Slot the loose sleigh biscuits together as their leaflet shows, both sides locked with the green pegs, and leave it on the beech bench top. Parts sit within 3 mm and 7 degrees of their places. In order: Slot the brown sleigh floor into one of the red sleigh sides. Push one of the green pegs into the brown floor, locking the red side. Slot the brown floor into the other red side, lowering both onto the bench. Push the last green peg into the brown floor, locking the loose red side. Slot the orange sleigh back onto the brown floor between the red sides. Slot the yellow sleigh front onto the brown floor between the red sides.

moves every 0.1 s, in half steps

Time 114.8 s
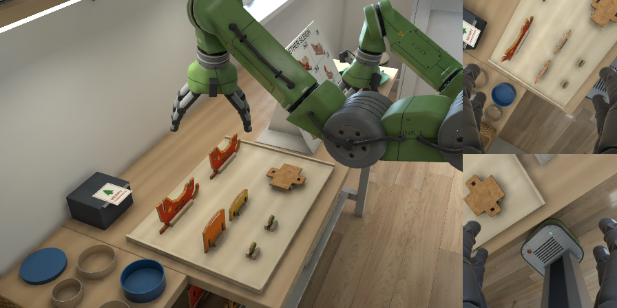C535 R570651512484599504586512549126t518426647i518574647m482574647r482426647e630614457 L483618454491597522600508505126t518574647i518426647m482426647r482574647e545595403

R502498499 L502498499
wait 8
R501498497500502500500 L504500495500502500500t500499500i500501500m500501500r500499500
R497490492498512501500t500505500i500495500m500495500r500505500 L509504484499512506500t500494500i500506500m500506500r500494500
R491482487497522499500 L516510470498522508500t500488500i500512500m500512500r500488500
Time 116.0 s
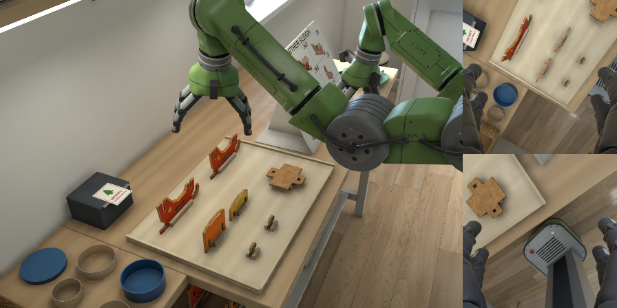C535 R569650512484599505589512544126t518429647i518571647m482571647r482429647e630614457 L484619452490597522599510499125t518570647i518430647m482430647r482570647e546595402

R487476482494534499500 L519514458496530512500t500488500i500512500m500512500r500488500
R482474478493540500500t500503500i500496500m500496500r500504500 L525516451496536515500t500491500i500511500m500511500r500489500
R482480478493542500500t500503500i500496500m500496500r500504500 L525518451496538515500t500494500i500511500m500511500r500489500
R484490477493542500500t500503500 L526518453495536513500t500495500i500511500m500511500r500489500
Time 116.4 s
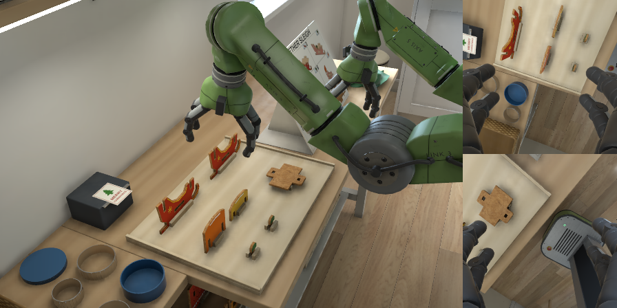C535 R566645507486599504598513516116t518433647i518565647m482565647r482435647e629613459 L489623442486596523594520474098t518558647i518444647m482444647r482556647e554601395

R484496477494542499500t500501501i500497501m500497501r500503501 L525518456495536513500t500495500i500511500m500511500r500489500
R484498477494542499500t500505502i500491502m500491502r500509502 L526518457495536513500t500494499i500511498m500511498r500489498
R484500477493540500500t500499500i500499500m500499500r500501500 L526518457492536513500t500493500i500511494m500511494r500489494
R486498476493540500500t500503500i500495500m500495500r500505500e497496507 L528520456492538513500t500492500i500512489m500512489r500488489
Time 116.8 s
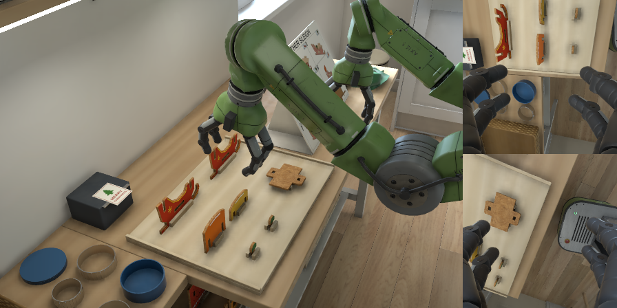C535 R562645503488599504598513485109t518436648i518561648m482561648r482440648e628614461 L494627433482596523581528449077t518551647i518458643m482458643r482542643e562606388

R488498476494540499500t500499498i500505498m500505498r500495498e499490506 L531520457493538515500t500491499i500513486m500513486r500487486
R487500475494540499500e499492506 L531518457493536515500t500491495i500511489m500511489r500489489
R487500475494542499500 L530518460492534513500t500491492i500511494m500511494r500489494
R489498474494542499500t500499500 L531516461492534513500t500491489i500509498m500509498r500491498
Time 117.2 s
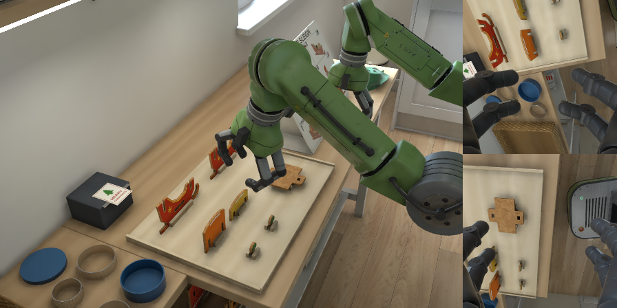C535 R559645497490599503589510455113t518436646i518564647m482564647r482436647e628613463 L500631425478595523561532428051t518539641i518472631m482472631r482528631e572610382

R489498474494542499500 L531518461490536514500t500488488i500506499m500506499r500494499
R489500474494540499500e498496504 L533518463490536514500t500490492
R489500474494540499500e499490503 L535518463490536514500t500492496
R492498471494542499500e502488503 L537518462490536514500t500494499i500501500m500501500r500499500
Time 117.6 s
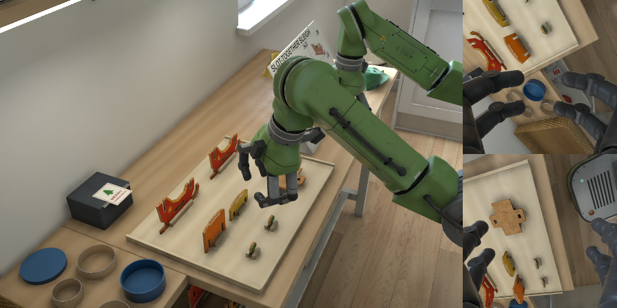C535 R556645492492600502572507431114t518435647i518565646m482565646r482435646e627613464 L507635417474594523536532412035t518527631i518477630m482477630r482523630e584613376

R492498471497542499500e502488503 L535518463490536514500t500495499
R492498471497542499500e502488503 L535518466489536515500
R493498473496540498500e499488503 L536518468489534515500t500498500
R493498473496540498500e501486502 L538516467489534515500t500499500
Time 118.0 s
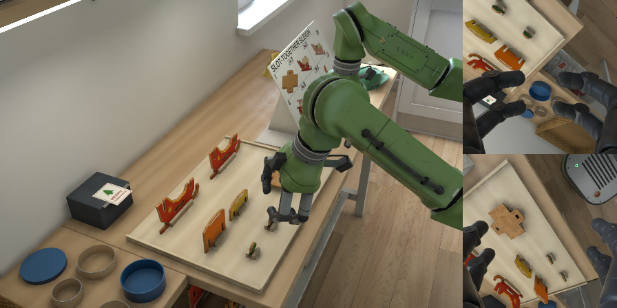C535 R555645486494600502547504412114t518435647i518565646m482565646r482435646e627610464 L514639410470592523508527404030t518523631i518477630m482477630r482523630e596614370

R494500470497542499500e501492502 L539518468487534514500
R494500470497544499500e499496503 L539518468487536514500
R497500471496542498500e499494503 L540518470487536514500
R497498471496540498500e499492503 L538516471489534515500
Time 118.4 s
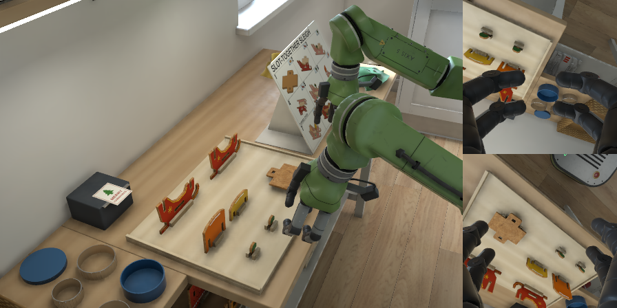C535 R554645480496600502518502402114t518435647i518565646m482565646r482435646e627608465 L523642403466591523480517404029t518523631i518477630m482477630r482523630e609614366

R496500469497540499500e499492503 L538516474486534515500
R496500469497542499500 L535518476486532515500
R498500470496542498500 L526526482487530514500e548498489
R498498470496542498500e497494502 L518536487491528511500e539504493
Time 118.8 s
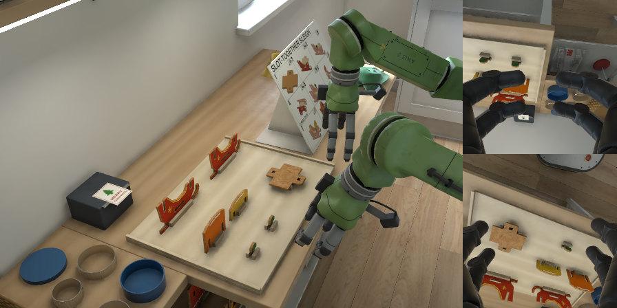C535 R553645473498600501487500401114t518435647i518565646m482565646r482435646e627608466 L529647399462590523457505410029t518523631i518477630m482477630r482523630e622612362

R499500471499540498500e501486502 L510536493491522508500e525502495
R501504473499540498500e501490502 L502532496495514506500e515498494
R501516477499538498500e501504502 L500520500e508500497
R501526484499536498500e501510502 L500508500498502501500e502500499
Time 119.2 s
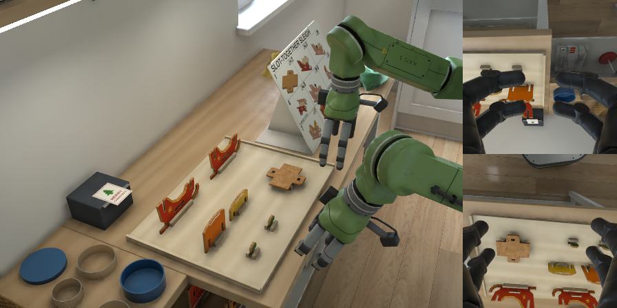C535 R553647468500600501460501409114t518435647i518565646m482565646r482435646e627606466 L529653398461589524449501414029t518523631i518477630m482477630r482523630e626612362

R502532492499528498500e503506501 Le499502498
R501530497497520499500
R500520500e500518500 Le500498500
hold
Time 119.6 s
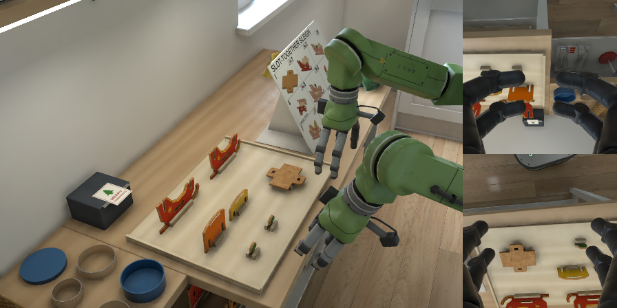C535 R553653467500600500449500414114t518435647i518565646m482565646r482435646e627609466 L529653398461589523448500414029t518523631i518477630m482477630r482523630e626612362

R502500499500500500500
hold
B501499500
B506495501
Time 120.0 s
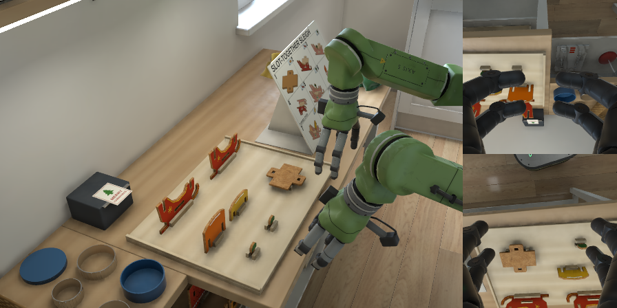C535 R553653467500600500449500414114t518435647i518565646m482565646r482435646e627610466 L529653398461589523448500414029t518523631i518477630m482477630r482523630e626612362

B516487503
B528478504
B537470506
B544464507
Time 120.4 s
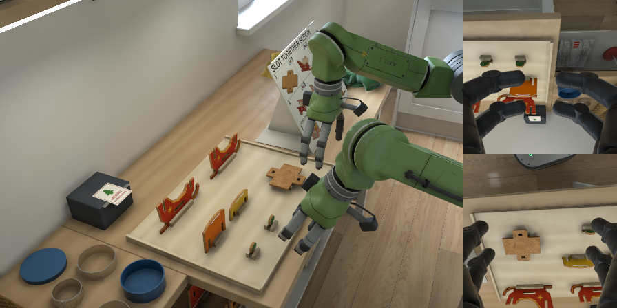C535 R544652479500600500450500413114t518435647i518565646m482565646r482435646e619610477 L521653409461589523450500414029t518523631i518477630m482477630r482523630e618612372

B547462507
B546463507
B541467506
B533472505
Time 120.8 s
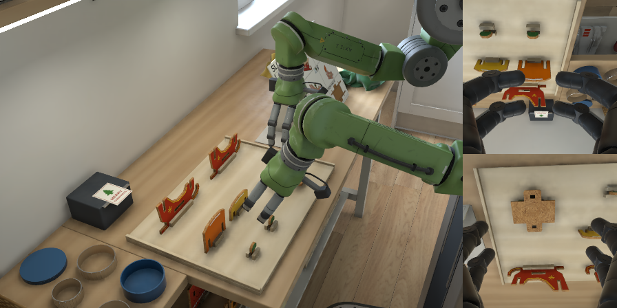C535 R527653499501600499452500413114t518435647i518565646m482565646r482435646e604610498 L506653430461589522451500413029t518523631i518477630m482477630r482523630e606612393

B524480504
B512490502
hold
hold
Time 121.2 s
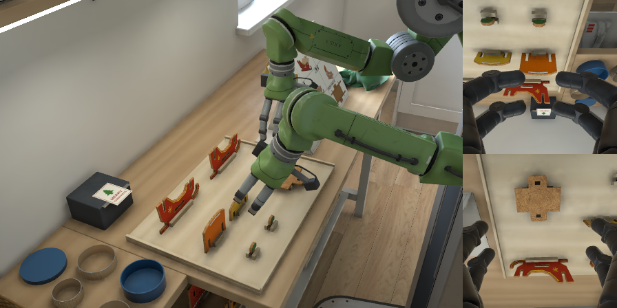C535 R524653503501600499452500412114t518435647i518565646m482565646r482435646e599609505 L503653433461589522452500412029t518523631i518477630m482477630r482523630e602612400

hold
hold
hold
hold
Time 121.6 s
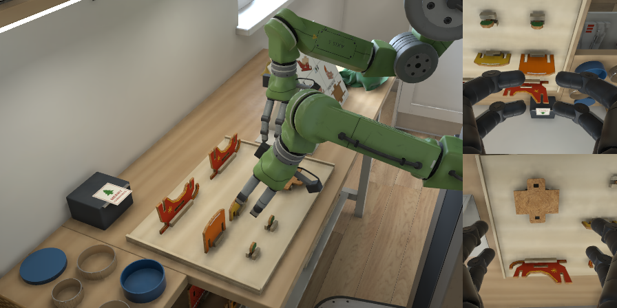C535 R525653502500600500452500412114t518435647i518565646m482565646r482435646e599610504 L504653432460589522452500412029t518523631i518477630m482477630r482523630e601612400

hold
hold
hold
hold
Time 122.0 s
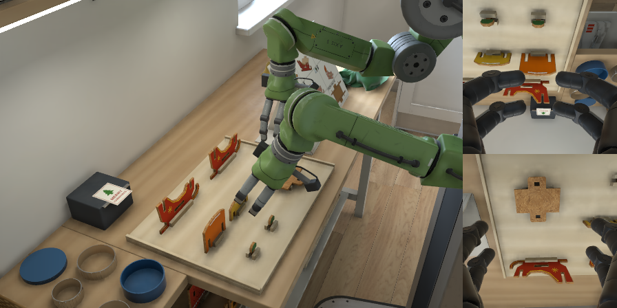C535 R524653503500600500452500412114t518435647i518565646m482565646r482435646e599610504 L503653433460589522452500412029t518523631i518477630m482477630r482523630e601612400

R502504499 L502504499
R500516500e500516500 L500516500e500516500
R498530501e500532500 L498530501e500532500
R500544500e500542500 L500542500e500542500
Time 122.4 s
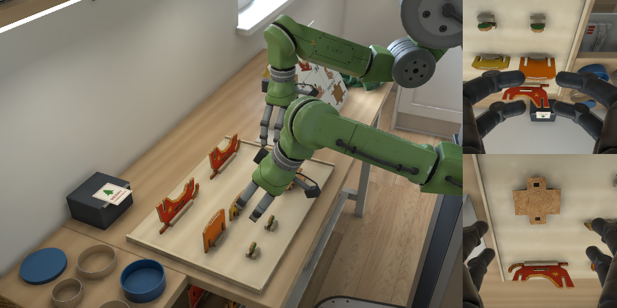C535 R524657503500600500452500412114t518435647i518565646m482565646r482435646e599613504 L503658433460589522452500412029t518523631i518477630m482477630r482523630e601615400

R500552500e503548501 L500552500e502544499
R502552499e503550501 L503554501e502546499
R502546499e500548500 L503548501e502546499
R503546501e500546500 L500544500e500546500
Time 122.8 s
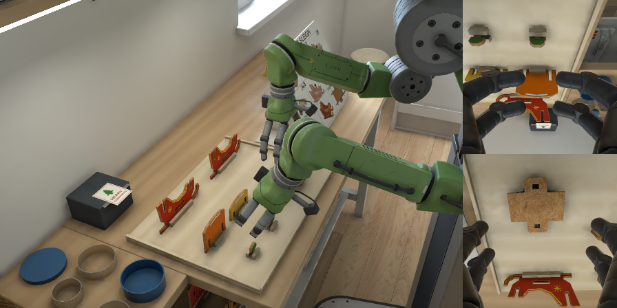C535 R525668502500600500452500412114t518435647i518565646m482565646r482435646e599623504 L504669433460589522452500412029t518523631i518477630m482477630r482523630e602625400

R501544502e500544500 L500542500e498546501
R500542500e500542500 L500540500e500544500
R500542500e500542500 L500542500e500542500
R500540500e500542500 L500542500e500542500
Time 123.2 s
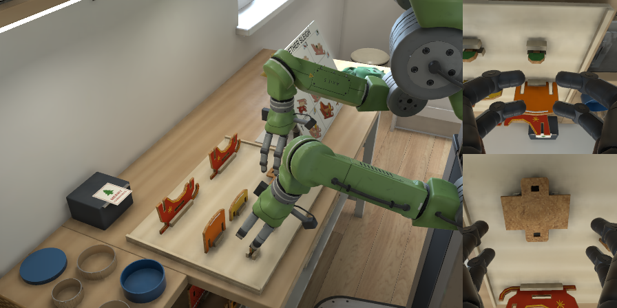C535 R524678503500600500452500412114t518435647i518565646m482565646r482435646e599632504 L503678433460589522452500412029t518523631i518477630m482477630r482523630e601634400

R500532500e498538501 L502532499e498542501
R500516500e498524501 L502516499e498530501
hold
hold
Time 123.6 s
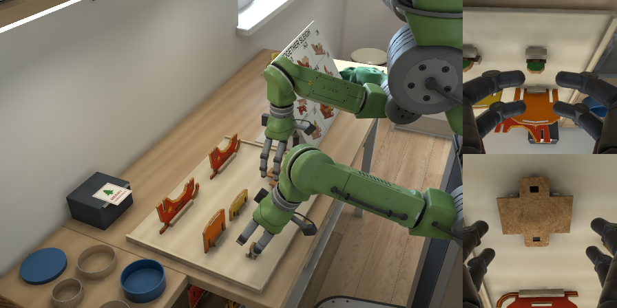C535 R524681503500600500452500412114t518435647i518565646m482565646r482435646e598638504 L503681433460589522452500412029t518523631i518477630m482477630r482523630e601640400

hold
hold
R503504501
R510514498
R519526496
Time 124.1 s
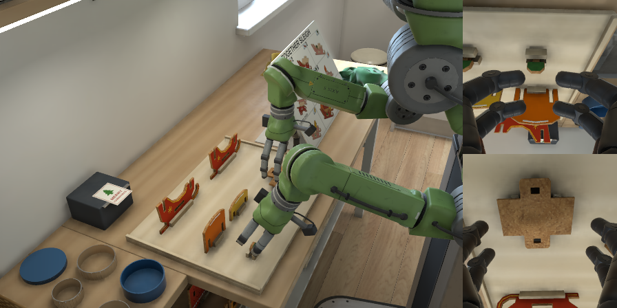C535 R525682502500600500452500412114t518435647i518565646m482565646r482435646e599638504 L503681433460589522452500412029t518523631i518477630m482477630r482523630e601640400

R521536495
R516540499
R509538499
R503532501
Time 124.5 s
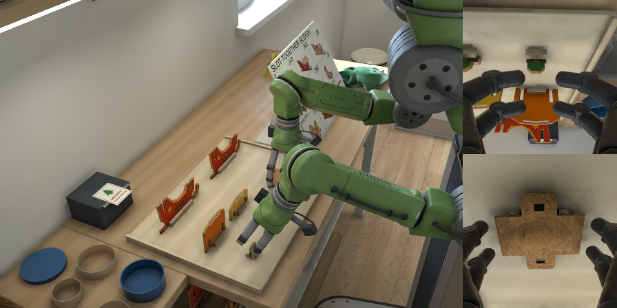C535 R529690502501600500452500412114t518435647i518565646m482565646r482435646e604642505 L504681433460589522452500412029t518523631i518477630m482477630r482523630e601640400

R500518500
R500506500
hold
Rt500504500i500497500m500497500r500503500
Rt500506500i500494500m500494500r500506500
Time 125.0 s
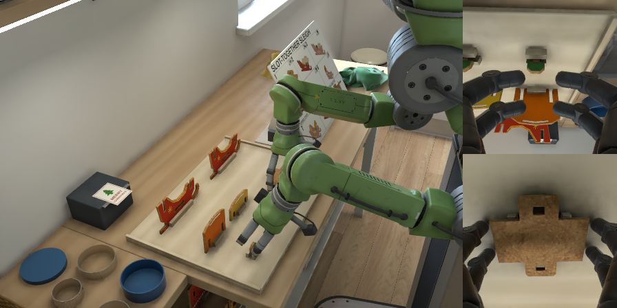C535 R528692502500600500452500412111t518437647i518563646m482563646r482437646e604642505 L504681433460589522452500412029t518523631i518477630m482477630r482523630e601640400

Rt500506500
Ri500494500m500494500r500506500
Ri500495500m500495500r500504500
Rt500497500i500498500m500498500r500502500
Rt500504501i500490501m500490501r500511501
Rt500511502i500482502m500482502r500520502
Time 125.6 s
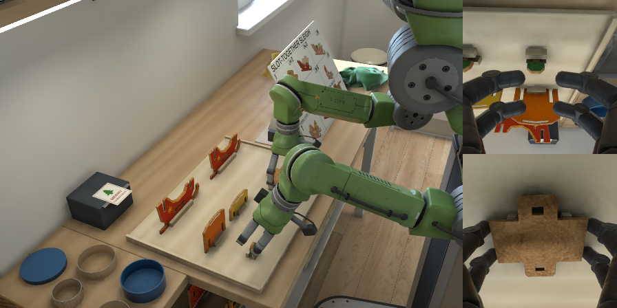C535 R528692502500600500452500412100t518440647i518557646m482557646r482441646e604642505 L504681433460589522452500412029t518523631i518477630m482477630r482523630e601640400

Rt500515501i500476501m500476501r500525501
Rt500513501r500525501
hold
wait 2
R500484500t500511501i500480501m500480501r500522501 L507508500
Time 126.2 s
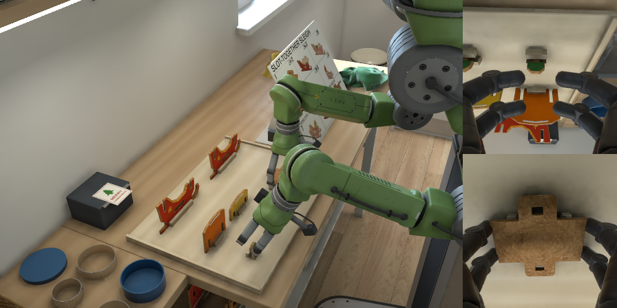C535 R529692502501600500452500412097t518442647i518555647m482555647r482443647e604642505 L504681433460589522452500412029t518523631i518477630m482477630r482523630e601640400

R497466499t500510501i500482501m500482501r500520501 L516518499
R478458493t500509501i500484501m500483501r500519501 L520528498e522502490
R455458487t500508501m500484501r500518501 L518532497e520504491
R427464482 L507534500e511504495
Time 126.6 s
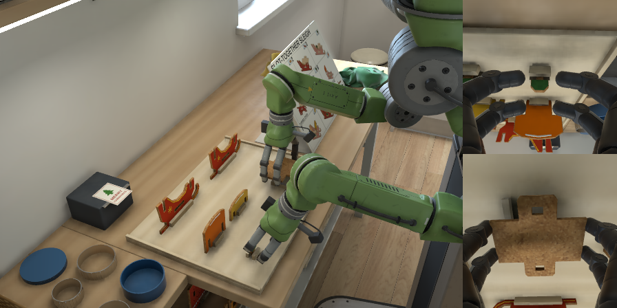C535 R522684500500600500452500412097t518442647i518555647m482555647r482443647e598641504 L507687432460589522452500412029t518523631i518477630m482477630r482523630e605640398

R408474479i500484501 L498532501e502502496
R400480475r500519501 L495530503e499504498
R400480472499500503500 L495522503t500498500i500503500m500503500r500497500e497504499
R405482464 L498512501t500495500i500505500m500505500r500495500e499502498
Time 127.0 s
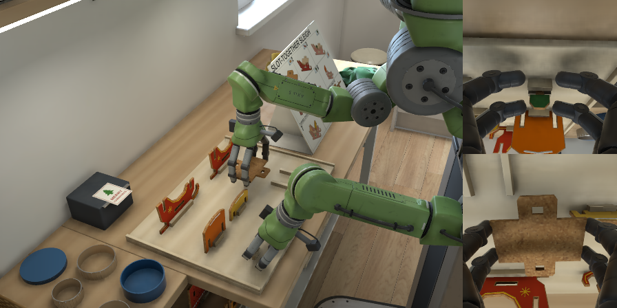C535 R501680494500600500452500412097t518442647i518555647m482555647r482443647e577638503 L506693433460589522452500412028t518522631i518479630m482479630r482521631e605641398

R410488455t500510501i500483500m500482500r500520501e448492492 L502504499e500504500
R417498443 Lt500496500i500505500m500505500r500495500
R423506431500502500500 Lt500497500i500505500m500505500r500495500
R430512424 Lm500501500
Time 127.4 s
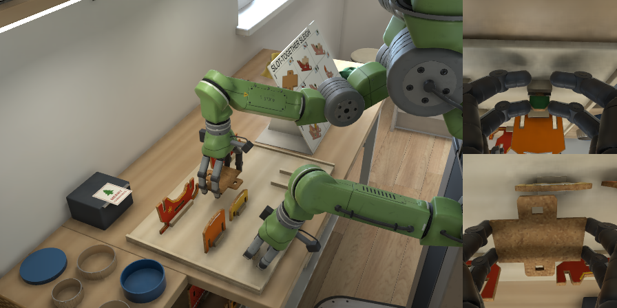C535 R483680481501600500451501413097t518442647i518555647m482555647r482443647e558634498 L506693433460589522452500412017t518517631i518484631m482483631r482517631e605642398

R440518420 L501498502t500497500i500502500m500499500r500501500
R448520422t500509501i500484501m500484501r500519501 L503486501t500501499i500502499m500504498r500497498
R455520429 L503472501t500500498i500504497m500506497r500495497
R467522450 L503466501t500499498i500505497m500508497r500493497
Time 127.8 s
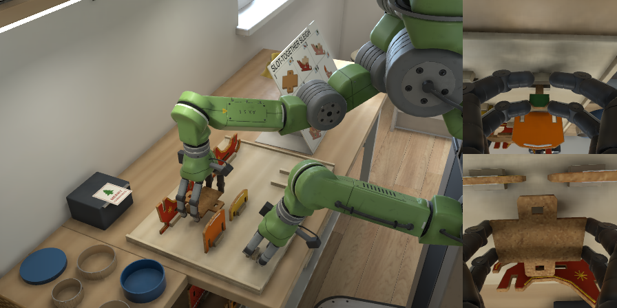C535 R472684466501600501451501413097t518442647i518555647m482555647r482443647e546631490 L506689433460589522452500412013t518516629i518488629m482483631r482517631e605641398

R480524470 L503470501i500504498
R490526490 L501480502t500498500i500502500
R496524501
R498514504
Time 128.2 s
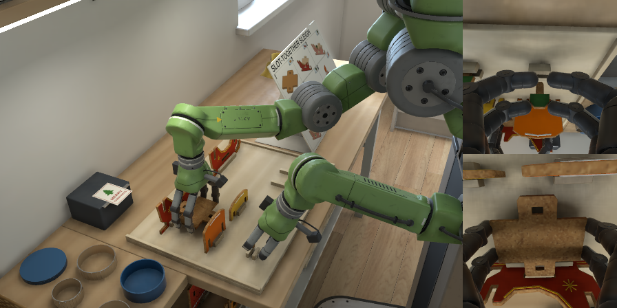C535 R470689463500600500451500413097t518442647i518555647m482555647r482443647e543631488 L506686433460589522452500412008t518514629i518490628m482483631r482517631e604641398

R501506502
hold
hold
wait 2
R502498503 L504498502
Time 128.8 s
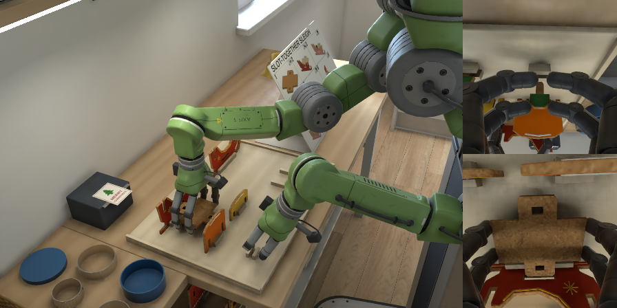C535 R470689463500600500451500413097t518442647i518555647m482555647r482443647e543631488 L506686433460589522452500412008t518514629i518490628m482483631r482517631e604641398

hold
hold
hold
R502498503
R501498504
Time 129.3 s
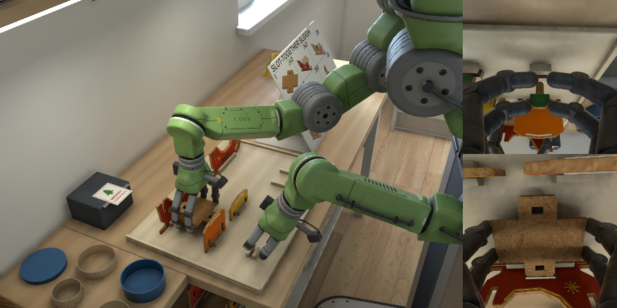C535 R470689464500600500451500413097t518442647i518555647m482555647r482443647e543631488 L506686433460589522452500412008t518514629i518490628m482483631r482517631e605641398

R498498504
R497498502499498498500
hold
R501496502500500500500
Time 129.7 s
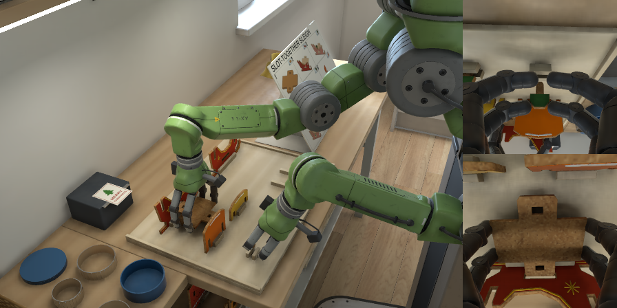C535 R469689464501600500452500412097t518442647i518555647m482555647r482443647e542631488 L506686433460589522452500412008t518514629i518490628m482483631r482517631e605641398

R501494502
hold
R499496503
R499496503
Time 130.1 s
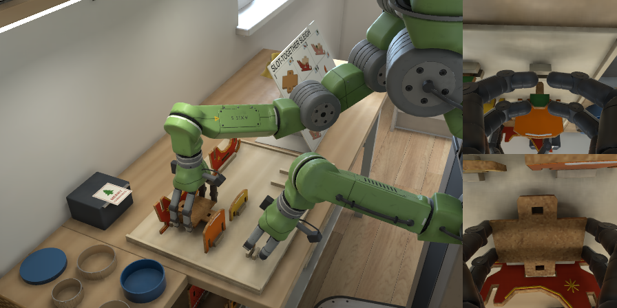C535 R469689465501600500452500412097t518442647i518555647m482555647r482443647e542630488 L506686433460589522452500412008t518514629i518490628m482483631r482517631e605641398

R495496503
R490498507
R487500509
R487500509m500483500r500520501
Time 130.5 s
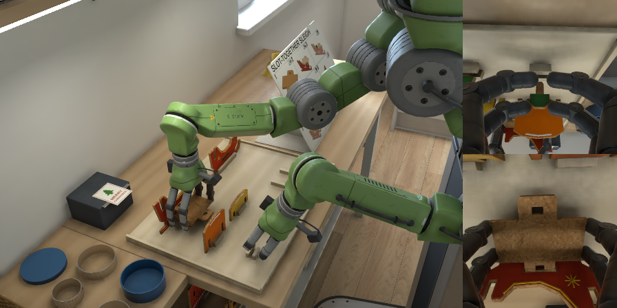C535 R466689466501600500452500412097t518442647i518555647m482555647r482443647e540629488 L506686433460589522452500412008t518514629i518490628m482483631r482517631e605641398

R488498508
R491498508
R493498507
R496498505
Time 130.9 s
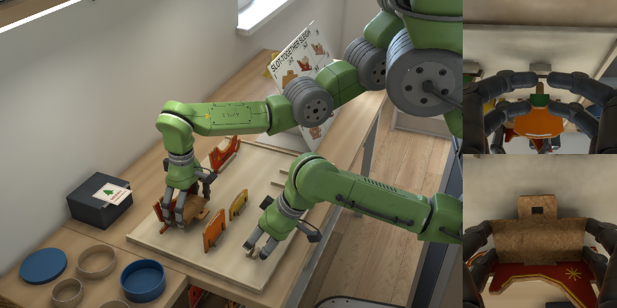C535 R464689467501600500452500412097t518442647i518555647m482555647r482443647e538628488 L506686433460589522452500412008t518514629i518490628m482483631r482517631e605641398

hold
hold
hold
R501482502
R503468501501500504500
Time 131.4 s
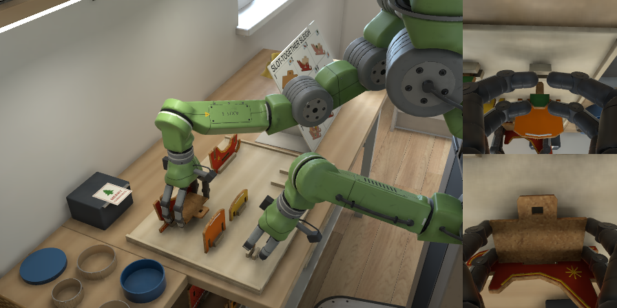C535 R463686467500600500452500412097t518442647i518555647m482555647r482443647e538628489 L506686433460589522452500412008t518514629i518490628m482483631r482517631e605641398

R508460502506496513500i500485500m500484501r500519501
R517462503509494520500
R522464504512490528500
R527468508514486531500
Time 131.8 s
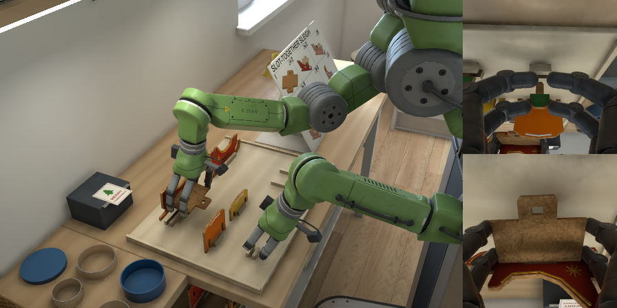C535 R466679468483598506457498410097t518442647i518555647m482555647r482443647e546632489 L506686433461589522452500412008t518514629i518490628m482483631r482517631e605641398

R535472515513482530500
R541474520511476526500
R547478526508470522500
R551482528506464515500t500508501i500486501m500485501r500518501
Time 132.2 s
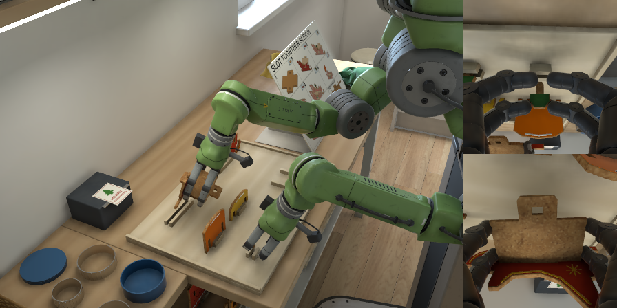C535 R475674473464593507476498403097t518442647i518555647m482555647r482443647e563640493 L506686433461589522452500412008t518514629i518490628m482483631r482517631e604641398

R552486530504462512500
R552486532501462509500 L501496502
R552488532502462506500 L502482503
R549490532502462503500i500484501m500484501r500519501 L502466506498504501500
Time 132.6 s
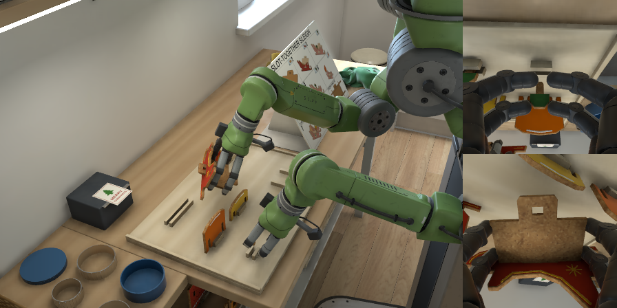C535 R485671479457590497505499400097t518442647i518555647m482556647r482443647e579644500 L507684433460589522452500413008t518514629i518490628m482483631r482517631e604641398

R546494531502462503500 L502458520498516501500
R545496530503462501500 L501458536499528498500
R541498528504462499500 L500460546499536498500
R537500528503462498500 L500462549496538498500
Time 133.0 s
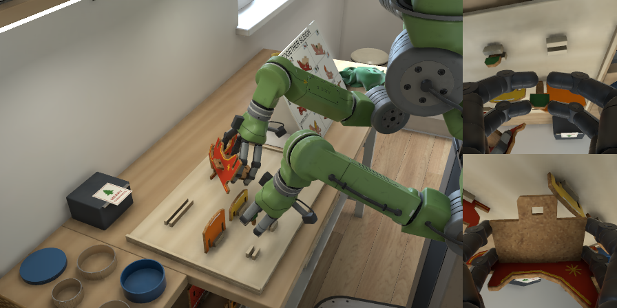C535 R494670485459590487533501405097t518442647i518555647m482556647r482443647e589644504 L507675441466590528434499425008t518514629i518490628m482483631r482517631e598641398

R534502528504462495500 L500462549496540498500
R531504524505462494500 L500462549499540498500
R529506521507462493500 L500466549499538498500
R526506521506464491500 L501468550499538498500
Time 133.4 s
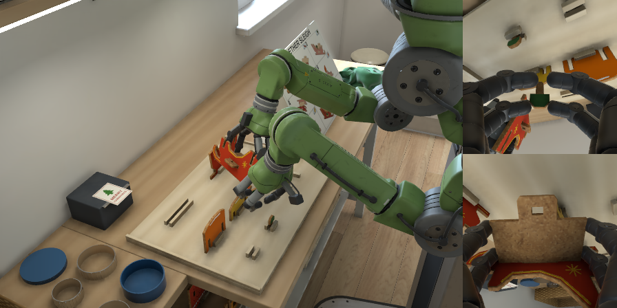C535 R501671490468592480558502418097t518442647i518555647m482556647r482443647e592643504 L507668452476591535416498446008t518514629i518490628m482483631r482517631e587642400

R524508520508466490500 L501470550499538498500
R521510520509464492500 L499474552499540498500
R521510520509462492500 L499478552497540499500
R521510520509462492500 L502482552497538499500
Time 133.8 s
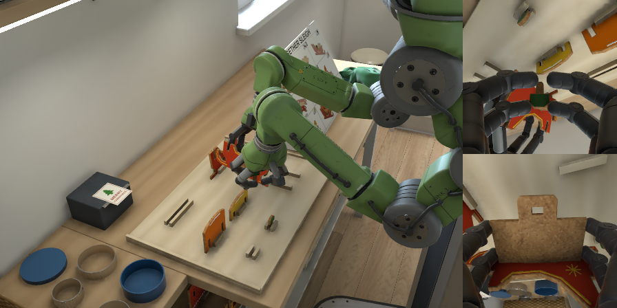C535 R506673494480595478577502437097t518442647i518555647m482556647r482443647e591640504 L507662463488592538404498473008t518514629i518490628m482483631r482517631e575641405

R521510517509464492500 L502486552499538498500
R521510517509462492500 L500490553499540498500
R517510515510462493500 L500492553499538498500
R516510513511462495500 L503494554497538499500
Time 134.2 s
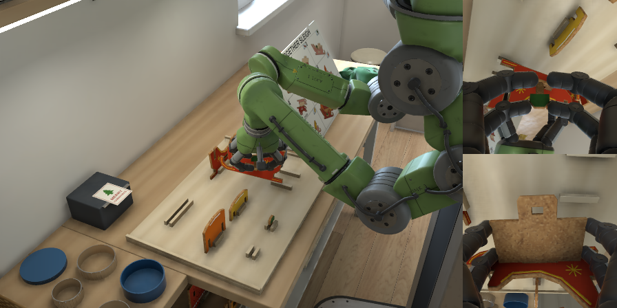C535 R510676498491598481592501461097t518442647i518555647m482556647r482443647e589637504 L507661475500592538400499501008t518514629i518490628m482483631r482517631e565638411

R514508510509468496500 L502500552497536499500
R510506508508474497500 L501506548499532498500
R506504505504484499500 L503514537499522498500
L505520525500514500500
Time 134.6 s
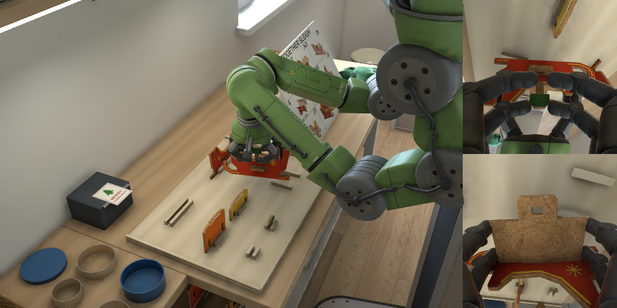C535 R511678500495599484597501476097t518442647i518555647m482556647r482443647e589635505 L507663484509593535402501522008t518514629i518490628m482483631r482517631e557636417

L507526517
L505524511
L503514505
hold
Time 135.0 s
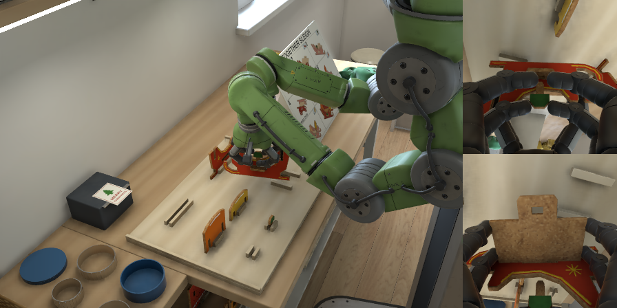C535 R511678500495599484597501476097t518442647i518555647m482556647r482443647e589635504 L508667486509593536403501523008t518514629i518490628m482483631r482517631e557638418

hold
L502500499
hold
hold
R502498496
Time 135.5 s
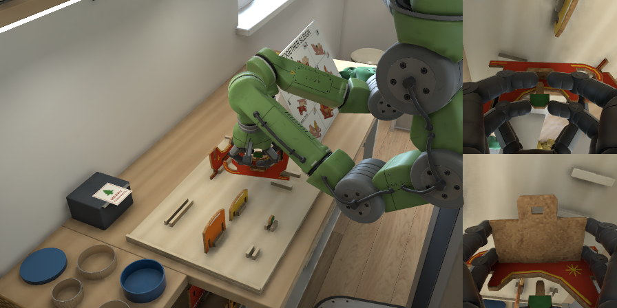C535 R511678500495599484597501476097t518442647i518555647m482556647r482443647e589635505 L508667486509593536403500523008t518514629i518490628m482483631r482517631e557638418

L501498497
hold
hold
hold
Rt500509501m500483501r500520501 L504504502
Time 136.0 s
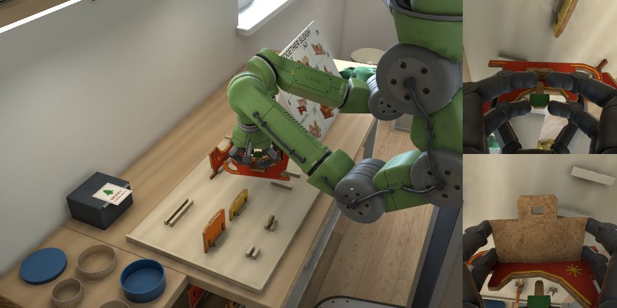C535 R511678499495599484597501476097t518442647i518555647m482556647r482443647e589635504 L508667486509593536403500523008t518514629i518490628m482483631r482517631e557638418

L506510505501500502500
L505510507
L505510507
L503510505
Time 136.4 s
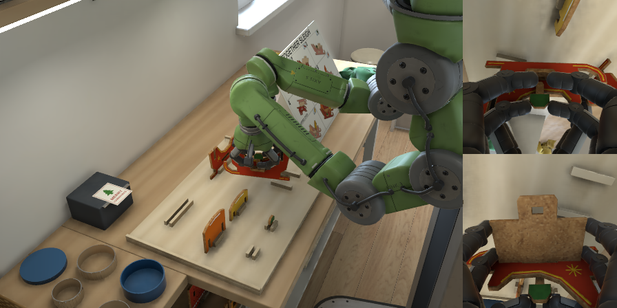C535 R511677499495599484597501476097t518442647i518555647m482555647r482443647e589635504 L508670488508593536403500523008t518514629i518490628m482483631r482517631e557639418

L503510501
L503508498
L502506496
L501504494
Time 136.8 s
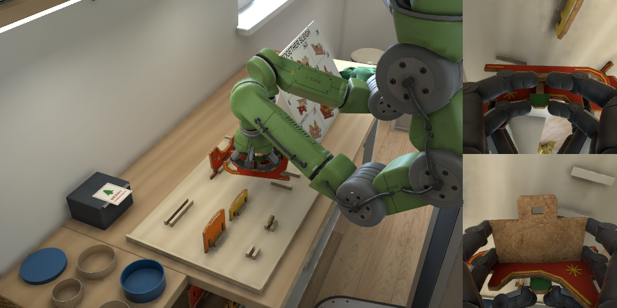C535 R511678499495599484597501476097t518442647i518555647m482555647r482443647e589635504 L509672488508593536403500523008t518514629i518490628m482483631r482517631e558640417

L501502494
L501506497498500501500
L501510497497500502500
L501512497
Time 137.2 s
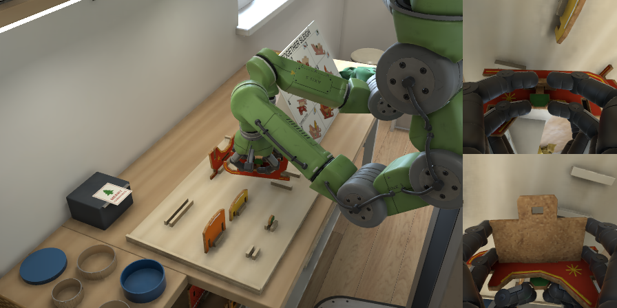C535 R511678499495599484597501476097t518442647i518555647m482555647r482443647e589635504 L508673487508593535403499523008t518514629i518490628m482483631r482517631e558640417

L502514499497500499500
L502510499t500502501i500497501m500504498r500496498
Lt500506501i500491502m500498499r500501499
Lt500508502i500488503m500495500r500505500
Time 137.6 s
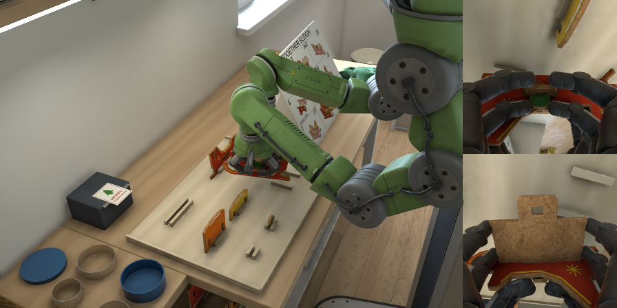C535 R511678499495599484597501476097t518442647i518555647m482555647r482443647e589635504 L508675487508594534403500523015t518517630i518486629m482483630r482517630e558641417

Lt500507501i500489502m500494500r500506500
hold
Li500497500m500497500
Lm500498500r500501500
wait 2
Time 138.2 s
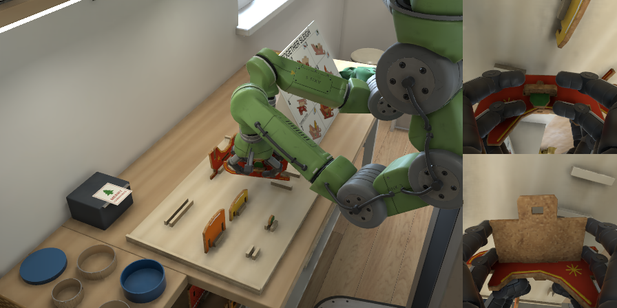C535 R511678499495599484597501476097t518442647i518555647m482555647r482443647e589635504 L508675487508594534403500523029t518523631i518478631m482477631r482523631e558641417

Lm500501500
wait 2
L500488493
L500478486
L498474480501498502500
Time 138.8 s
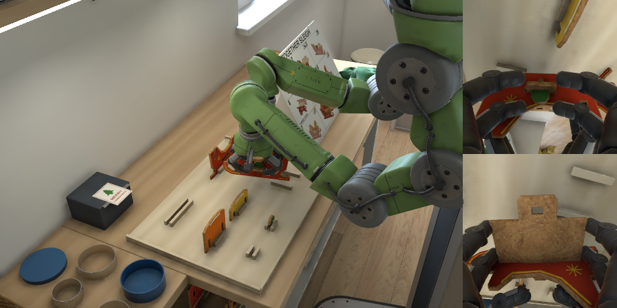C535 R511678499495599484597501476097t518442647i518555647m482555647r482443647e589635504 L508672485508594534403500523029t518523631i518478631m482478630r482523631e558640417

R500496500500502500500 L500474476501492502500
R498486508502512499500 L505478472501482502500
R497476517502522499500 L511484470501472502500m500499500
R494468523502530499500 L513490469503466501500
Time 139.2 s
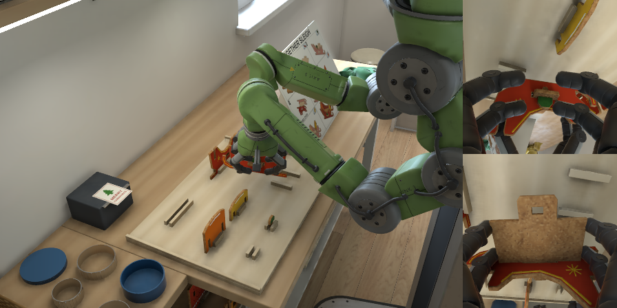C535 R511674502494599485594500465097t518442647i518555647m482555647r482443647e588634505 L509668479501593536400498508029t518523631i518478631m482478630r482523631e562640413

R489466527503534498500 L514496471503464501500
R484470526503536498500 L514498471503464501500
R480474524502538496500 L514498471503464501500
R479480522502538496500 L516498470504464502500
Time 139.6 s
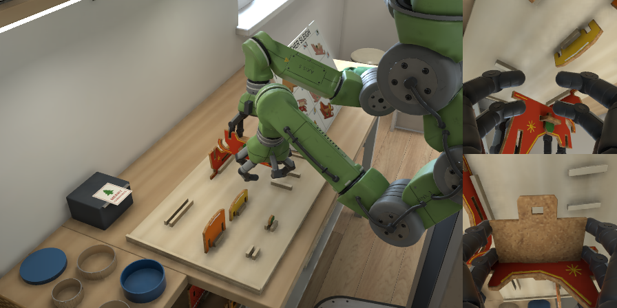C535 R507668508493599488581499441097t518442647i518555647m482555647r482443647e584632505 L511668473491592537402498481029t518523631i518478631m482477631r482523631e570642407

R479482522502536499500 L517500471504462502500
R478486520502536499500 L515500473503462501500
R476486519502538499500 L515502473503464501500
R475486520502538499500 L515506473504464502500
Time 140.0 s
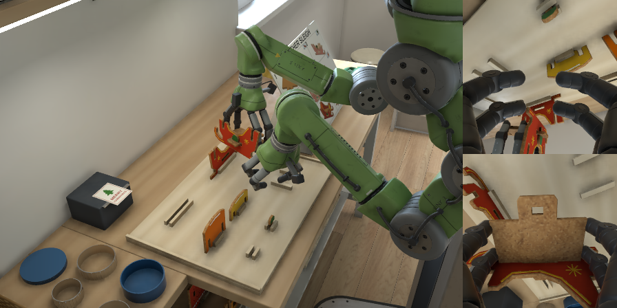C535 R501666512492599492562499421097t518442647i518555647m482555647r482443647e578632506 L514668467480591536411498455029t518523631i518478631m482477631r482523631e578643400

R475488520502536499500e476484504 L515510473504464502500
R472488519502536499500e476480504 L514514471503464501500
R472488519502538499500 L516520470503464501500
R475492520502538499500 L515526473504462502500
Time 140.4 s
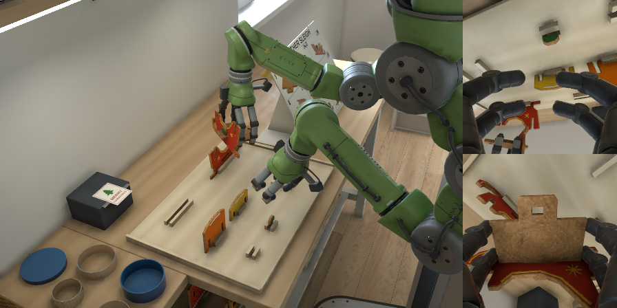C535 R495664517491600495538499407097t518442647i518555647m482555647r482443647e572629508 L517672461470590531426498433029t518523631i518478631m482477631r482523631e585643391

R472492519502536499500 L515530473502462503500
R472492519502536499500 L515536473503464501500
R470492520502538499500 L513540474503466501500
R469496522502538499500 L511538480503472501500
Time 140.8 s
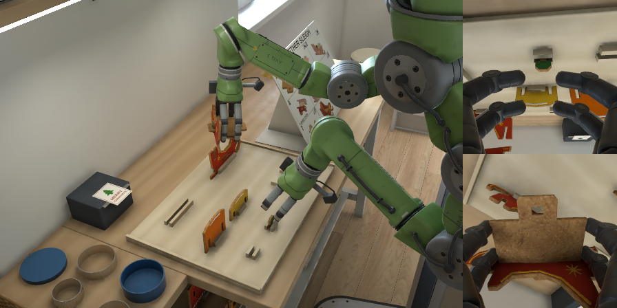C535 R488663521492600498511499401097t518442647i518555647m482555647r482443647e565628509 L519679455461589524446499416029t518523631i518477631m482477631r482523631e589643382

R469498522501536497500 L510534486501480502500
R466500521501536497500 L506532491501488502500
R466502521502536499500 L503526498
R466504521500536500500 L503516501
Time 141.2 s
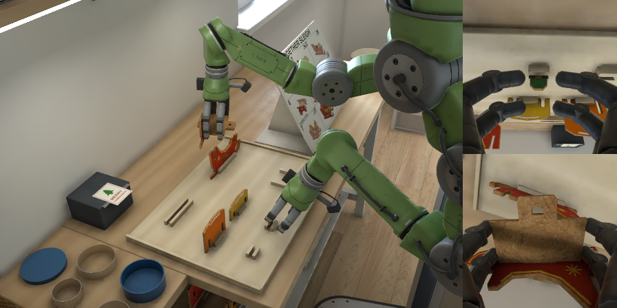C535 R481663526494600501484500401097t518442647i518555647m482555647r482443647e556627511 L520686454459589522452500412029t518523631i518477631m482477631r482523631e589642378

R466508521500536500500
R466520521500534500500 L502500499
R469534519500534500500
R479552515500528500500
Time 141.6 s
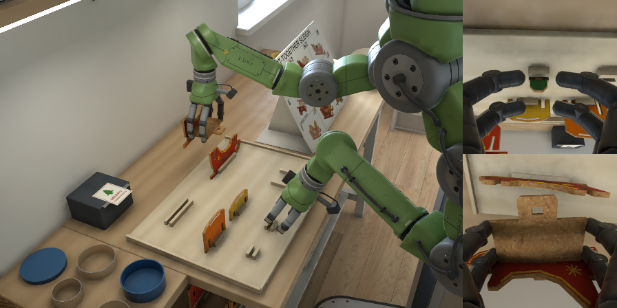C535 R473669530496600502459500409097t518442647i518555647m482555647r482443647e549629513 L519686454459589522452499412029t518523631i518477631m482477631r482523631e589642378

R488566508500520500500
R498564501501512502500
R503556498501506502500
R506546498
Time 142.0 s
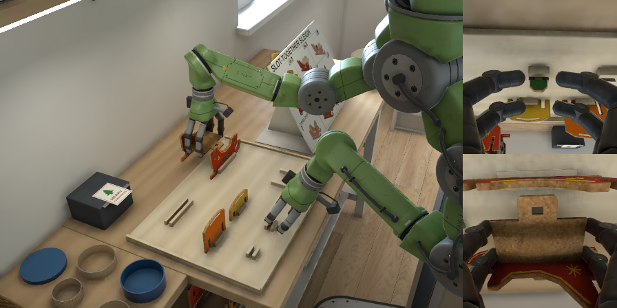C535 R473682530497600502452500412097t518442647i518555647m482555647r482443647e549635513 L519686454459589522452499412029t518523631i518477631m482477631r482523631e589642378

R506536498
R505530497
R503526498
R503514498
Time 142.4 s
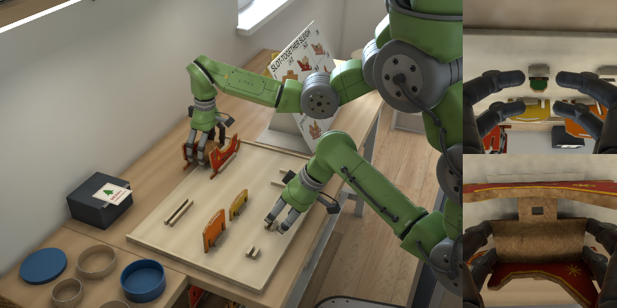C535 R473689530496600502452500412097t518442647i518555647m482555647r482443647e550637513 L519686454459589522452499412029t518523631i518477631m482477631r482523631e589642378

R503504501
hold
hold
R504496499498502501500 L501512502
R508494497499502503500 L498526504499500498500
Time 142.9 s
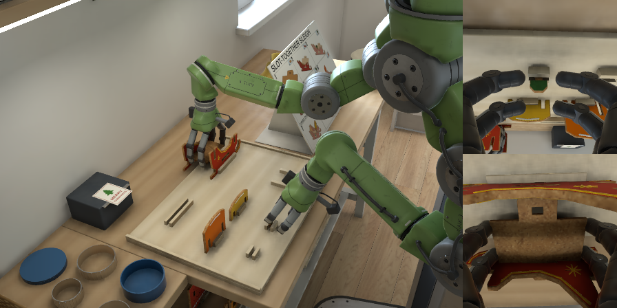C535 R473689530496600502452500413097t518442647i518555647m482555647r482443647e551638513 L519687454459589522452499412029t518523631i518477631m482477631r482523631e589643378

L498532504
R505498497 L498528504t500497500i500503500m500503500r500497500
R503496498 L498518501t500495500i500505500m500505500r500495500
Li500505500r500495500
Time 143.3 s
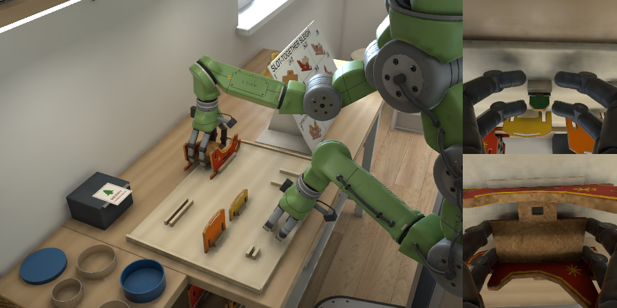C535 R474689530495600502451499413097t518442647i518555647m482555647r482443647e552638513 L519693454460589521452499412025t518520631i518479631m482479631r482521631e589644379

R503496501 L503500501t500497500i500505500m500505500r500495500
R504496499 Lt500498500i500505500m500505500r500495500
Lt500498500
R505496497 L502496499t500497500i500502500m500500499r500500499
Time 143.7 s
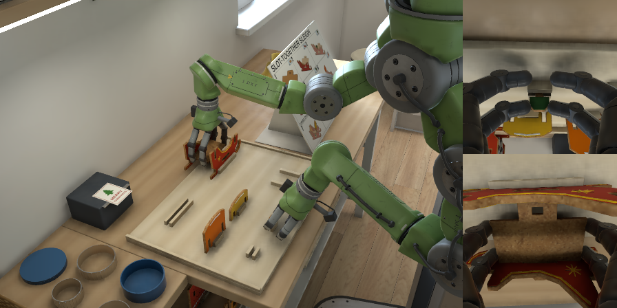C535 R474688529495600502451499413097t518442647i518555647m482555647r482443647e552638513 L519693455460589521452499412016t518517631i518485631m482483631r482517631e589644379

R509498496 L502486499t500501499i500502498m500503498r500497498
R513500494 L500472500t500499498i500504497m500506497r500494497
R516500491t500510501i500483500r500521501 L503466501
R518498490 L503470501
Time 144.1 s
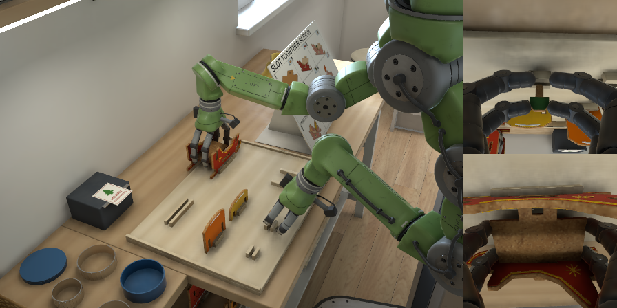C535 R477688528495600502451500413097t518442648i518555647m482555647r482443647e554639512 L519688454460589521452500412012t518516629i518488628m482483631r482517631e589643379

R516500491 L503480501
R513500494 Li500501500r500494497
R509500496
R508498497 L500500500
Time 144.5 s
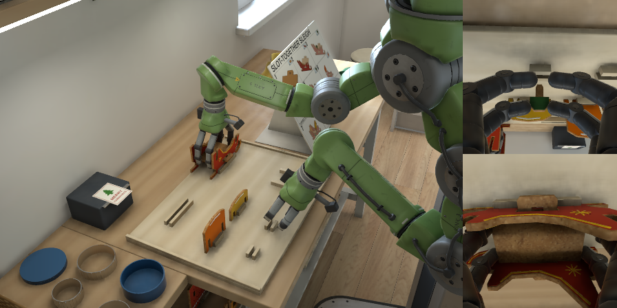C535 R479688527495600502451499413097t518442648i518555647m482555647r482443647e557640511 L519686455460589521452499412010t518515629i518490628m482483631r482517631e588643380

Rt500509501i500484501m500484501r500520502
R503498498
hold
Rt500510501i500482501m500483500r500522501
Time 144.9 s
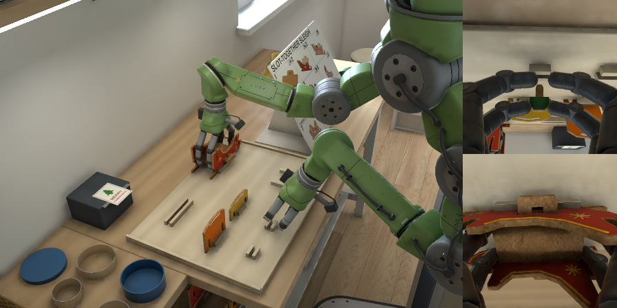C535 R480688527495600502451500413097t518442648i518555647m482556647r482443647e557641511 L519686455460589521452499412009t518515629i518490628m482483631r482517631e588643380

R503496501t500512501i500479500m500480500r500525500 L502498499
R503484501m500479500 L498486501
R500472500499500498500 L495476503
R492466498495500489500m500480500r500524500 L488472508
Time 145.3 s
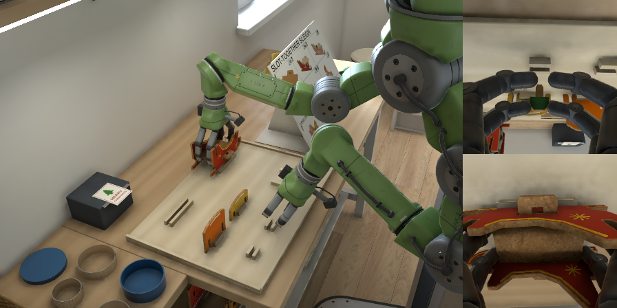C535 R480685526497600502451500413097t518443648i518555647m482555647r482443647e556640511 L518683455460589521452499412009t518515629i518490628m482483631r482517631e588643381

R483470500491500480500 L482474510
R473478499486500473500 L477474513503500501500
R467486498483500468500t500511501i500481500m500481500r500523500 L476476514
R456492496483500473500 L476474514
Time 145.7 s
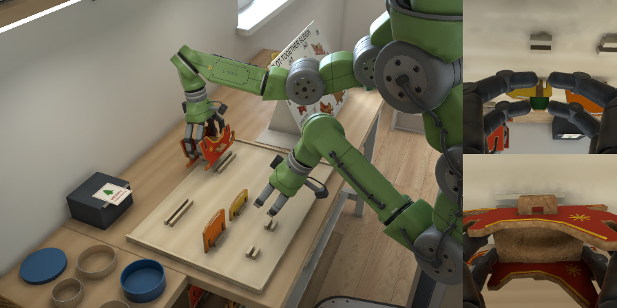C535 R474681526517598491451501413097t518443648i518555647m482555647r482443647e541628515 L512678458460589522452501412009t518515629i518490628m482483631r482517631e586645387

R445498494489500481500 L477476513
R441504492497500495500 L479478512
R442508489503500508500t500510500m500482500r500522500 L482480510501500502500
R449516489506500513500 L492488506
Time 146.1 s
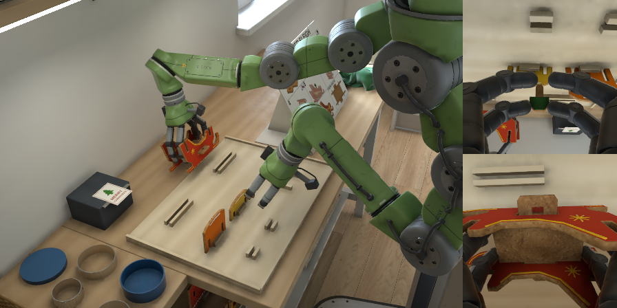C535 R461683524521597489451501413097t518443647i518555647m482555647r482443647e525617517 L508673460459589523452501412009t518515629i518490628m482483631r482517631e582646393

R454522490509500516500
R463528492509500516500t500509501i500483500m500483500r500520500 L502498499
R471530493507500517500i500484501m500485501r500519501
R483526497507500517500t500508501i500486501m500486501r500518501
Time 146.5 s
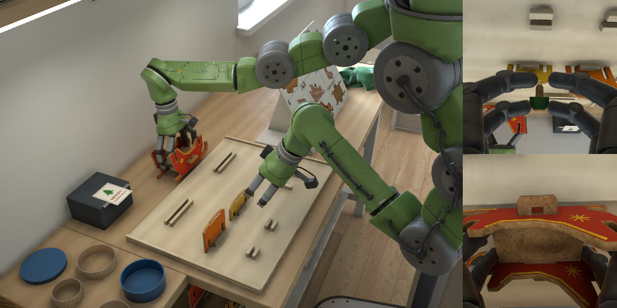C535 R454689523512599494452501413097t518442647i518555647m482555647r482443647e522616515 L508673460459588523452501412009t518515629i518490628m482483631r482517631e582646393

R494520499509500516500t500507501i500487501m500487501r500517501
R499512498509500516500i500486501
R503508498507500514500t500508501i500485501m500485501r500518501
R503504498504500509500t500509501i500483501m500484501r500520501
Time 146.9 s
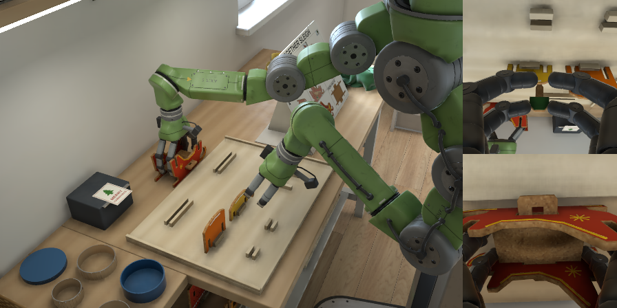C535 R453692523502600500451501413097t518442647i518556647m482556647r482443647e528624513 L508673460459588523452500412009t518515629i518490628m482483631r482517631e582646393

R502500499
R502500499501500502500t500510501i500482501m500482501r500521501
hold
Rm500482500
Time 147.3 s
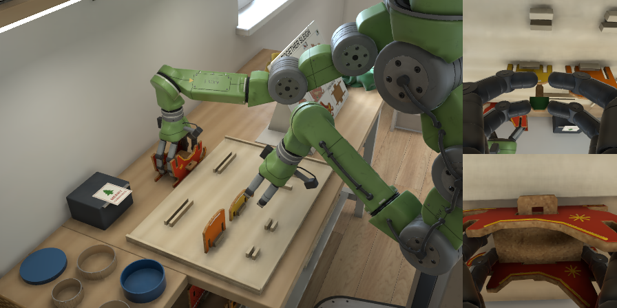C535 R453692523500600500451500413097t518442647i518555647m482556647r482443647e529626512 L508673460459588523452500412009t518515629i518490628m482483631r482517631e582646393

hold
R503500501t500507501i500488501m500488501r500515501
Rt500502500i500496500m500497500r500504500
Rt500499500i500501500m500501500r500499500
Rt500499500i500501500m500501500r500499500
Rt500498500i500501500m500501500r500498500
Rt500498500i500502500m500502500r500498500
Rt500494500i500506500m500506500r500494500
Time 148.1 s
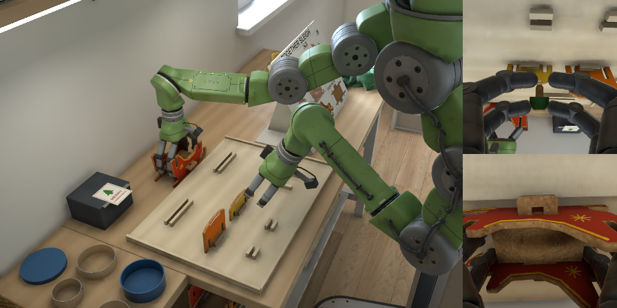C535 R453692523500600500451500413103t518439647i518558647m482558647r482440647e529626513 L508673460459588523452501412009t518515629i518490628m482483631r482517631e582646393

Ri500507500m500507500
Rt500497500i500505500m500505500r500497500
hold
R503492501t500501500
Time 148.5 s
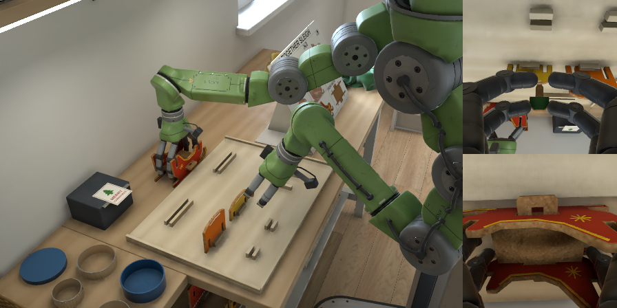C535 R453692523500600500451501413114t518434647i518564647m482565647r482435647e529626513 L508673460459588523452501412009t518515629i518490628m482483631r482517631e582646393

R503476501
R502456499
R502432499
R501414502
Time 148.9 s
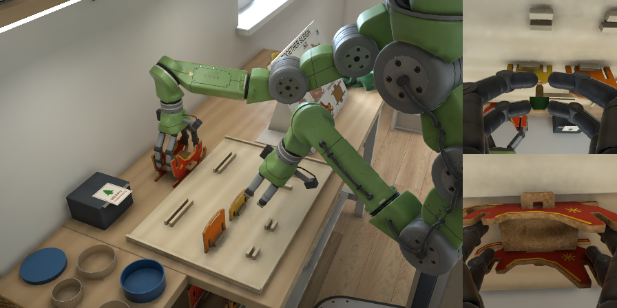C535 R453684523500600500451500413113t518435647i518564647m482565647r482435647e529625512 L508673460459588523452501412009t518515629i518490628m482483631r482517631e582646393

R507410510501500502500
R513414525502502503500 L499498503
R525432553505506507500 L493496517
R536444580506508513500 L481492535499500498500
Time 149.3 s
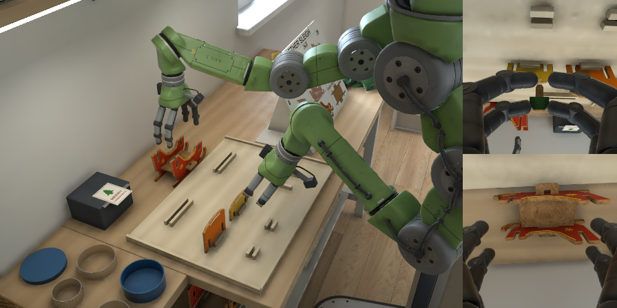C535 R455667528496600502450500414113t518435647i518564647m482565647r482435647e531623515 L507673462459588523452501412009t518515629i518490628m482483631r482517631e580646395

R543454594509508516500 L467490557
R544458599509508516500 L454486578498500497500
R543460597509508516500 L448484587
R543460597510508515500 L445482589498498497500
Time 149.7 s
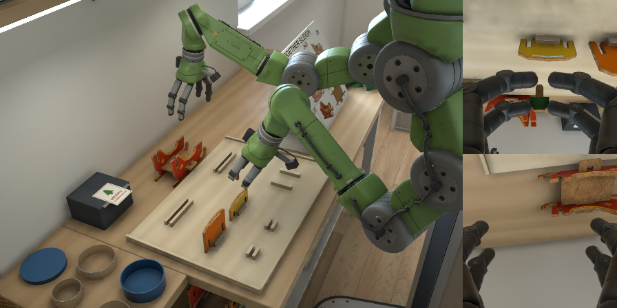C535 R463657549484598508445498417113t518435647i518564647m482565647r482435647e540627521 L497671477461590521452500412009t518515629i518490628m482483631r482517631e567647410

R542458595510508515500e532502532 L444484588
R542458592510508515500e532498532 L444488588501500497500
R543460590509508516500 L444500585501500497500
R540462582507508514500 L443510583499500498500
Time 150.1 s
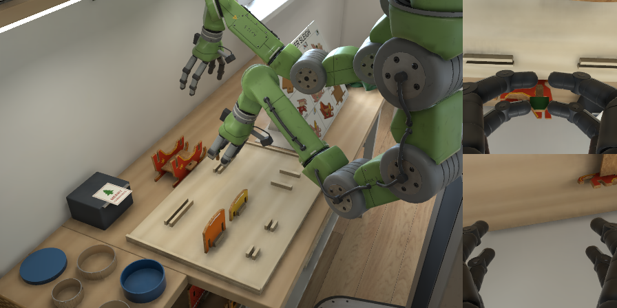C535 R471649569473595516440497420113t518435647i518564647m482565647r482435647e548627528 L485669496463591520453500412009t518515629i518490628m482483631r482517631e552643428

R529472563507506510500 L441524577499500498500
R517480539505504507500 L442536571
R509490516502502503500 L451540556502500499500
L463538538
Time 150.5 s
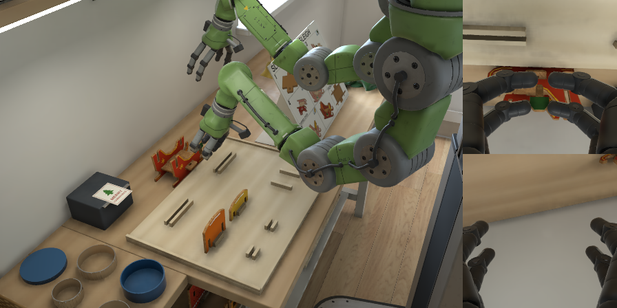C535 R475645580468593519438495422113t518435647i518564647m482565647r482435647e550628532 L473676511465592518453500412009t518515629i518490628m482483631r482517631e542638441

L476534522
L484532511
L487532506
L491528504
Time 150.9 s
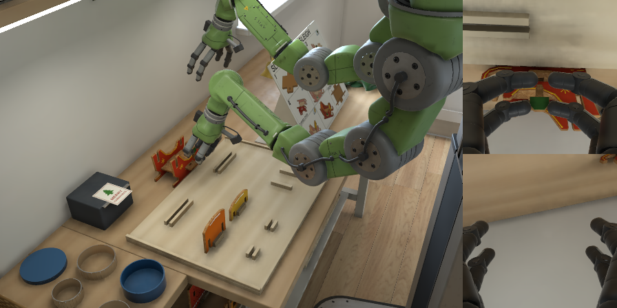C535 R475645579469593520438496422113t518435647i518564647m482565647r482435647e550628532 L468683515465592518453500412009t518515629i518490628m482483631r482517631e539637444

L496514501
L501504497
hold
hold
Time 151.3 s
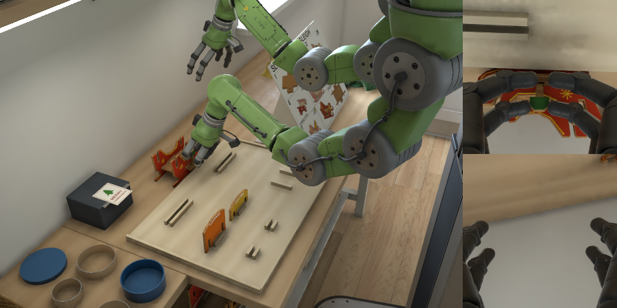C535 R475645580469593520438496422113t518435647i518564647m482565647r482435647e550628532 L467685516465592519453500412009t518515629i518490628m482483631r482517631e538637444

hold
hold
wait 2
L497504499505500507500
R502496496 L493508500507500514500
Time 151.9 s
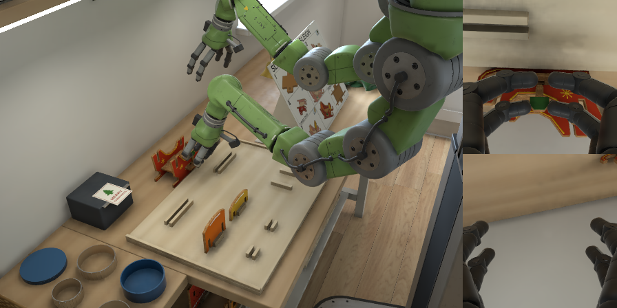C535 R475645580469593520438496422113t518435647i518564647m482565647r482435647e550628532 L467685516463591520453500412009t518515629i518490628m482483631r482517631e539638444

L493512500510500518500
L493508500509502516500
L496510498505502511500
L497508499
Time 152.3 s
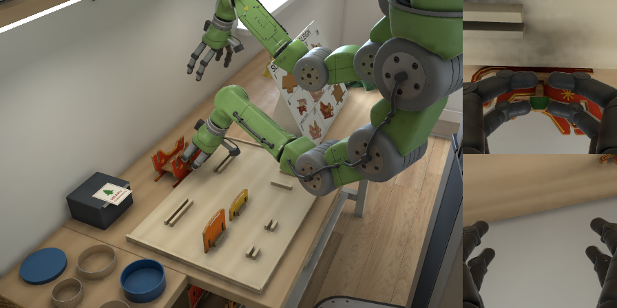C535 R476644579469593520438496422113t518435647i518564647m482565647r482435647e550628532 L465687516454585525452500412009t518515629i518490628m482483631r482517631e542641441

L499508498
L501506497
L505504497
L505504497
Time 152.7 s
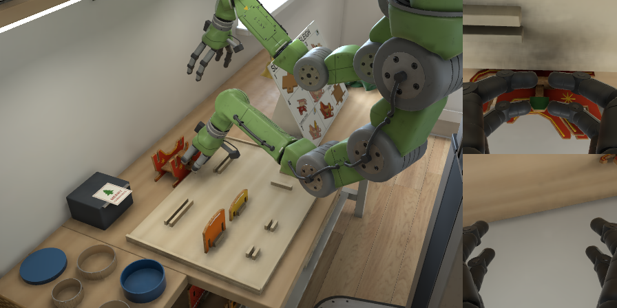C535 R475645579469593520438496422113t518435647i518564647m482565647r482435647e550627532 L465689516454585525452500412009t518515629i518490628m482483631r482517631e542642440

L502504496501500497500
L502508496499500496500
L501512497498500497500
L499514498
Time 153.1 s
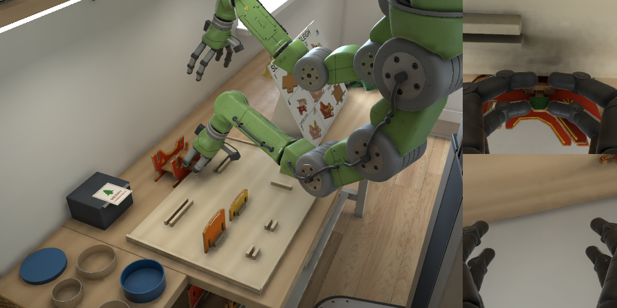C535 R475644579469593520438496422113t518435647i518564647m482565647r482435647e550628532 L465691516456586524452500412009t518515629i518490628m482483631r482517631e542642441

L500508500t500502501i500497501m500503498r500497498
Lt500505501i500492502m500498499r500502499
Lt500507502i500488503m500495500r500505500
L501498497i500490502m500494500r500506500
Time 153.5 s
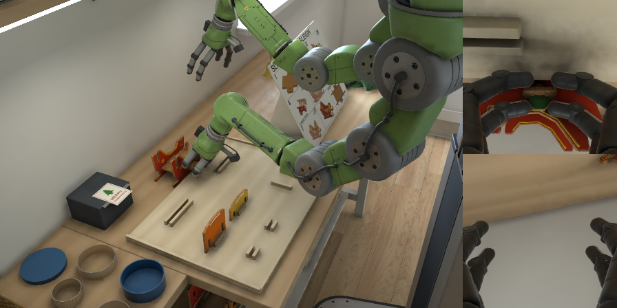C535 R475645579469593520438496422113t518435647i518564647m482565647r482435647e550627532 L465693516456586524452500412020t518519630i518484630m482482630r482518630e542642441

L501498497
Lm500498500
hold
hold
hold
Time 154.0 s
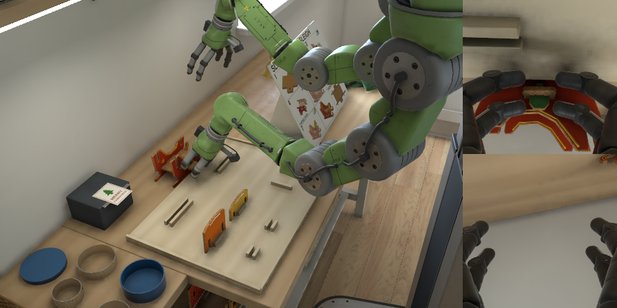C535 R475645579469593520438496422113t518435647i518564647m482565647r482435647e550627532 L465692516456586524452500412029t518522631i518478631m482477630r482523630e542642441

L512488492
L520476486t500496500i500503500m500503500r500497500
L524468481500504500500t500497499i500502499m500502499r500498499
L522466475499508498500t500496498i500505498m500505498r500495498
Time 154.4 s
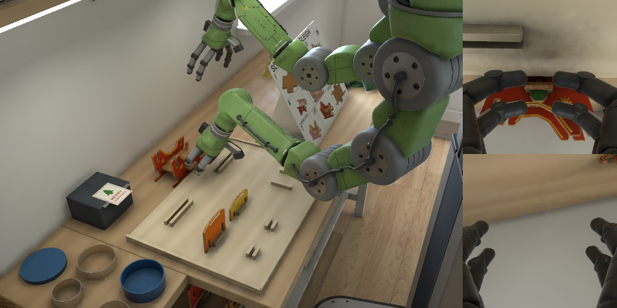C535 R475645579469593520438496422113t518435647i518564647m482565647r482435647e550627532 L469688514456586525451500413024t518520630i518480630m482479630r482521630e544643439

L518458463499520498500t500498500i500503500m500503500r500497500
L513450452499530498500t500499500i500503500m500502500r500498500
L511448446497534499500t500501501i500500501m500500501r500500501
L510450444498536501500t500501500i500502500m500501500r500499500
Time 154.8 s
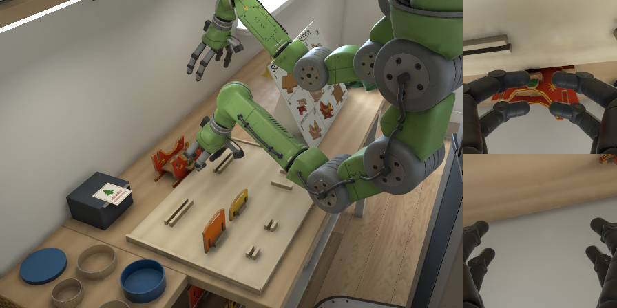C535 R475645579469593520438496422113t518435647i518564647m482565647r482435647e550627532 L472678504463587532434499425021t518519630i518482630m482481630r482519630e547644431

L512458443497538499500t500498499i500505498m500505498r500495498
L509464443497538499500t500499500i500501500m500501500r500499500
L509472443499538498500i500498501m500499501r500500501
L510478444499538498500m500498502
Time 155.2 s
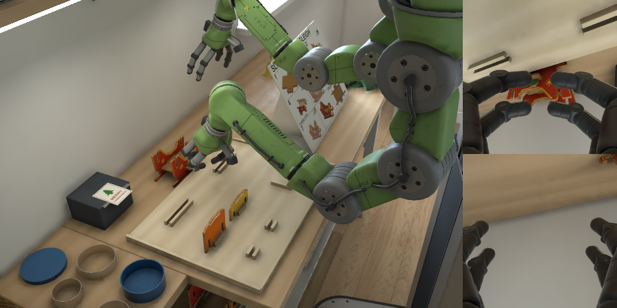C535 R475644579469593520438496422113t518435647i518564647m482565647r482435647e550627532 L474671494472587540417499444018t518518630i518484630m482483630r482517630e548644424

L509484443497540499500
L509488443497540499500i500499500
L510492444497538499500
L510492444497538499500
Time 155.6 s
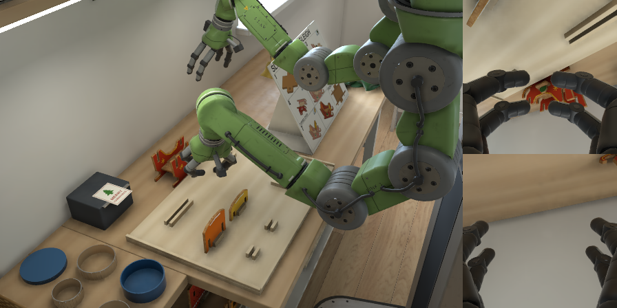C535 R475644579469593520438496422113t518435647i518564647m482565647r482435647e550627532 L477668481486588545404499473020t518518630i518482631m482482631r482517631e548643420

L510496444497538499500
L510498444497538499500
L510500444497540499500
L510500444497540499500
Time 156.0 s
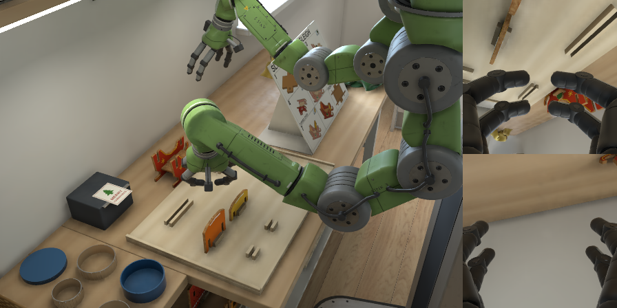C535 R475644579469593520438496422113t518435647i518564647m482565647r482435647e550627532 L479668469499589546400499501020t518518630i518482631m482482631r482517631e547642416

L510498444497538499500
L510498444497538499500
R502498499 L511500446497540499500
L511502446497540499500
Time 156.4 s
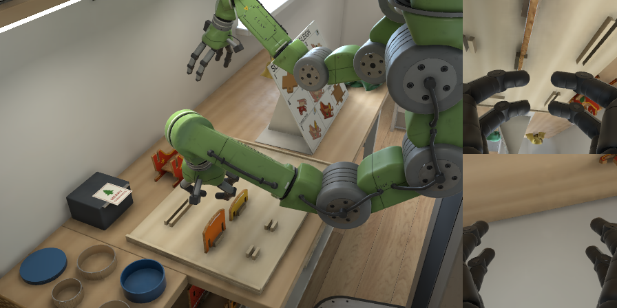C535 R475644579469593520438496422113t518435647i518564647m482565647r482435647e550627532 L482668458512589543404499529020t518518630i518482631m482482631r482517631e545637414

L511506449497538499500
L510510454497534499500
L507520471497522499500
L503524486
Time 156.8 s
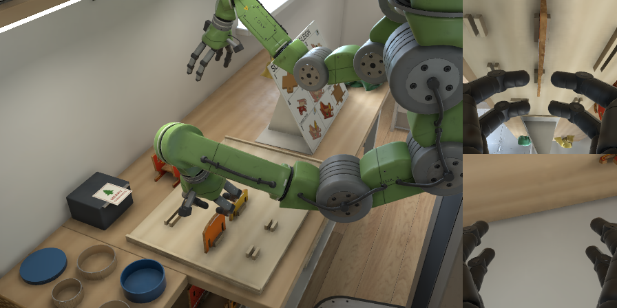C535 R475644579469593520438496422113t518435647i518564647m482565647r482435647e550627532 L483671450521590539412501547020t518518630i518482631m482482631r482517631e544632413

L501518494
hold
hold
hold
L503512501
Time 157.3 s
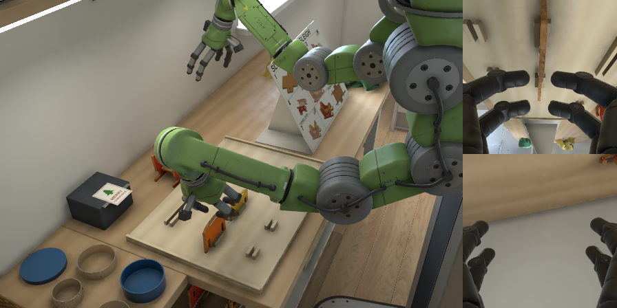C535 R475644579469593520438496422113t518435647i518564647m482565647r482435647e550627532 L483673450521590538412501547020t518518630i518482631m482482631r482517631e544633413

L503526505501502502500
L503534505
L503530505
L502518503
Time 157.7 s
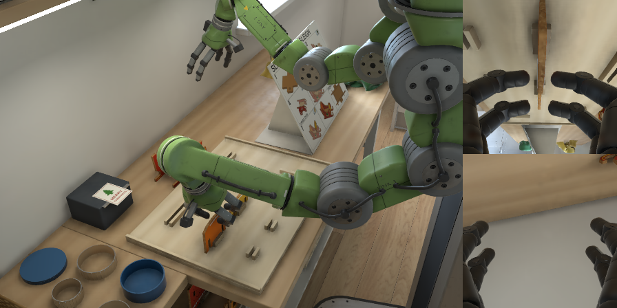C535 R475644579469593520438496422113t518435647i518564647m482565647r482435647e550627532 L483679451521590539412500548020t518518630i518482631m482482631r482517631e545637413

hold
hold
Lt500497500i500503500m500503500r500497500
Lt500495500i500505500m500505500r500495500
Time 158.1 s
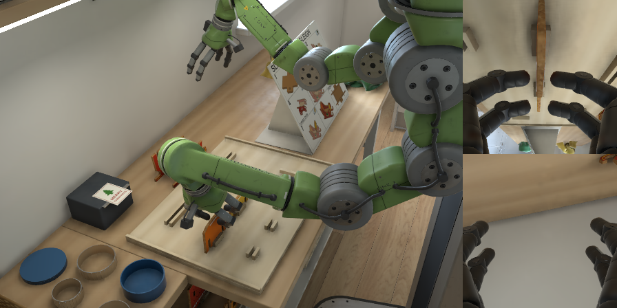C535 R475644579469593520438496422113t518435647i518564647m482565647r482435647e550627532 L483680451521590539412500548018t518517630i518483631m482483631r482516631e545637413

Lm500505500
Lt500496500i500505500m500505500r500495500
Lt500497500i500505500m500505500r500495500
Lt500497500i500505500m500505500r500495500
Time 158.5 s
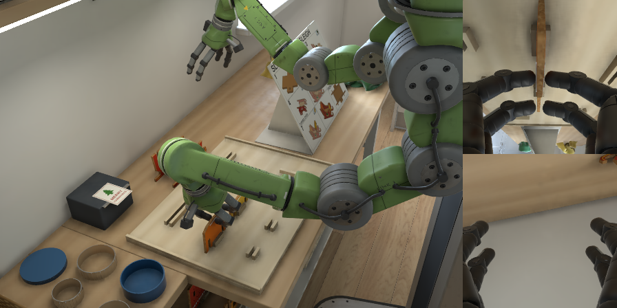C535 R475644579469593520438496422113t518435647i518564647m482565647r482435647e550627532 L483680451521590539412500548007t518512630i518489631m482489631r482511631e545637413

Lt500497500i500505500m500505500r500495500
Lt500497500i500505500m500505500r500495500
Lt500500499i500501499m500501499r500499499
Lt500499498i500504497m500503497r500497497
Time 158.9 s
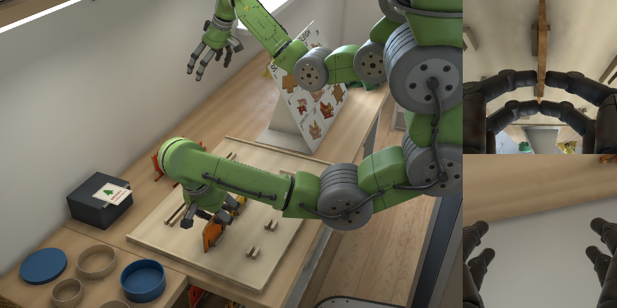C535 R475644579469593520438496422113t518435647i518564647m482565647r482435647e550627532 L483680451521590539412500548004t518511631i518491631m482493631r482507631e545637413

Lt500497497i500507495m500506495r500494495
Lt500495497i500508495m500507495r500493496
Lt500495498m500507497r500493497
Lm500507497
Lt500495498
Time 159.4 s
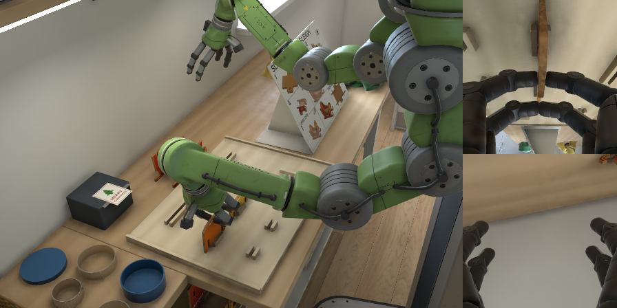C535 R475644579469593520438496422113t518435647i518564647m482565647r482435647e550627532 L483680451521590539412500548002t518510630i518492630m482494630r482506629e545637413

hold
hold
L502480499
L502460499
L499440503500498500500
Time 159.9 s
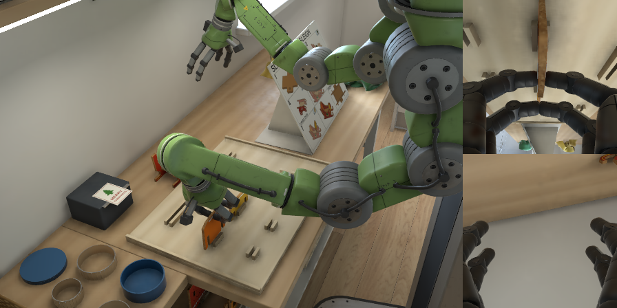C535 R475644579469593520438496422113t518435647i518564647m482565647r482435647e550627532 L483676451521590539412500548002t518510630i518492630m482494630r482506629e545635413

L496430508500494500500
L487436524500482500500
L476448539500472500500
L471464549500464500500
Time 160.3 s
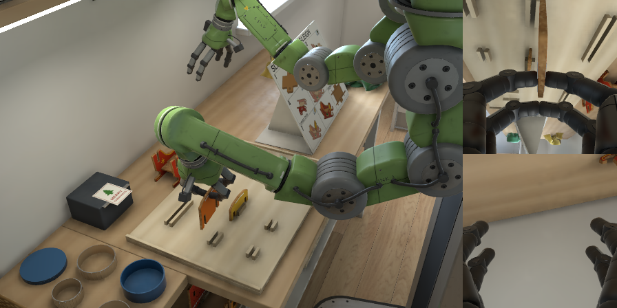C535 R475644579469593520438496422113t518435647i518564647m482565647r482435647e550627532 L480663456516590541407500537002t518510630i518492630m482494630r482506629e542632414

L468474552500462500500
L469480550500462500500
L469478550501462502500e479508519
L469478550501462502500
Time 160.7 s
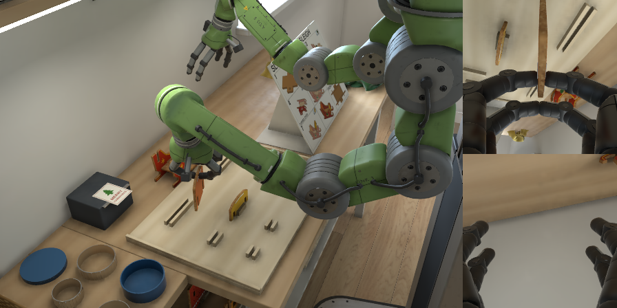C535 R475645579469593520438496422113t518435647i518564647m482565647r482435647e550628532 L473659467504590543401500510002t518510630i518492630m482494630r482506629e537635419

L469480550501462502500
L469482550501462502500
L469484550501462502500
L469486550502460499500
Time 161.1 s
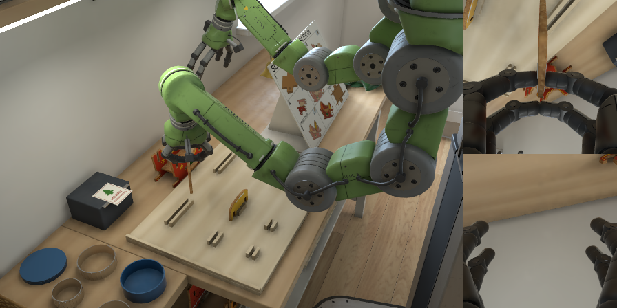C535 R475644579469593520438496422113t518435647i518564647m482565647r482435647e550628532 L465655479492590542402499483002t518510630i518492630m482494630r482506629e533635424

L469488550502460499500
L469490550501462502500
L469492550499462503500
L469494550501462502500
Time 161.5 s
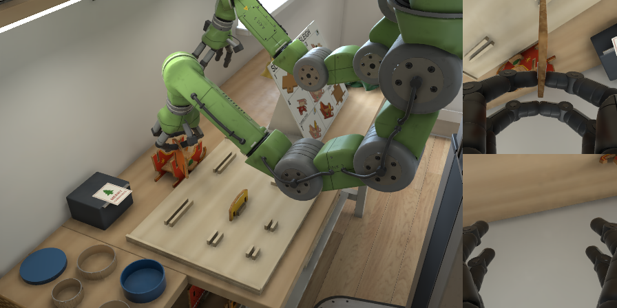C535 R475645579469593520438496422113t518435647i518564647m482565647r482435647e550628532 L458653490480590538410499456002t518510630i518492630m482494630r482506629e529633431

L470496552501462502500
L469500550501462502500
L469502550501460502500
L469502550501460502500
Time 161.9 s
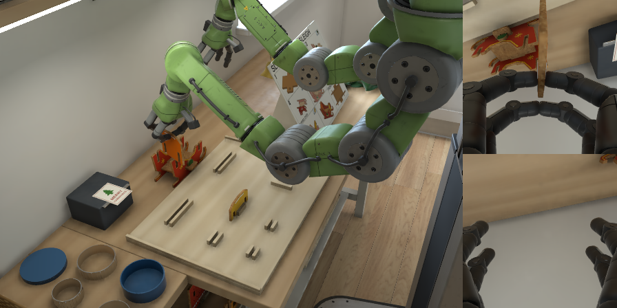C535 R475645579469593520438496422113t518435647i518564647m482565647r482435647e550628532 L451653500471590533424499435002t518510630i518492630m482494630r482506629e525630440

L469504550501462502500
L468506549500464500500
L472508544500466500500
L482516530501476502500
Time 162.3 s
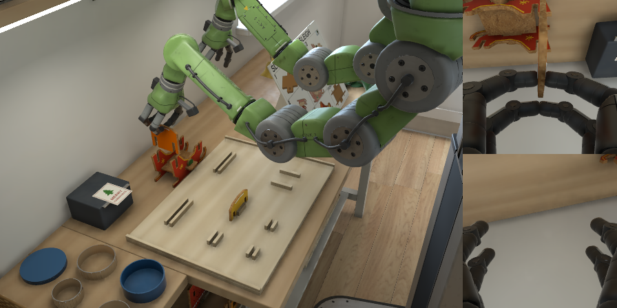C535 R475645580469593520438496422113t518435647i518564647m482565647r482435647e550628532 L444655511464590523444499417002t518510630i518492630m482494630r482506629e521624450

L492522513501488502500
L500516500
hold
hold
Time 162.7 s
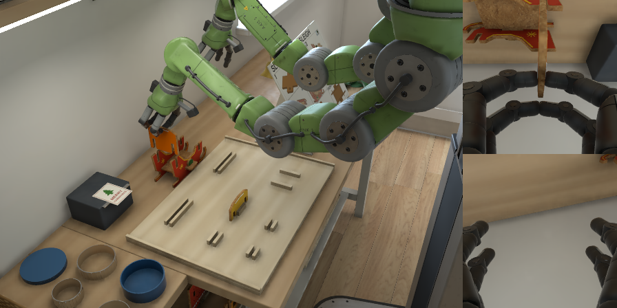C535 R475644579469593520438496422113t518435647i518564647m482565647r482435647e550628532 L442658514461590521451499413002t518510630i518492630m482494630r482506629e521623451

hold
hold
hold
L499498496
hold
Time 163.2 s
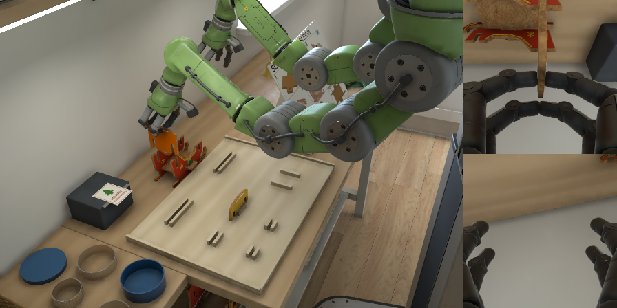C535 R475645580469593520438496422113t518435647i518564647m482565647r482435647e550628532 L441658514461590521451499413002t518510630i518492630m482494630r482506629e521623451

hold
hold
L504508495500498500500i500506497m500506497r500494497
L504516495t500496498r500495497
L504520495t500497498i500505498m500505497
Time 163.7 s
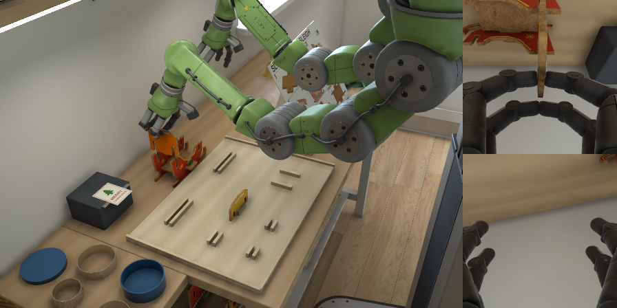C535 R475645579469593520438496422113t518435647i518564647m482565647r482435647e550628532 L442660513461590520452499412002t518509630i518492630m482494630r482506630e522624451

L503518498r500496498
L503520498
L502526496m500504498
L502530496
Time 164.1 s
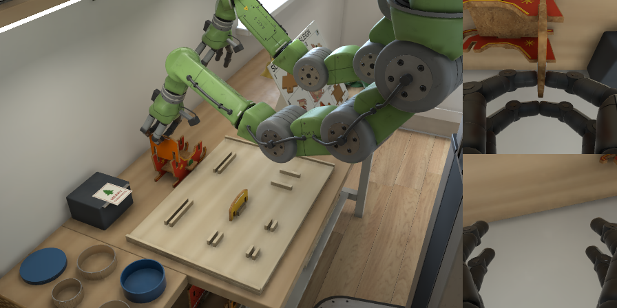C535 R475645579469593520438496422113t518435647i518564647m482565647r482435647e550628532 L442665513461590520452499412002t518510630i518492630m482494630r482506630e522626450

L502530496
L502528499
L501528497
L502526496
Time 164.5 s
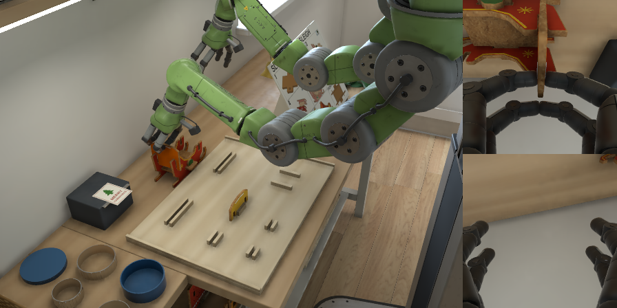C535 R475645579469593520438496422113t518435647i518564647m482565647r482435647e550628532 L442672513461590520452499412002t518510630i518492630m482494630r482506630e523628449

L502526496i500505498
L503522498
L502514499t500498498i500504498m500503498r500497498
L501506497t500499499i500501499m500501499r500499499
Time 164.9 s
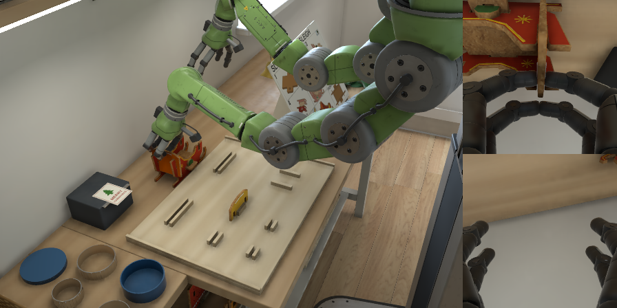C535 R475645579469593520438496422113t518435647i518564647m482565647r482435647e550628532 L442677513461590520452499412002t518510630i518492631m482494630r482506630e523629449

Lt500501500i500499500m500499500r500501500
Lt500501500m500499500r500501500
Lt500502500i500498500m500498500r500502500
Lt500503500i500498500m500498500r500503500
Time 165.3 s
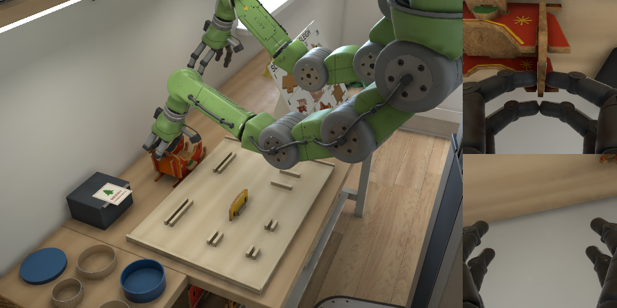C535 R475645579469593520438496422113t518435647i518564647m482565647r482435647e550628532 L442677513461590520452499412006t518512630i518490631m482492630r482508630e523629449

Lt500506500i500494500m500493500r500507500
Li500493499m500491500r500509500
Li500494499
Li500496500r500505501
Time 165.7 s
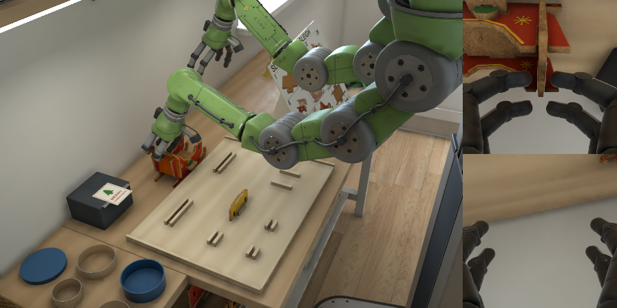C535 R475645579469593520438496422113t518435647i518564647m482565647r482435647e550628532 L442677513461590520452499412018t518517630i518484630m482484630r482516630e523629449

hold
hold
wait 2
L503482498
L505468497m500499500
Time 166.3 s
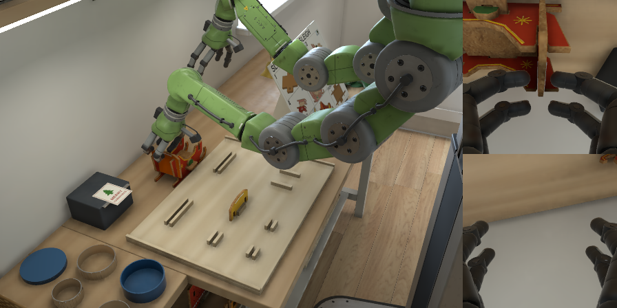C535 R475645579469593520438496422113t518435647i518564647m482565647r482435647e550628532 L442676513461590520452499412019t518518630i518482631m482483630r482517631e523629449

L512462489500508500500
L522466482500518500500
L533474474500528500500
L543486468500534500500
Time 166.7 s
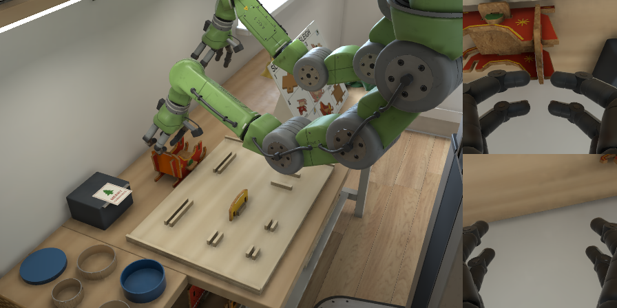C535 R475645580469593520438496422113t518435647i518564647m482565647r482435647e550628532 L446669510464590525442499419019t518518630i518482631m482482630r482517631e526631445

L548494464500538500500
L548498464502540499500
L547500465501540497500
L547500465499540498500
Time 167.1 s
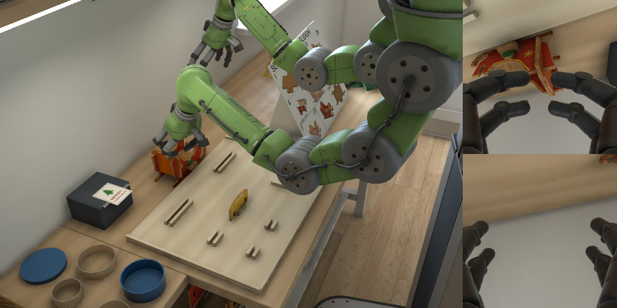C535 R475644579469593520438496422113t518435647i518564647m482565647r482435647e550628532 L456669504472590534421500438019t518518630i518482631m482482630r482517631e532637437

L547500465500538500500
L548502464500538500500
L547502463499538498500
L547502465499540498500
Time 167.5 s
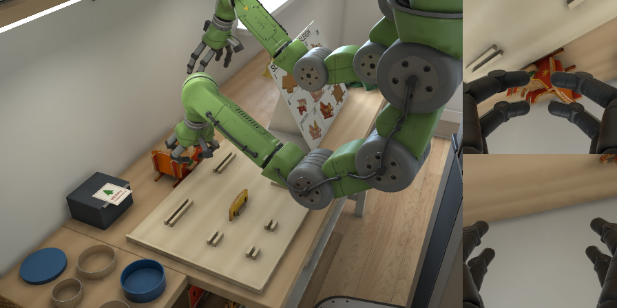C535 R475645579469593520438496422113t518435647i518564647m482565647r482435647e550628532 L467669497483590541407499463019t518518630i518482631m482482630r482517631e537641430

L545502466500540500500
L547504465500540500500
L547504465499538498500
L548504467499538498500
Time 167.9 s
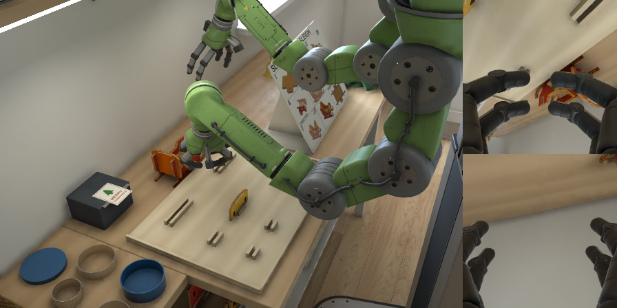C535 R475645579469593520438496422113t518435647i518564647m482565647r482435647e550628532 L477670490495590544400499491019t518518630i518482631m482482630r482517631e541642425

L548504467499540498500
L547504465499540498500
L545504466500538500500
L546506468500538500500
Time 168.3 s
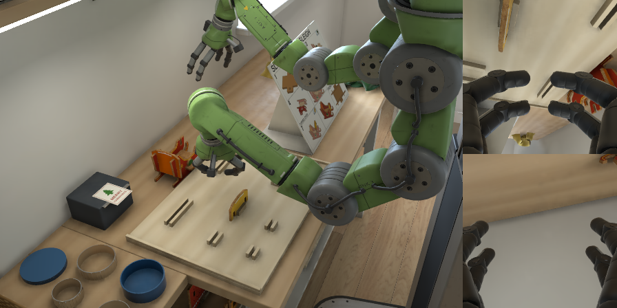C535 R475645579469593520438496422113t518435647i518564647m482565647r482435647e550628532 L487671483508590543402499519019t518518630i518482631m482482630r482517631e545643421

L546508468501540497500
L544514469499538498500
L536522475500530500500
L525532483500520500500
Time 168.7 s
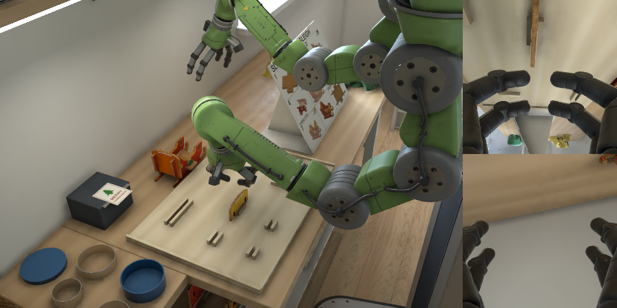C535 R475644579469593520438496422113t518435647i518564647m482565647r482435647e550628532 L496674477519590540410499544019t518518630i518482631m482482630r482517631e549642418

L513534491
L505532497
L501518497
L502506499500500500500
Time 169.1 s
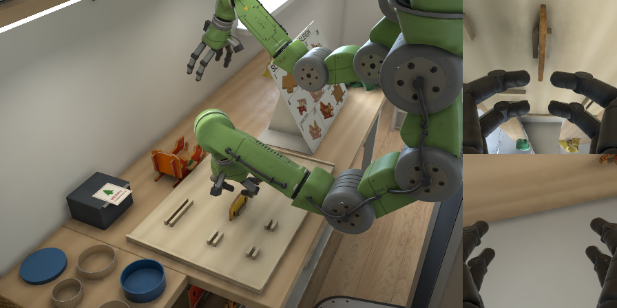C535 R475645579469593520438496422113t518435647i518564647m482565647r482435647e550628532 L498680476521590539412500547019t518518630i518482631m482482630r482517631e551644417

L502500499
hold
L502500499
L502512499
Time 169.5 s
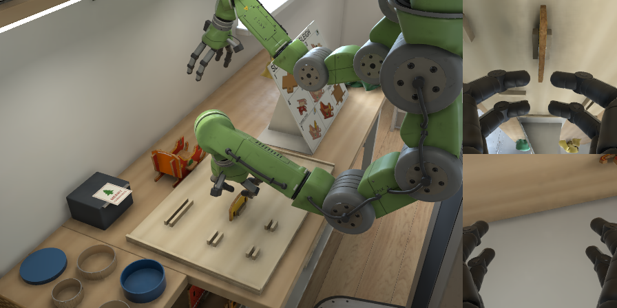C535 R475644579469593520438496422113t518435647i518564647m482565647r482435647e550628532 L498681476521590539412500547019t518518630i518482631m482482630r482517631e551644417

L501526502
L502532503500502500500
L502528503
L503516501
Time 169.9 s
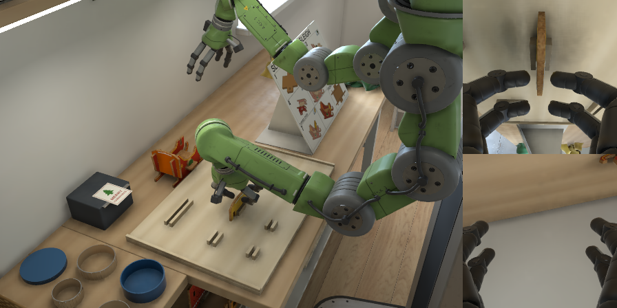C535 R475645579469593520438496422113t518435647i518564647m482565647r482435647e550628532 L498687477521590538412500548019t518518630i518482631m482482630r482517631e551646417

L502506499
hold
Lt500497500i500503500m500502500r500497500
Lt500495500i500505500m500505500r500495500
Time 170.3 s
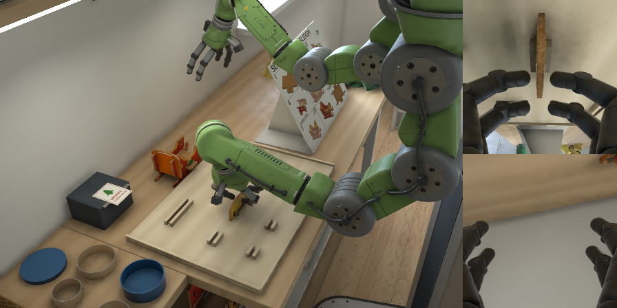C535 R475644579469593520438496422113t518435647i518564647m482565647r482435647e550628532 L498687477521590538412500548017t518516630i518483631m482482630r482516631e551646417

Lr500495500
Lt500497500i500505500m500505500r500495500
Lt500497500i500505500m500505500r500495500
Li500505500m500505500r500495500
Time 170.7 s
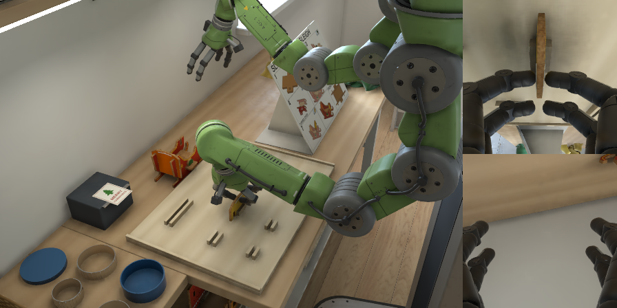C535 R475645579469593520438496422113t518435647i518564647m482565647r482435647e550628532 L498687477521590538412500548007t518512630i518489631m482488630r482510631e551646417

Lt500497500i500505500m500505500r500495500
Lt500497500i500505500m500505500r500495500
Lt500501500i500500499m500505500r500496500
Lt500500499i500502499m500501500r500499499
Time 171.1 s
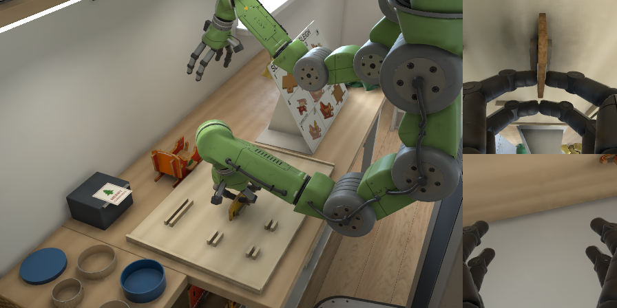C535 R475644579469593520438496422113t518435647i518564647m482565647r482435647e550628532 L498687477521590538412500548004t518511631i518491631m482493631r482506631e551646417

Lt500498498i500505497m500503498r500496497
Lt500495497i500508495m500506495r500493494
Lt500494497i500509495m500507495r500492495
Lm500507496
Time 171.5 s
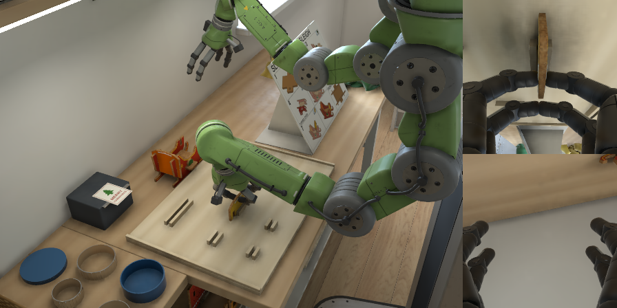C535 R475645579469593520438496422113t518435647i518564647m482565647r482435647e550628532 L498687477521590538412500548002t518510630i518492630m482494629r482505629e551646417

hold
hold
L502480499
L500462500500498500500
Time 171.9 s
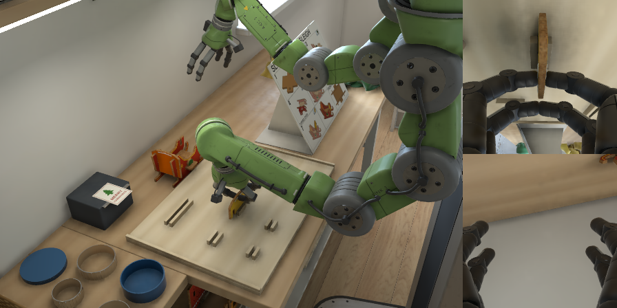C535 R475645579469593520438496422113t518435647i518564647m482565647r482435647e550628532 L498685477521590539412500548002t518510630i518492630m482494630r482505630e551646417

L494446509498492501500
L488440521500484500500
L480450534500476500500
L474468543500468500500
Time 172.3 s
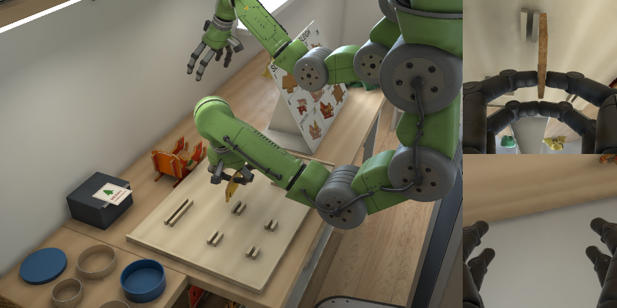C535 R475644579469593520438496422113t518435647i518564647m482565647r482435647e550628532 L494674483515590540406500535002t518510630i518492630m482494630r482505630e548643420

L470476548500464500500
L468480549501464502500
L470482548501464502500
L470482548503462501500
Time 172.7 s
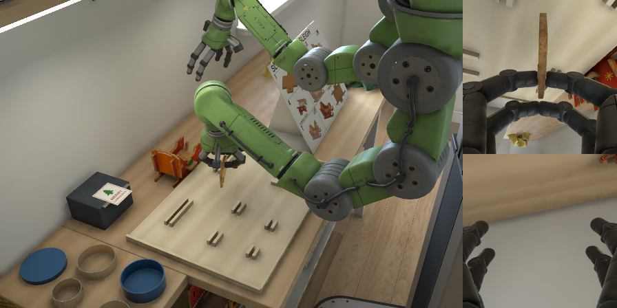C535 R475645579469593520438496422113t518435647i518564647m482565647r482435647e550628532 L487671493504590543400500509002t518510630i518492630m482494630r482505630e544643425

L470482548503462501500
L469482546501464502500
L470484548501464502500
L470486548500462500500
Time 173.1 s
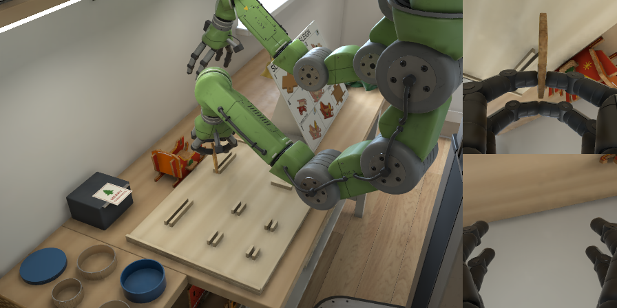C535 R475645579469593520438496422113t518435647i518564647m482565647r482435647e550628532 L479667504492590543402500482002t518510630i518493630m482494630r482505630e540641431

L468488549500462500500
L470488548501462502500
L469492546501464502500
L469494546501464502500
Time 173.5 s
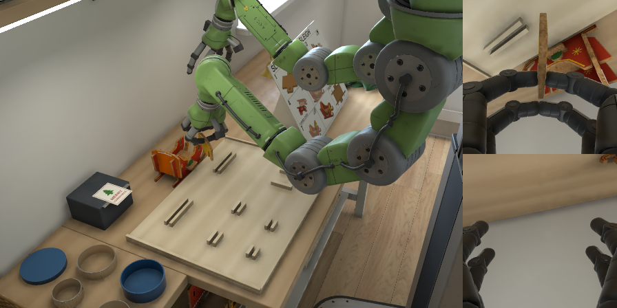C535 R475645580469593520438496422113t518435647i518564647m482565647r482435647e550628532 L472666515481590539410500456002t518510630i518493630m482494630r482505630e536638439

L470496548501462502500
L470496548501462502500
L470500548501464502500
L470502548501464502500
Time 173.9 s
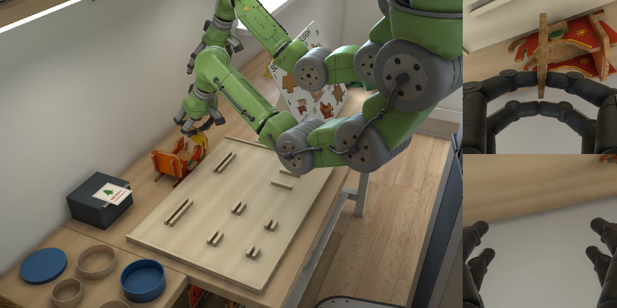C535 R475645580469593520438496422113t518435647i518564647m482565647r482435647e550628532 L464666525471590532425499434002t518510630i518493630m482494630r482505630e532633448

L470502548501462502500
L468502549501462502500
L469506546500464500500
L472508541500468500500
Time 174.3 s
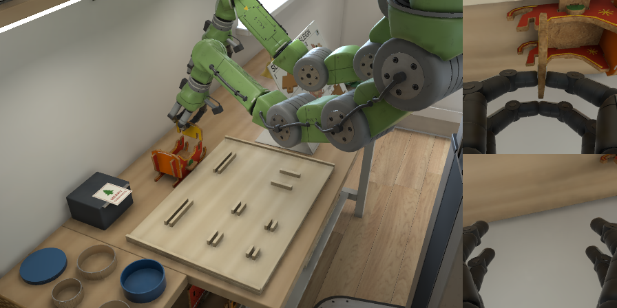C535 R475645580469593520438496422113t518435647i518564647m482565647r482435647e550628532 L457667536463590523446499416002t518510630i518493630m482494630r482505630e528623459

L484514526501478502500
L492520510501490502500
L499516498
hold
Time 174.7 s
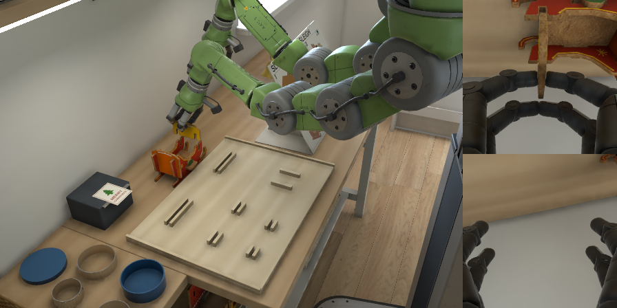C535 R475645580469593520438496422113t518435647i518564647m482565647r482435647e550628532 L455670539461590520452499412002t518510630i518493630m482494630r482505630e526619464

hold
hold
L503508498503498501500
L505516497t500496498i500507497m500506497r500494497
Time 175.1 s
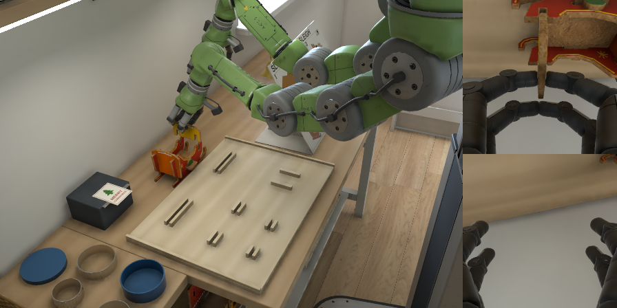C535 R475645580469593520438496422113t518435647i518564647m482565647r482435647e550628532 L455672539461590521453500412002t518510630i518493630m482494630r482505630e526619464

L504518495i500506497m500505497
L502514496r500495497
L502518496i500506497
L502520496t500497498m500504498r500495498
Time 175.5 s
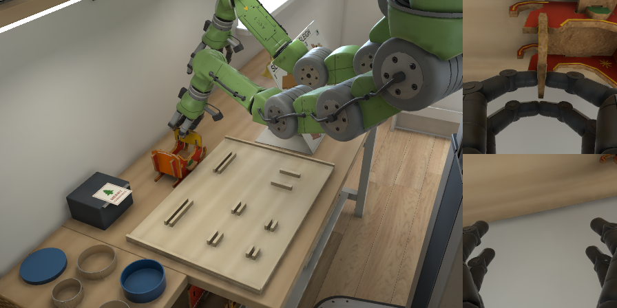C535 R475645579469593520438496422113t518435647i518564647m482565647r482435647e550628532 L455676538461590521453500412002t518510630i518492631m482493630r482505630e527620463

L502522496
L503524498
L503524498
L502522496
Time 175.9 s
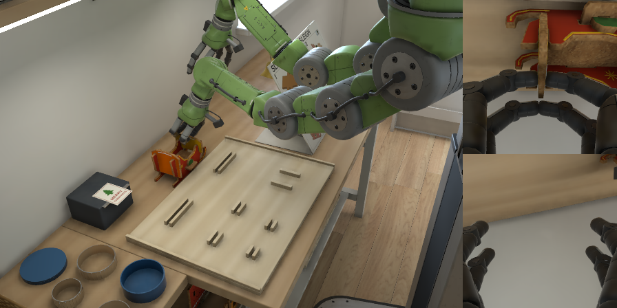C535 R475645580469593520438496422113t518435647i518564647m482565647r482435647e550628532 L456682538461590521452500412002t518510630i518492631m482493630r482505630e527621463

L501516497i500505498
L501510497t500497499i500504498m500503498r500497498
L502504496t500499499i500501499m500501499r500499499
Lt500501500i500499500m500499500r500501500
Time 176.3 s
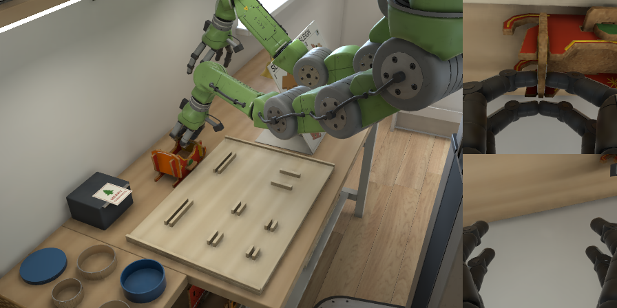C535 R475645579469593520438496422113t518435647i518564647m482565647r482435647e550628532 L455684538461590521453500412003t518510630i518492631m482493630r482506630e527621463

Lt500502500m500499500r500501500
L502498499t500502500i500498500m500498500r500502500
Lt500503500i500498500m500498500r500503500
Lt500505500i500493500m500493500r500507500
L502498496t500506500i500492499m500492500r500510500
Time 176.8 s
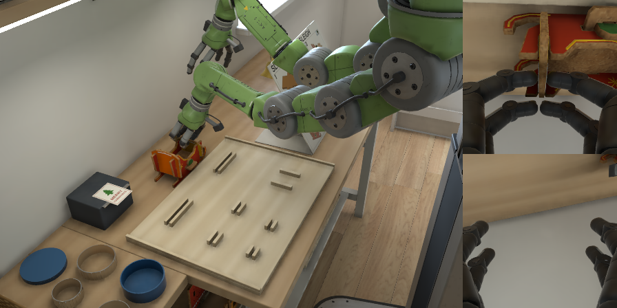C535 R475645579469593520438496422113t518435647i518564647m482565647r482435647e550628532 L455684539461589521453500412010t518514630i518489631m482490630r482509630e527621463

Lt500503500
hold
Li500499500
hold
hold
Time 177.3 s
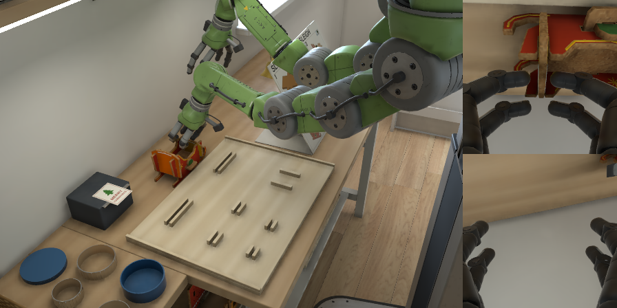C535 R475645579469593520438496422113t518435647i518564647m482565647r482435647e550628532 L455684538461589521453500412019t518517630i518483630m482483630r482517630e527621463

hold
L502480496
L502462496
L503450493
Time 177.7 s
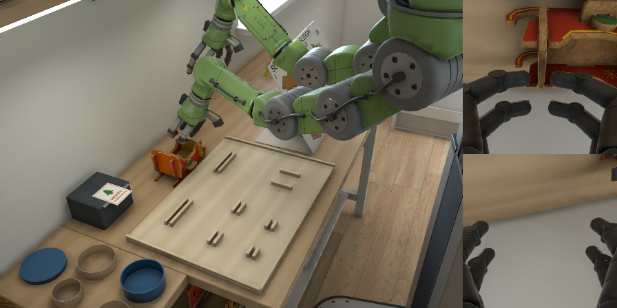C535 R475645580469593520438496422113t518435647i518564647m482565647r482435647e550628532 L455679538460589521452500412019t518517630i518483630m482483630r482517630e527621463

L505446487t500503500i500497500m500497500r500503500
L511444466t500508500i500492500m500491500r500508500
L517444444t500510500i500490500m500489500r500510500
L522444426
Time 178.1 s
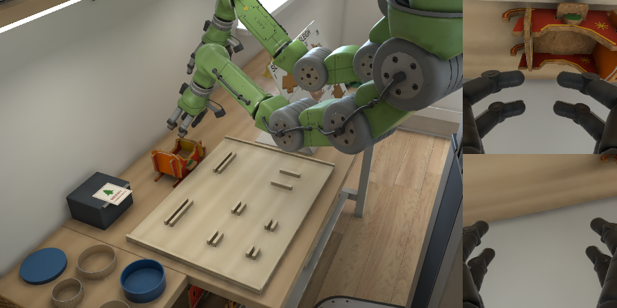C535 R475645580469593520438496422113t518435647i518564647m482565647r482435647e550628532 L458668530460589522452500412034t518525630i518475630m482475630r482525630e529626458

L524444418
L524446415
L524448418
L519460436
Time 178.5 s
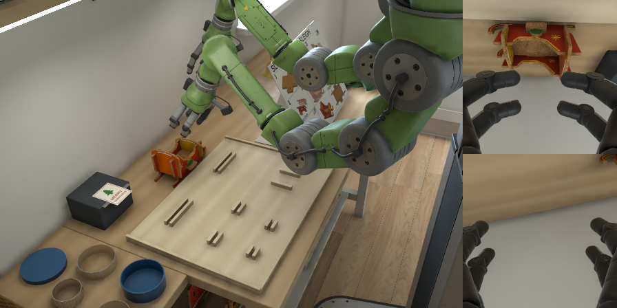C535 R475644579469593520438496422113t518435647i518564647m482565647r482435647e550628532 L463656513460589522452500412040t518528630i518473630m482472630r482528630e534632448

L514474456
L507486478
hold
L501498497
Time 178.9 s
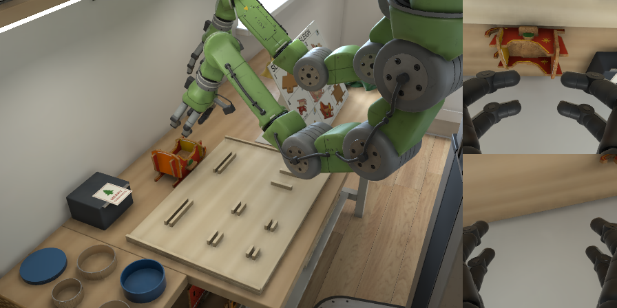C535 R475645580469593520438496422113t518435647i518564647m482565647r482435647e550628532 L464654510461589521452500412040t518528630i518472630m482472630r482528630e535633445

hold
hold
hold
hold
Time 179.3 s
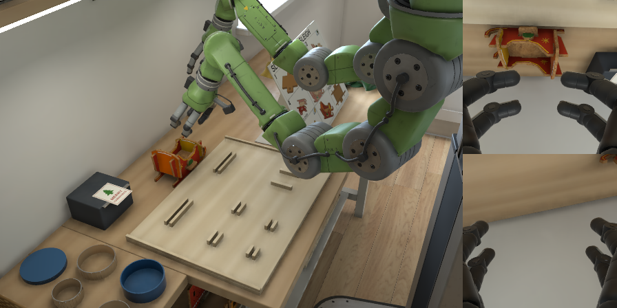C535 R475644579469593520438496422113t518435647i518564647m482565647r482435647e550628532 L464654510461589521452500412040t518528630i518472630m482472630r482528630e535633445

hold
hold
hold
hold
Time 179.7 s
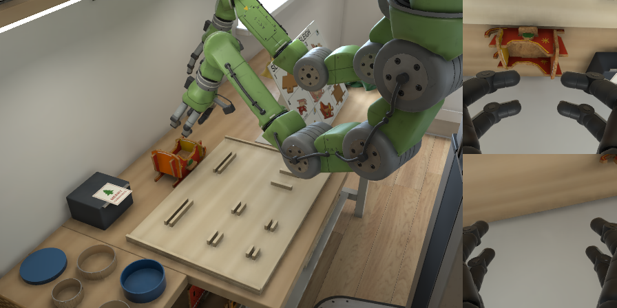C535 R475645579469593520438496422113t518435647i518564647m482565647r482435647e550628532 L464654510461589521452500412040t518528630i518472630m482472630r482528630e535633445

done
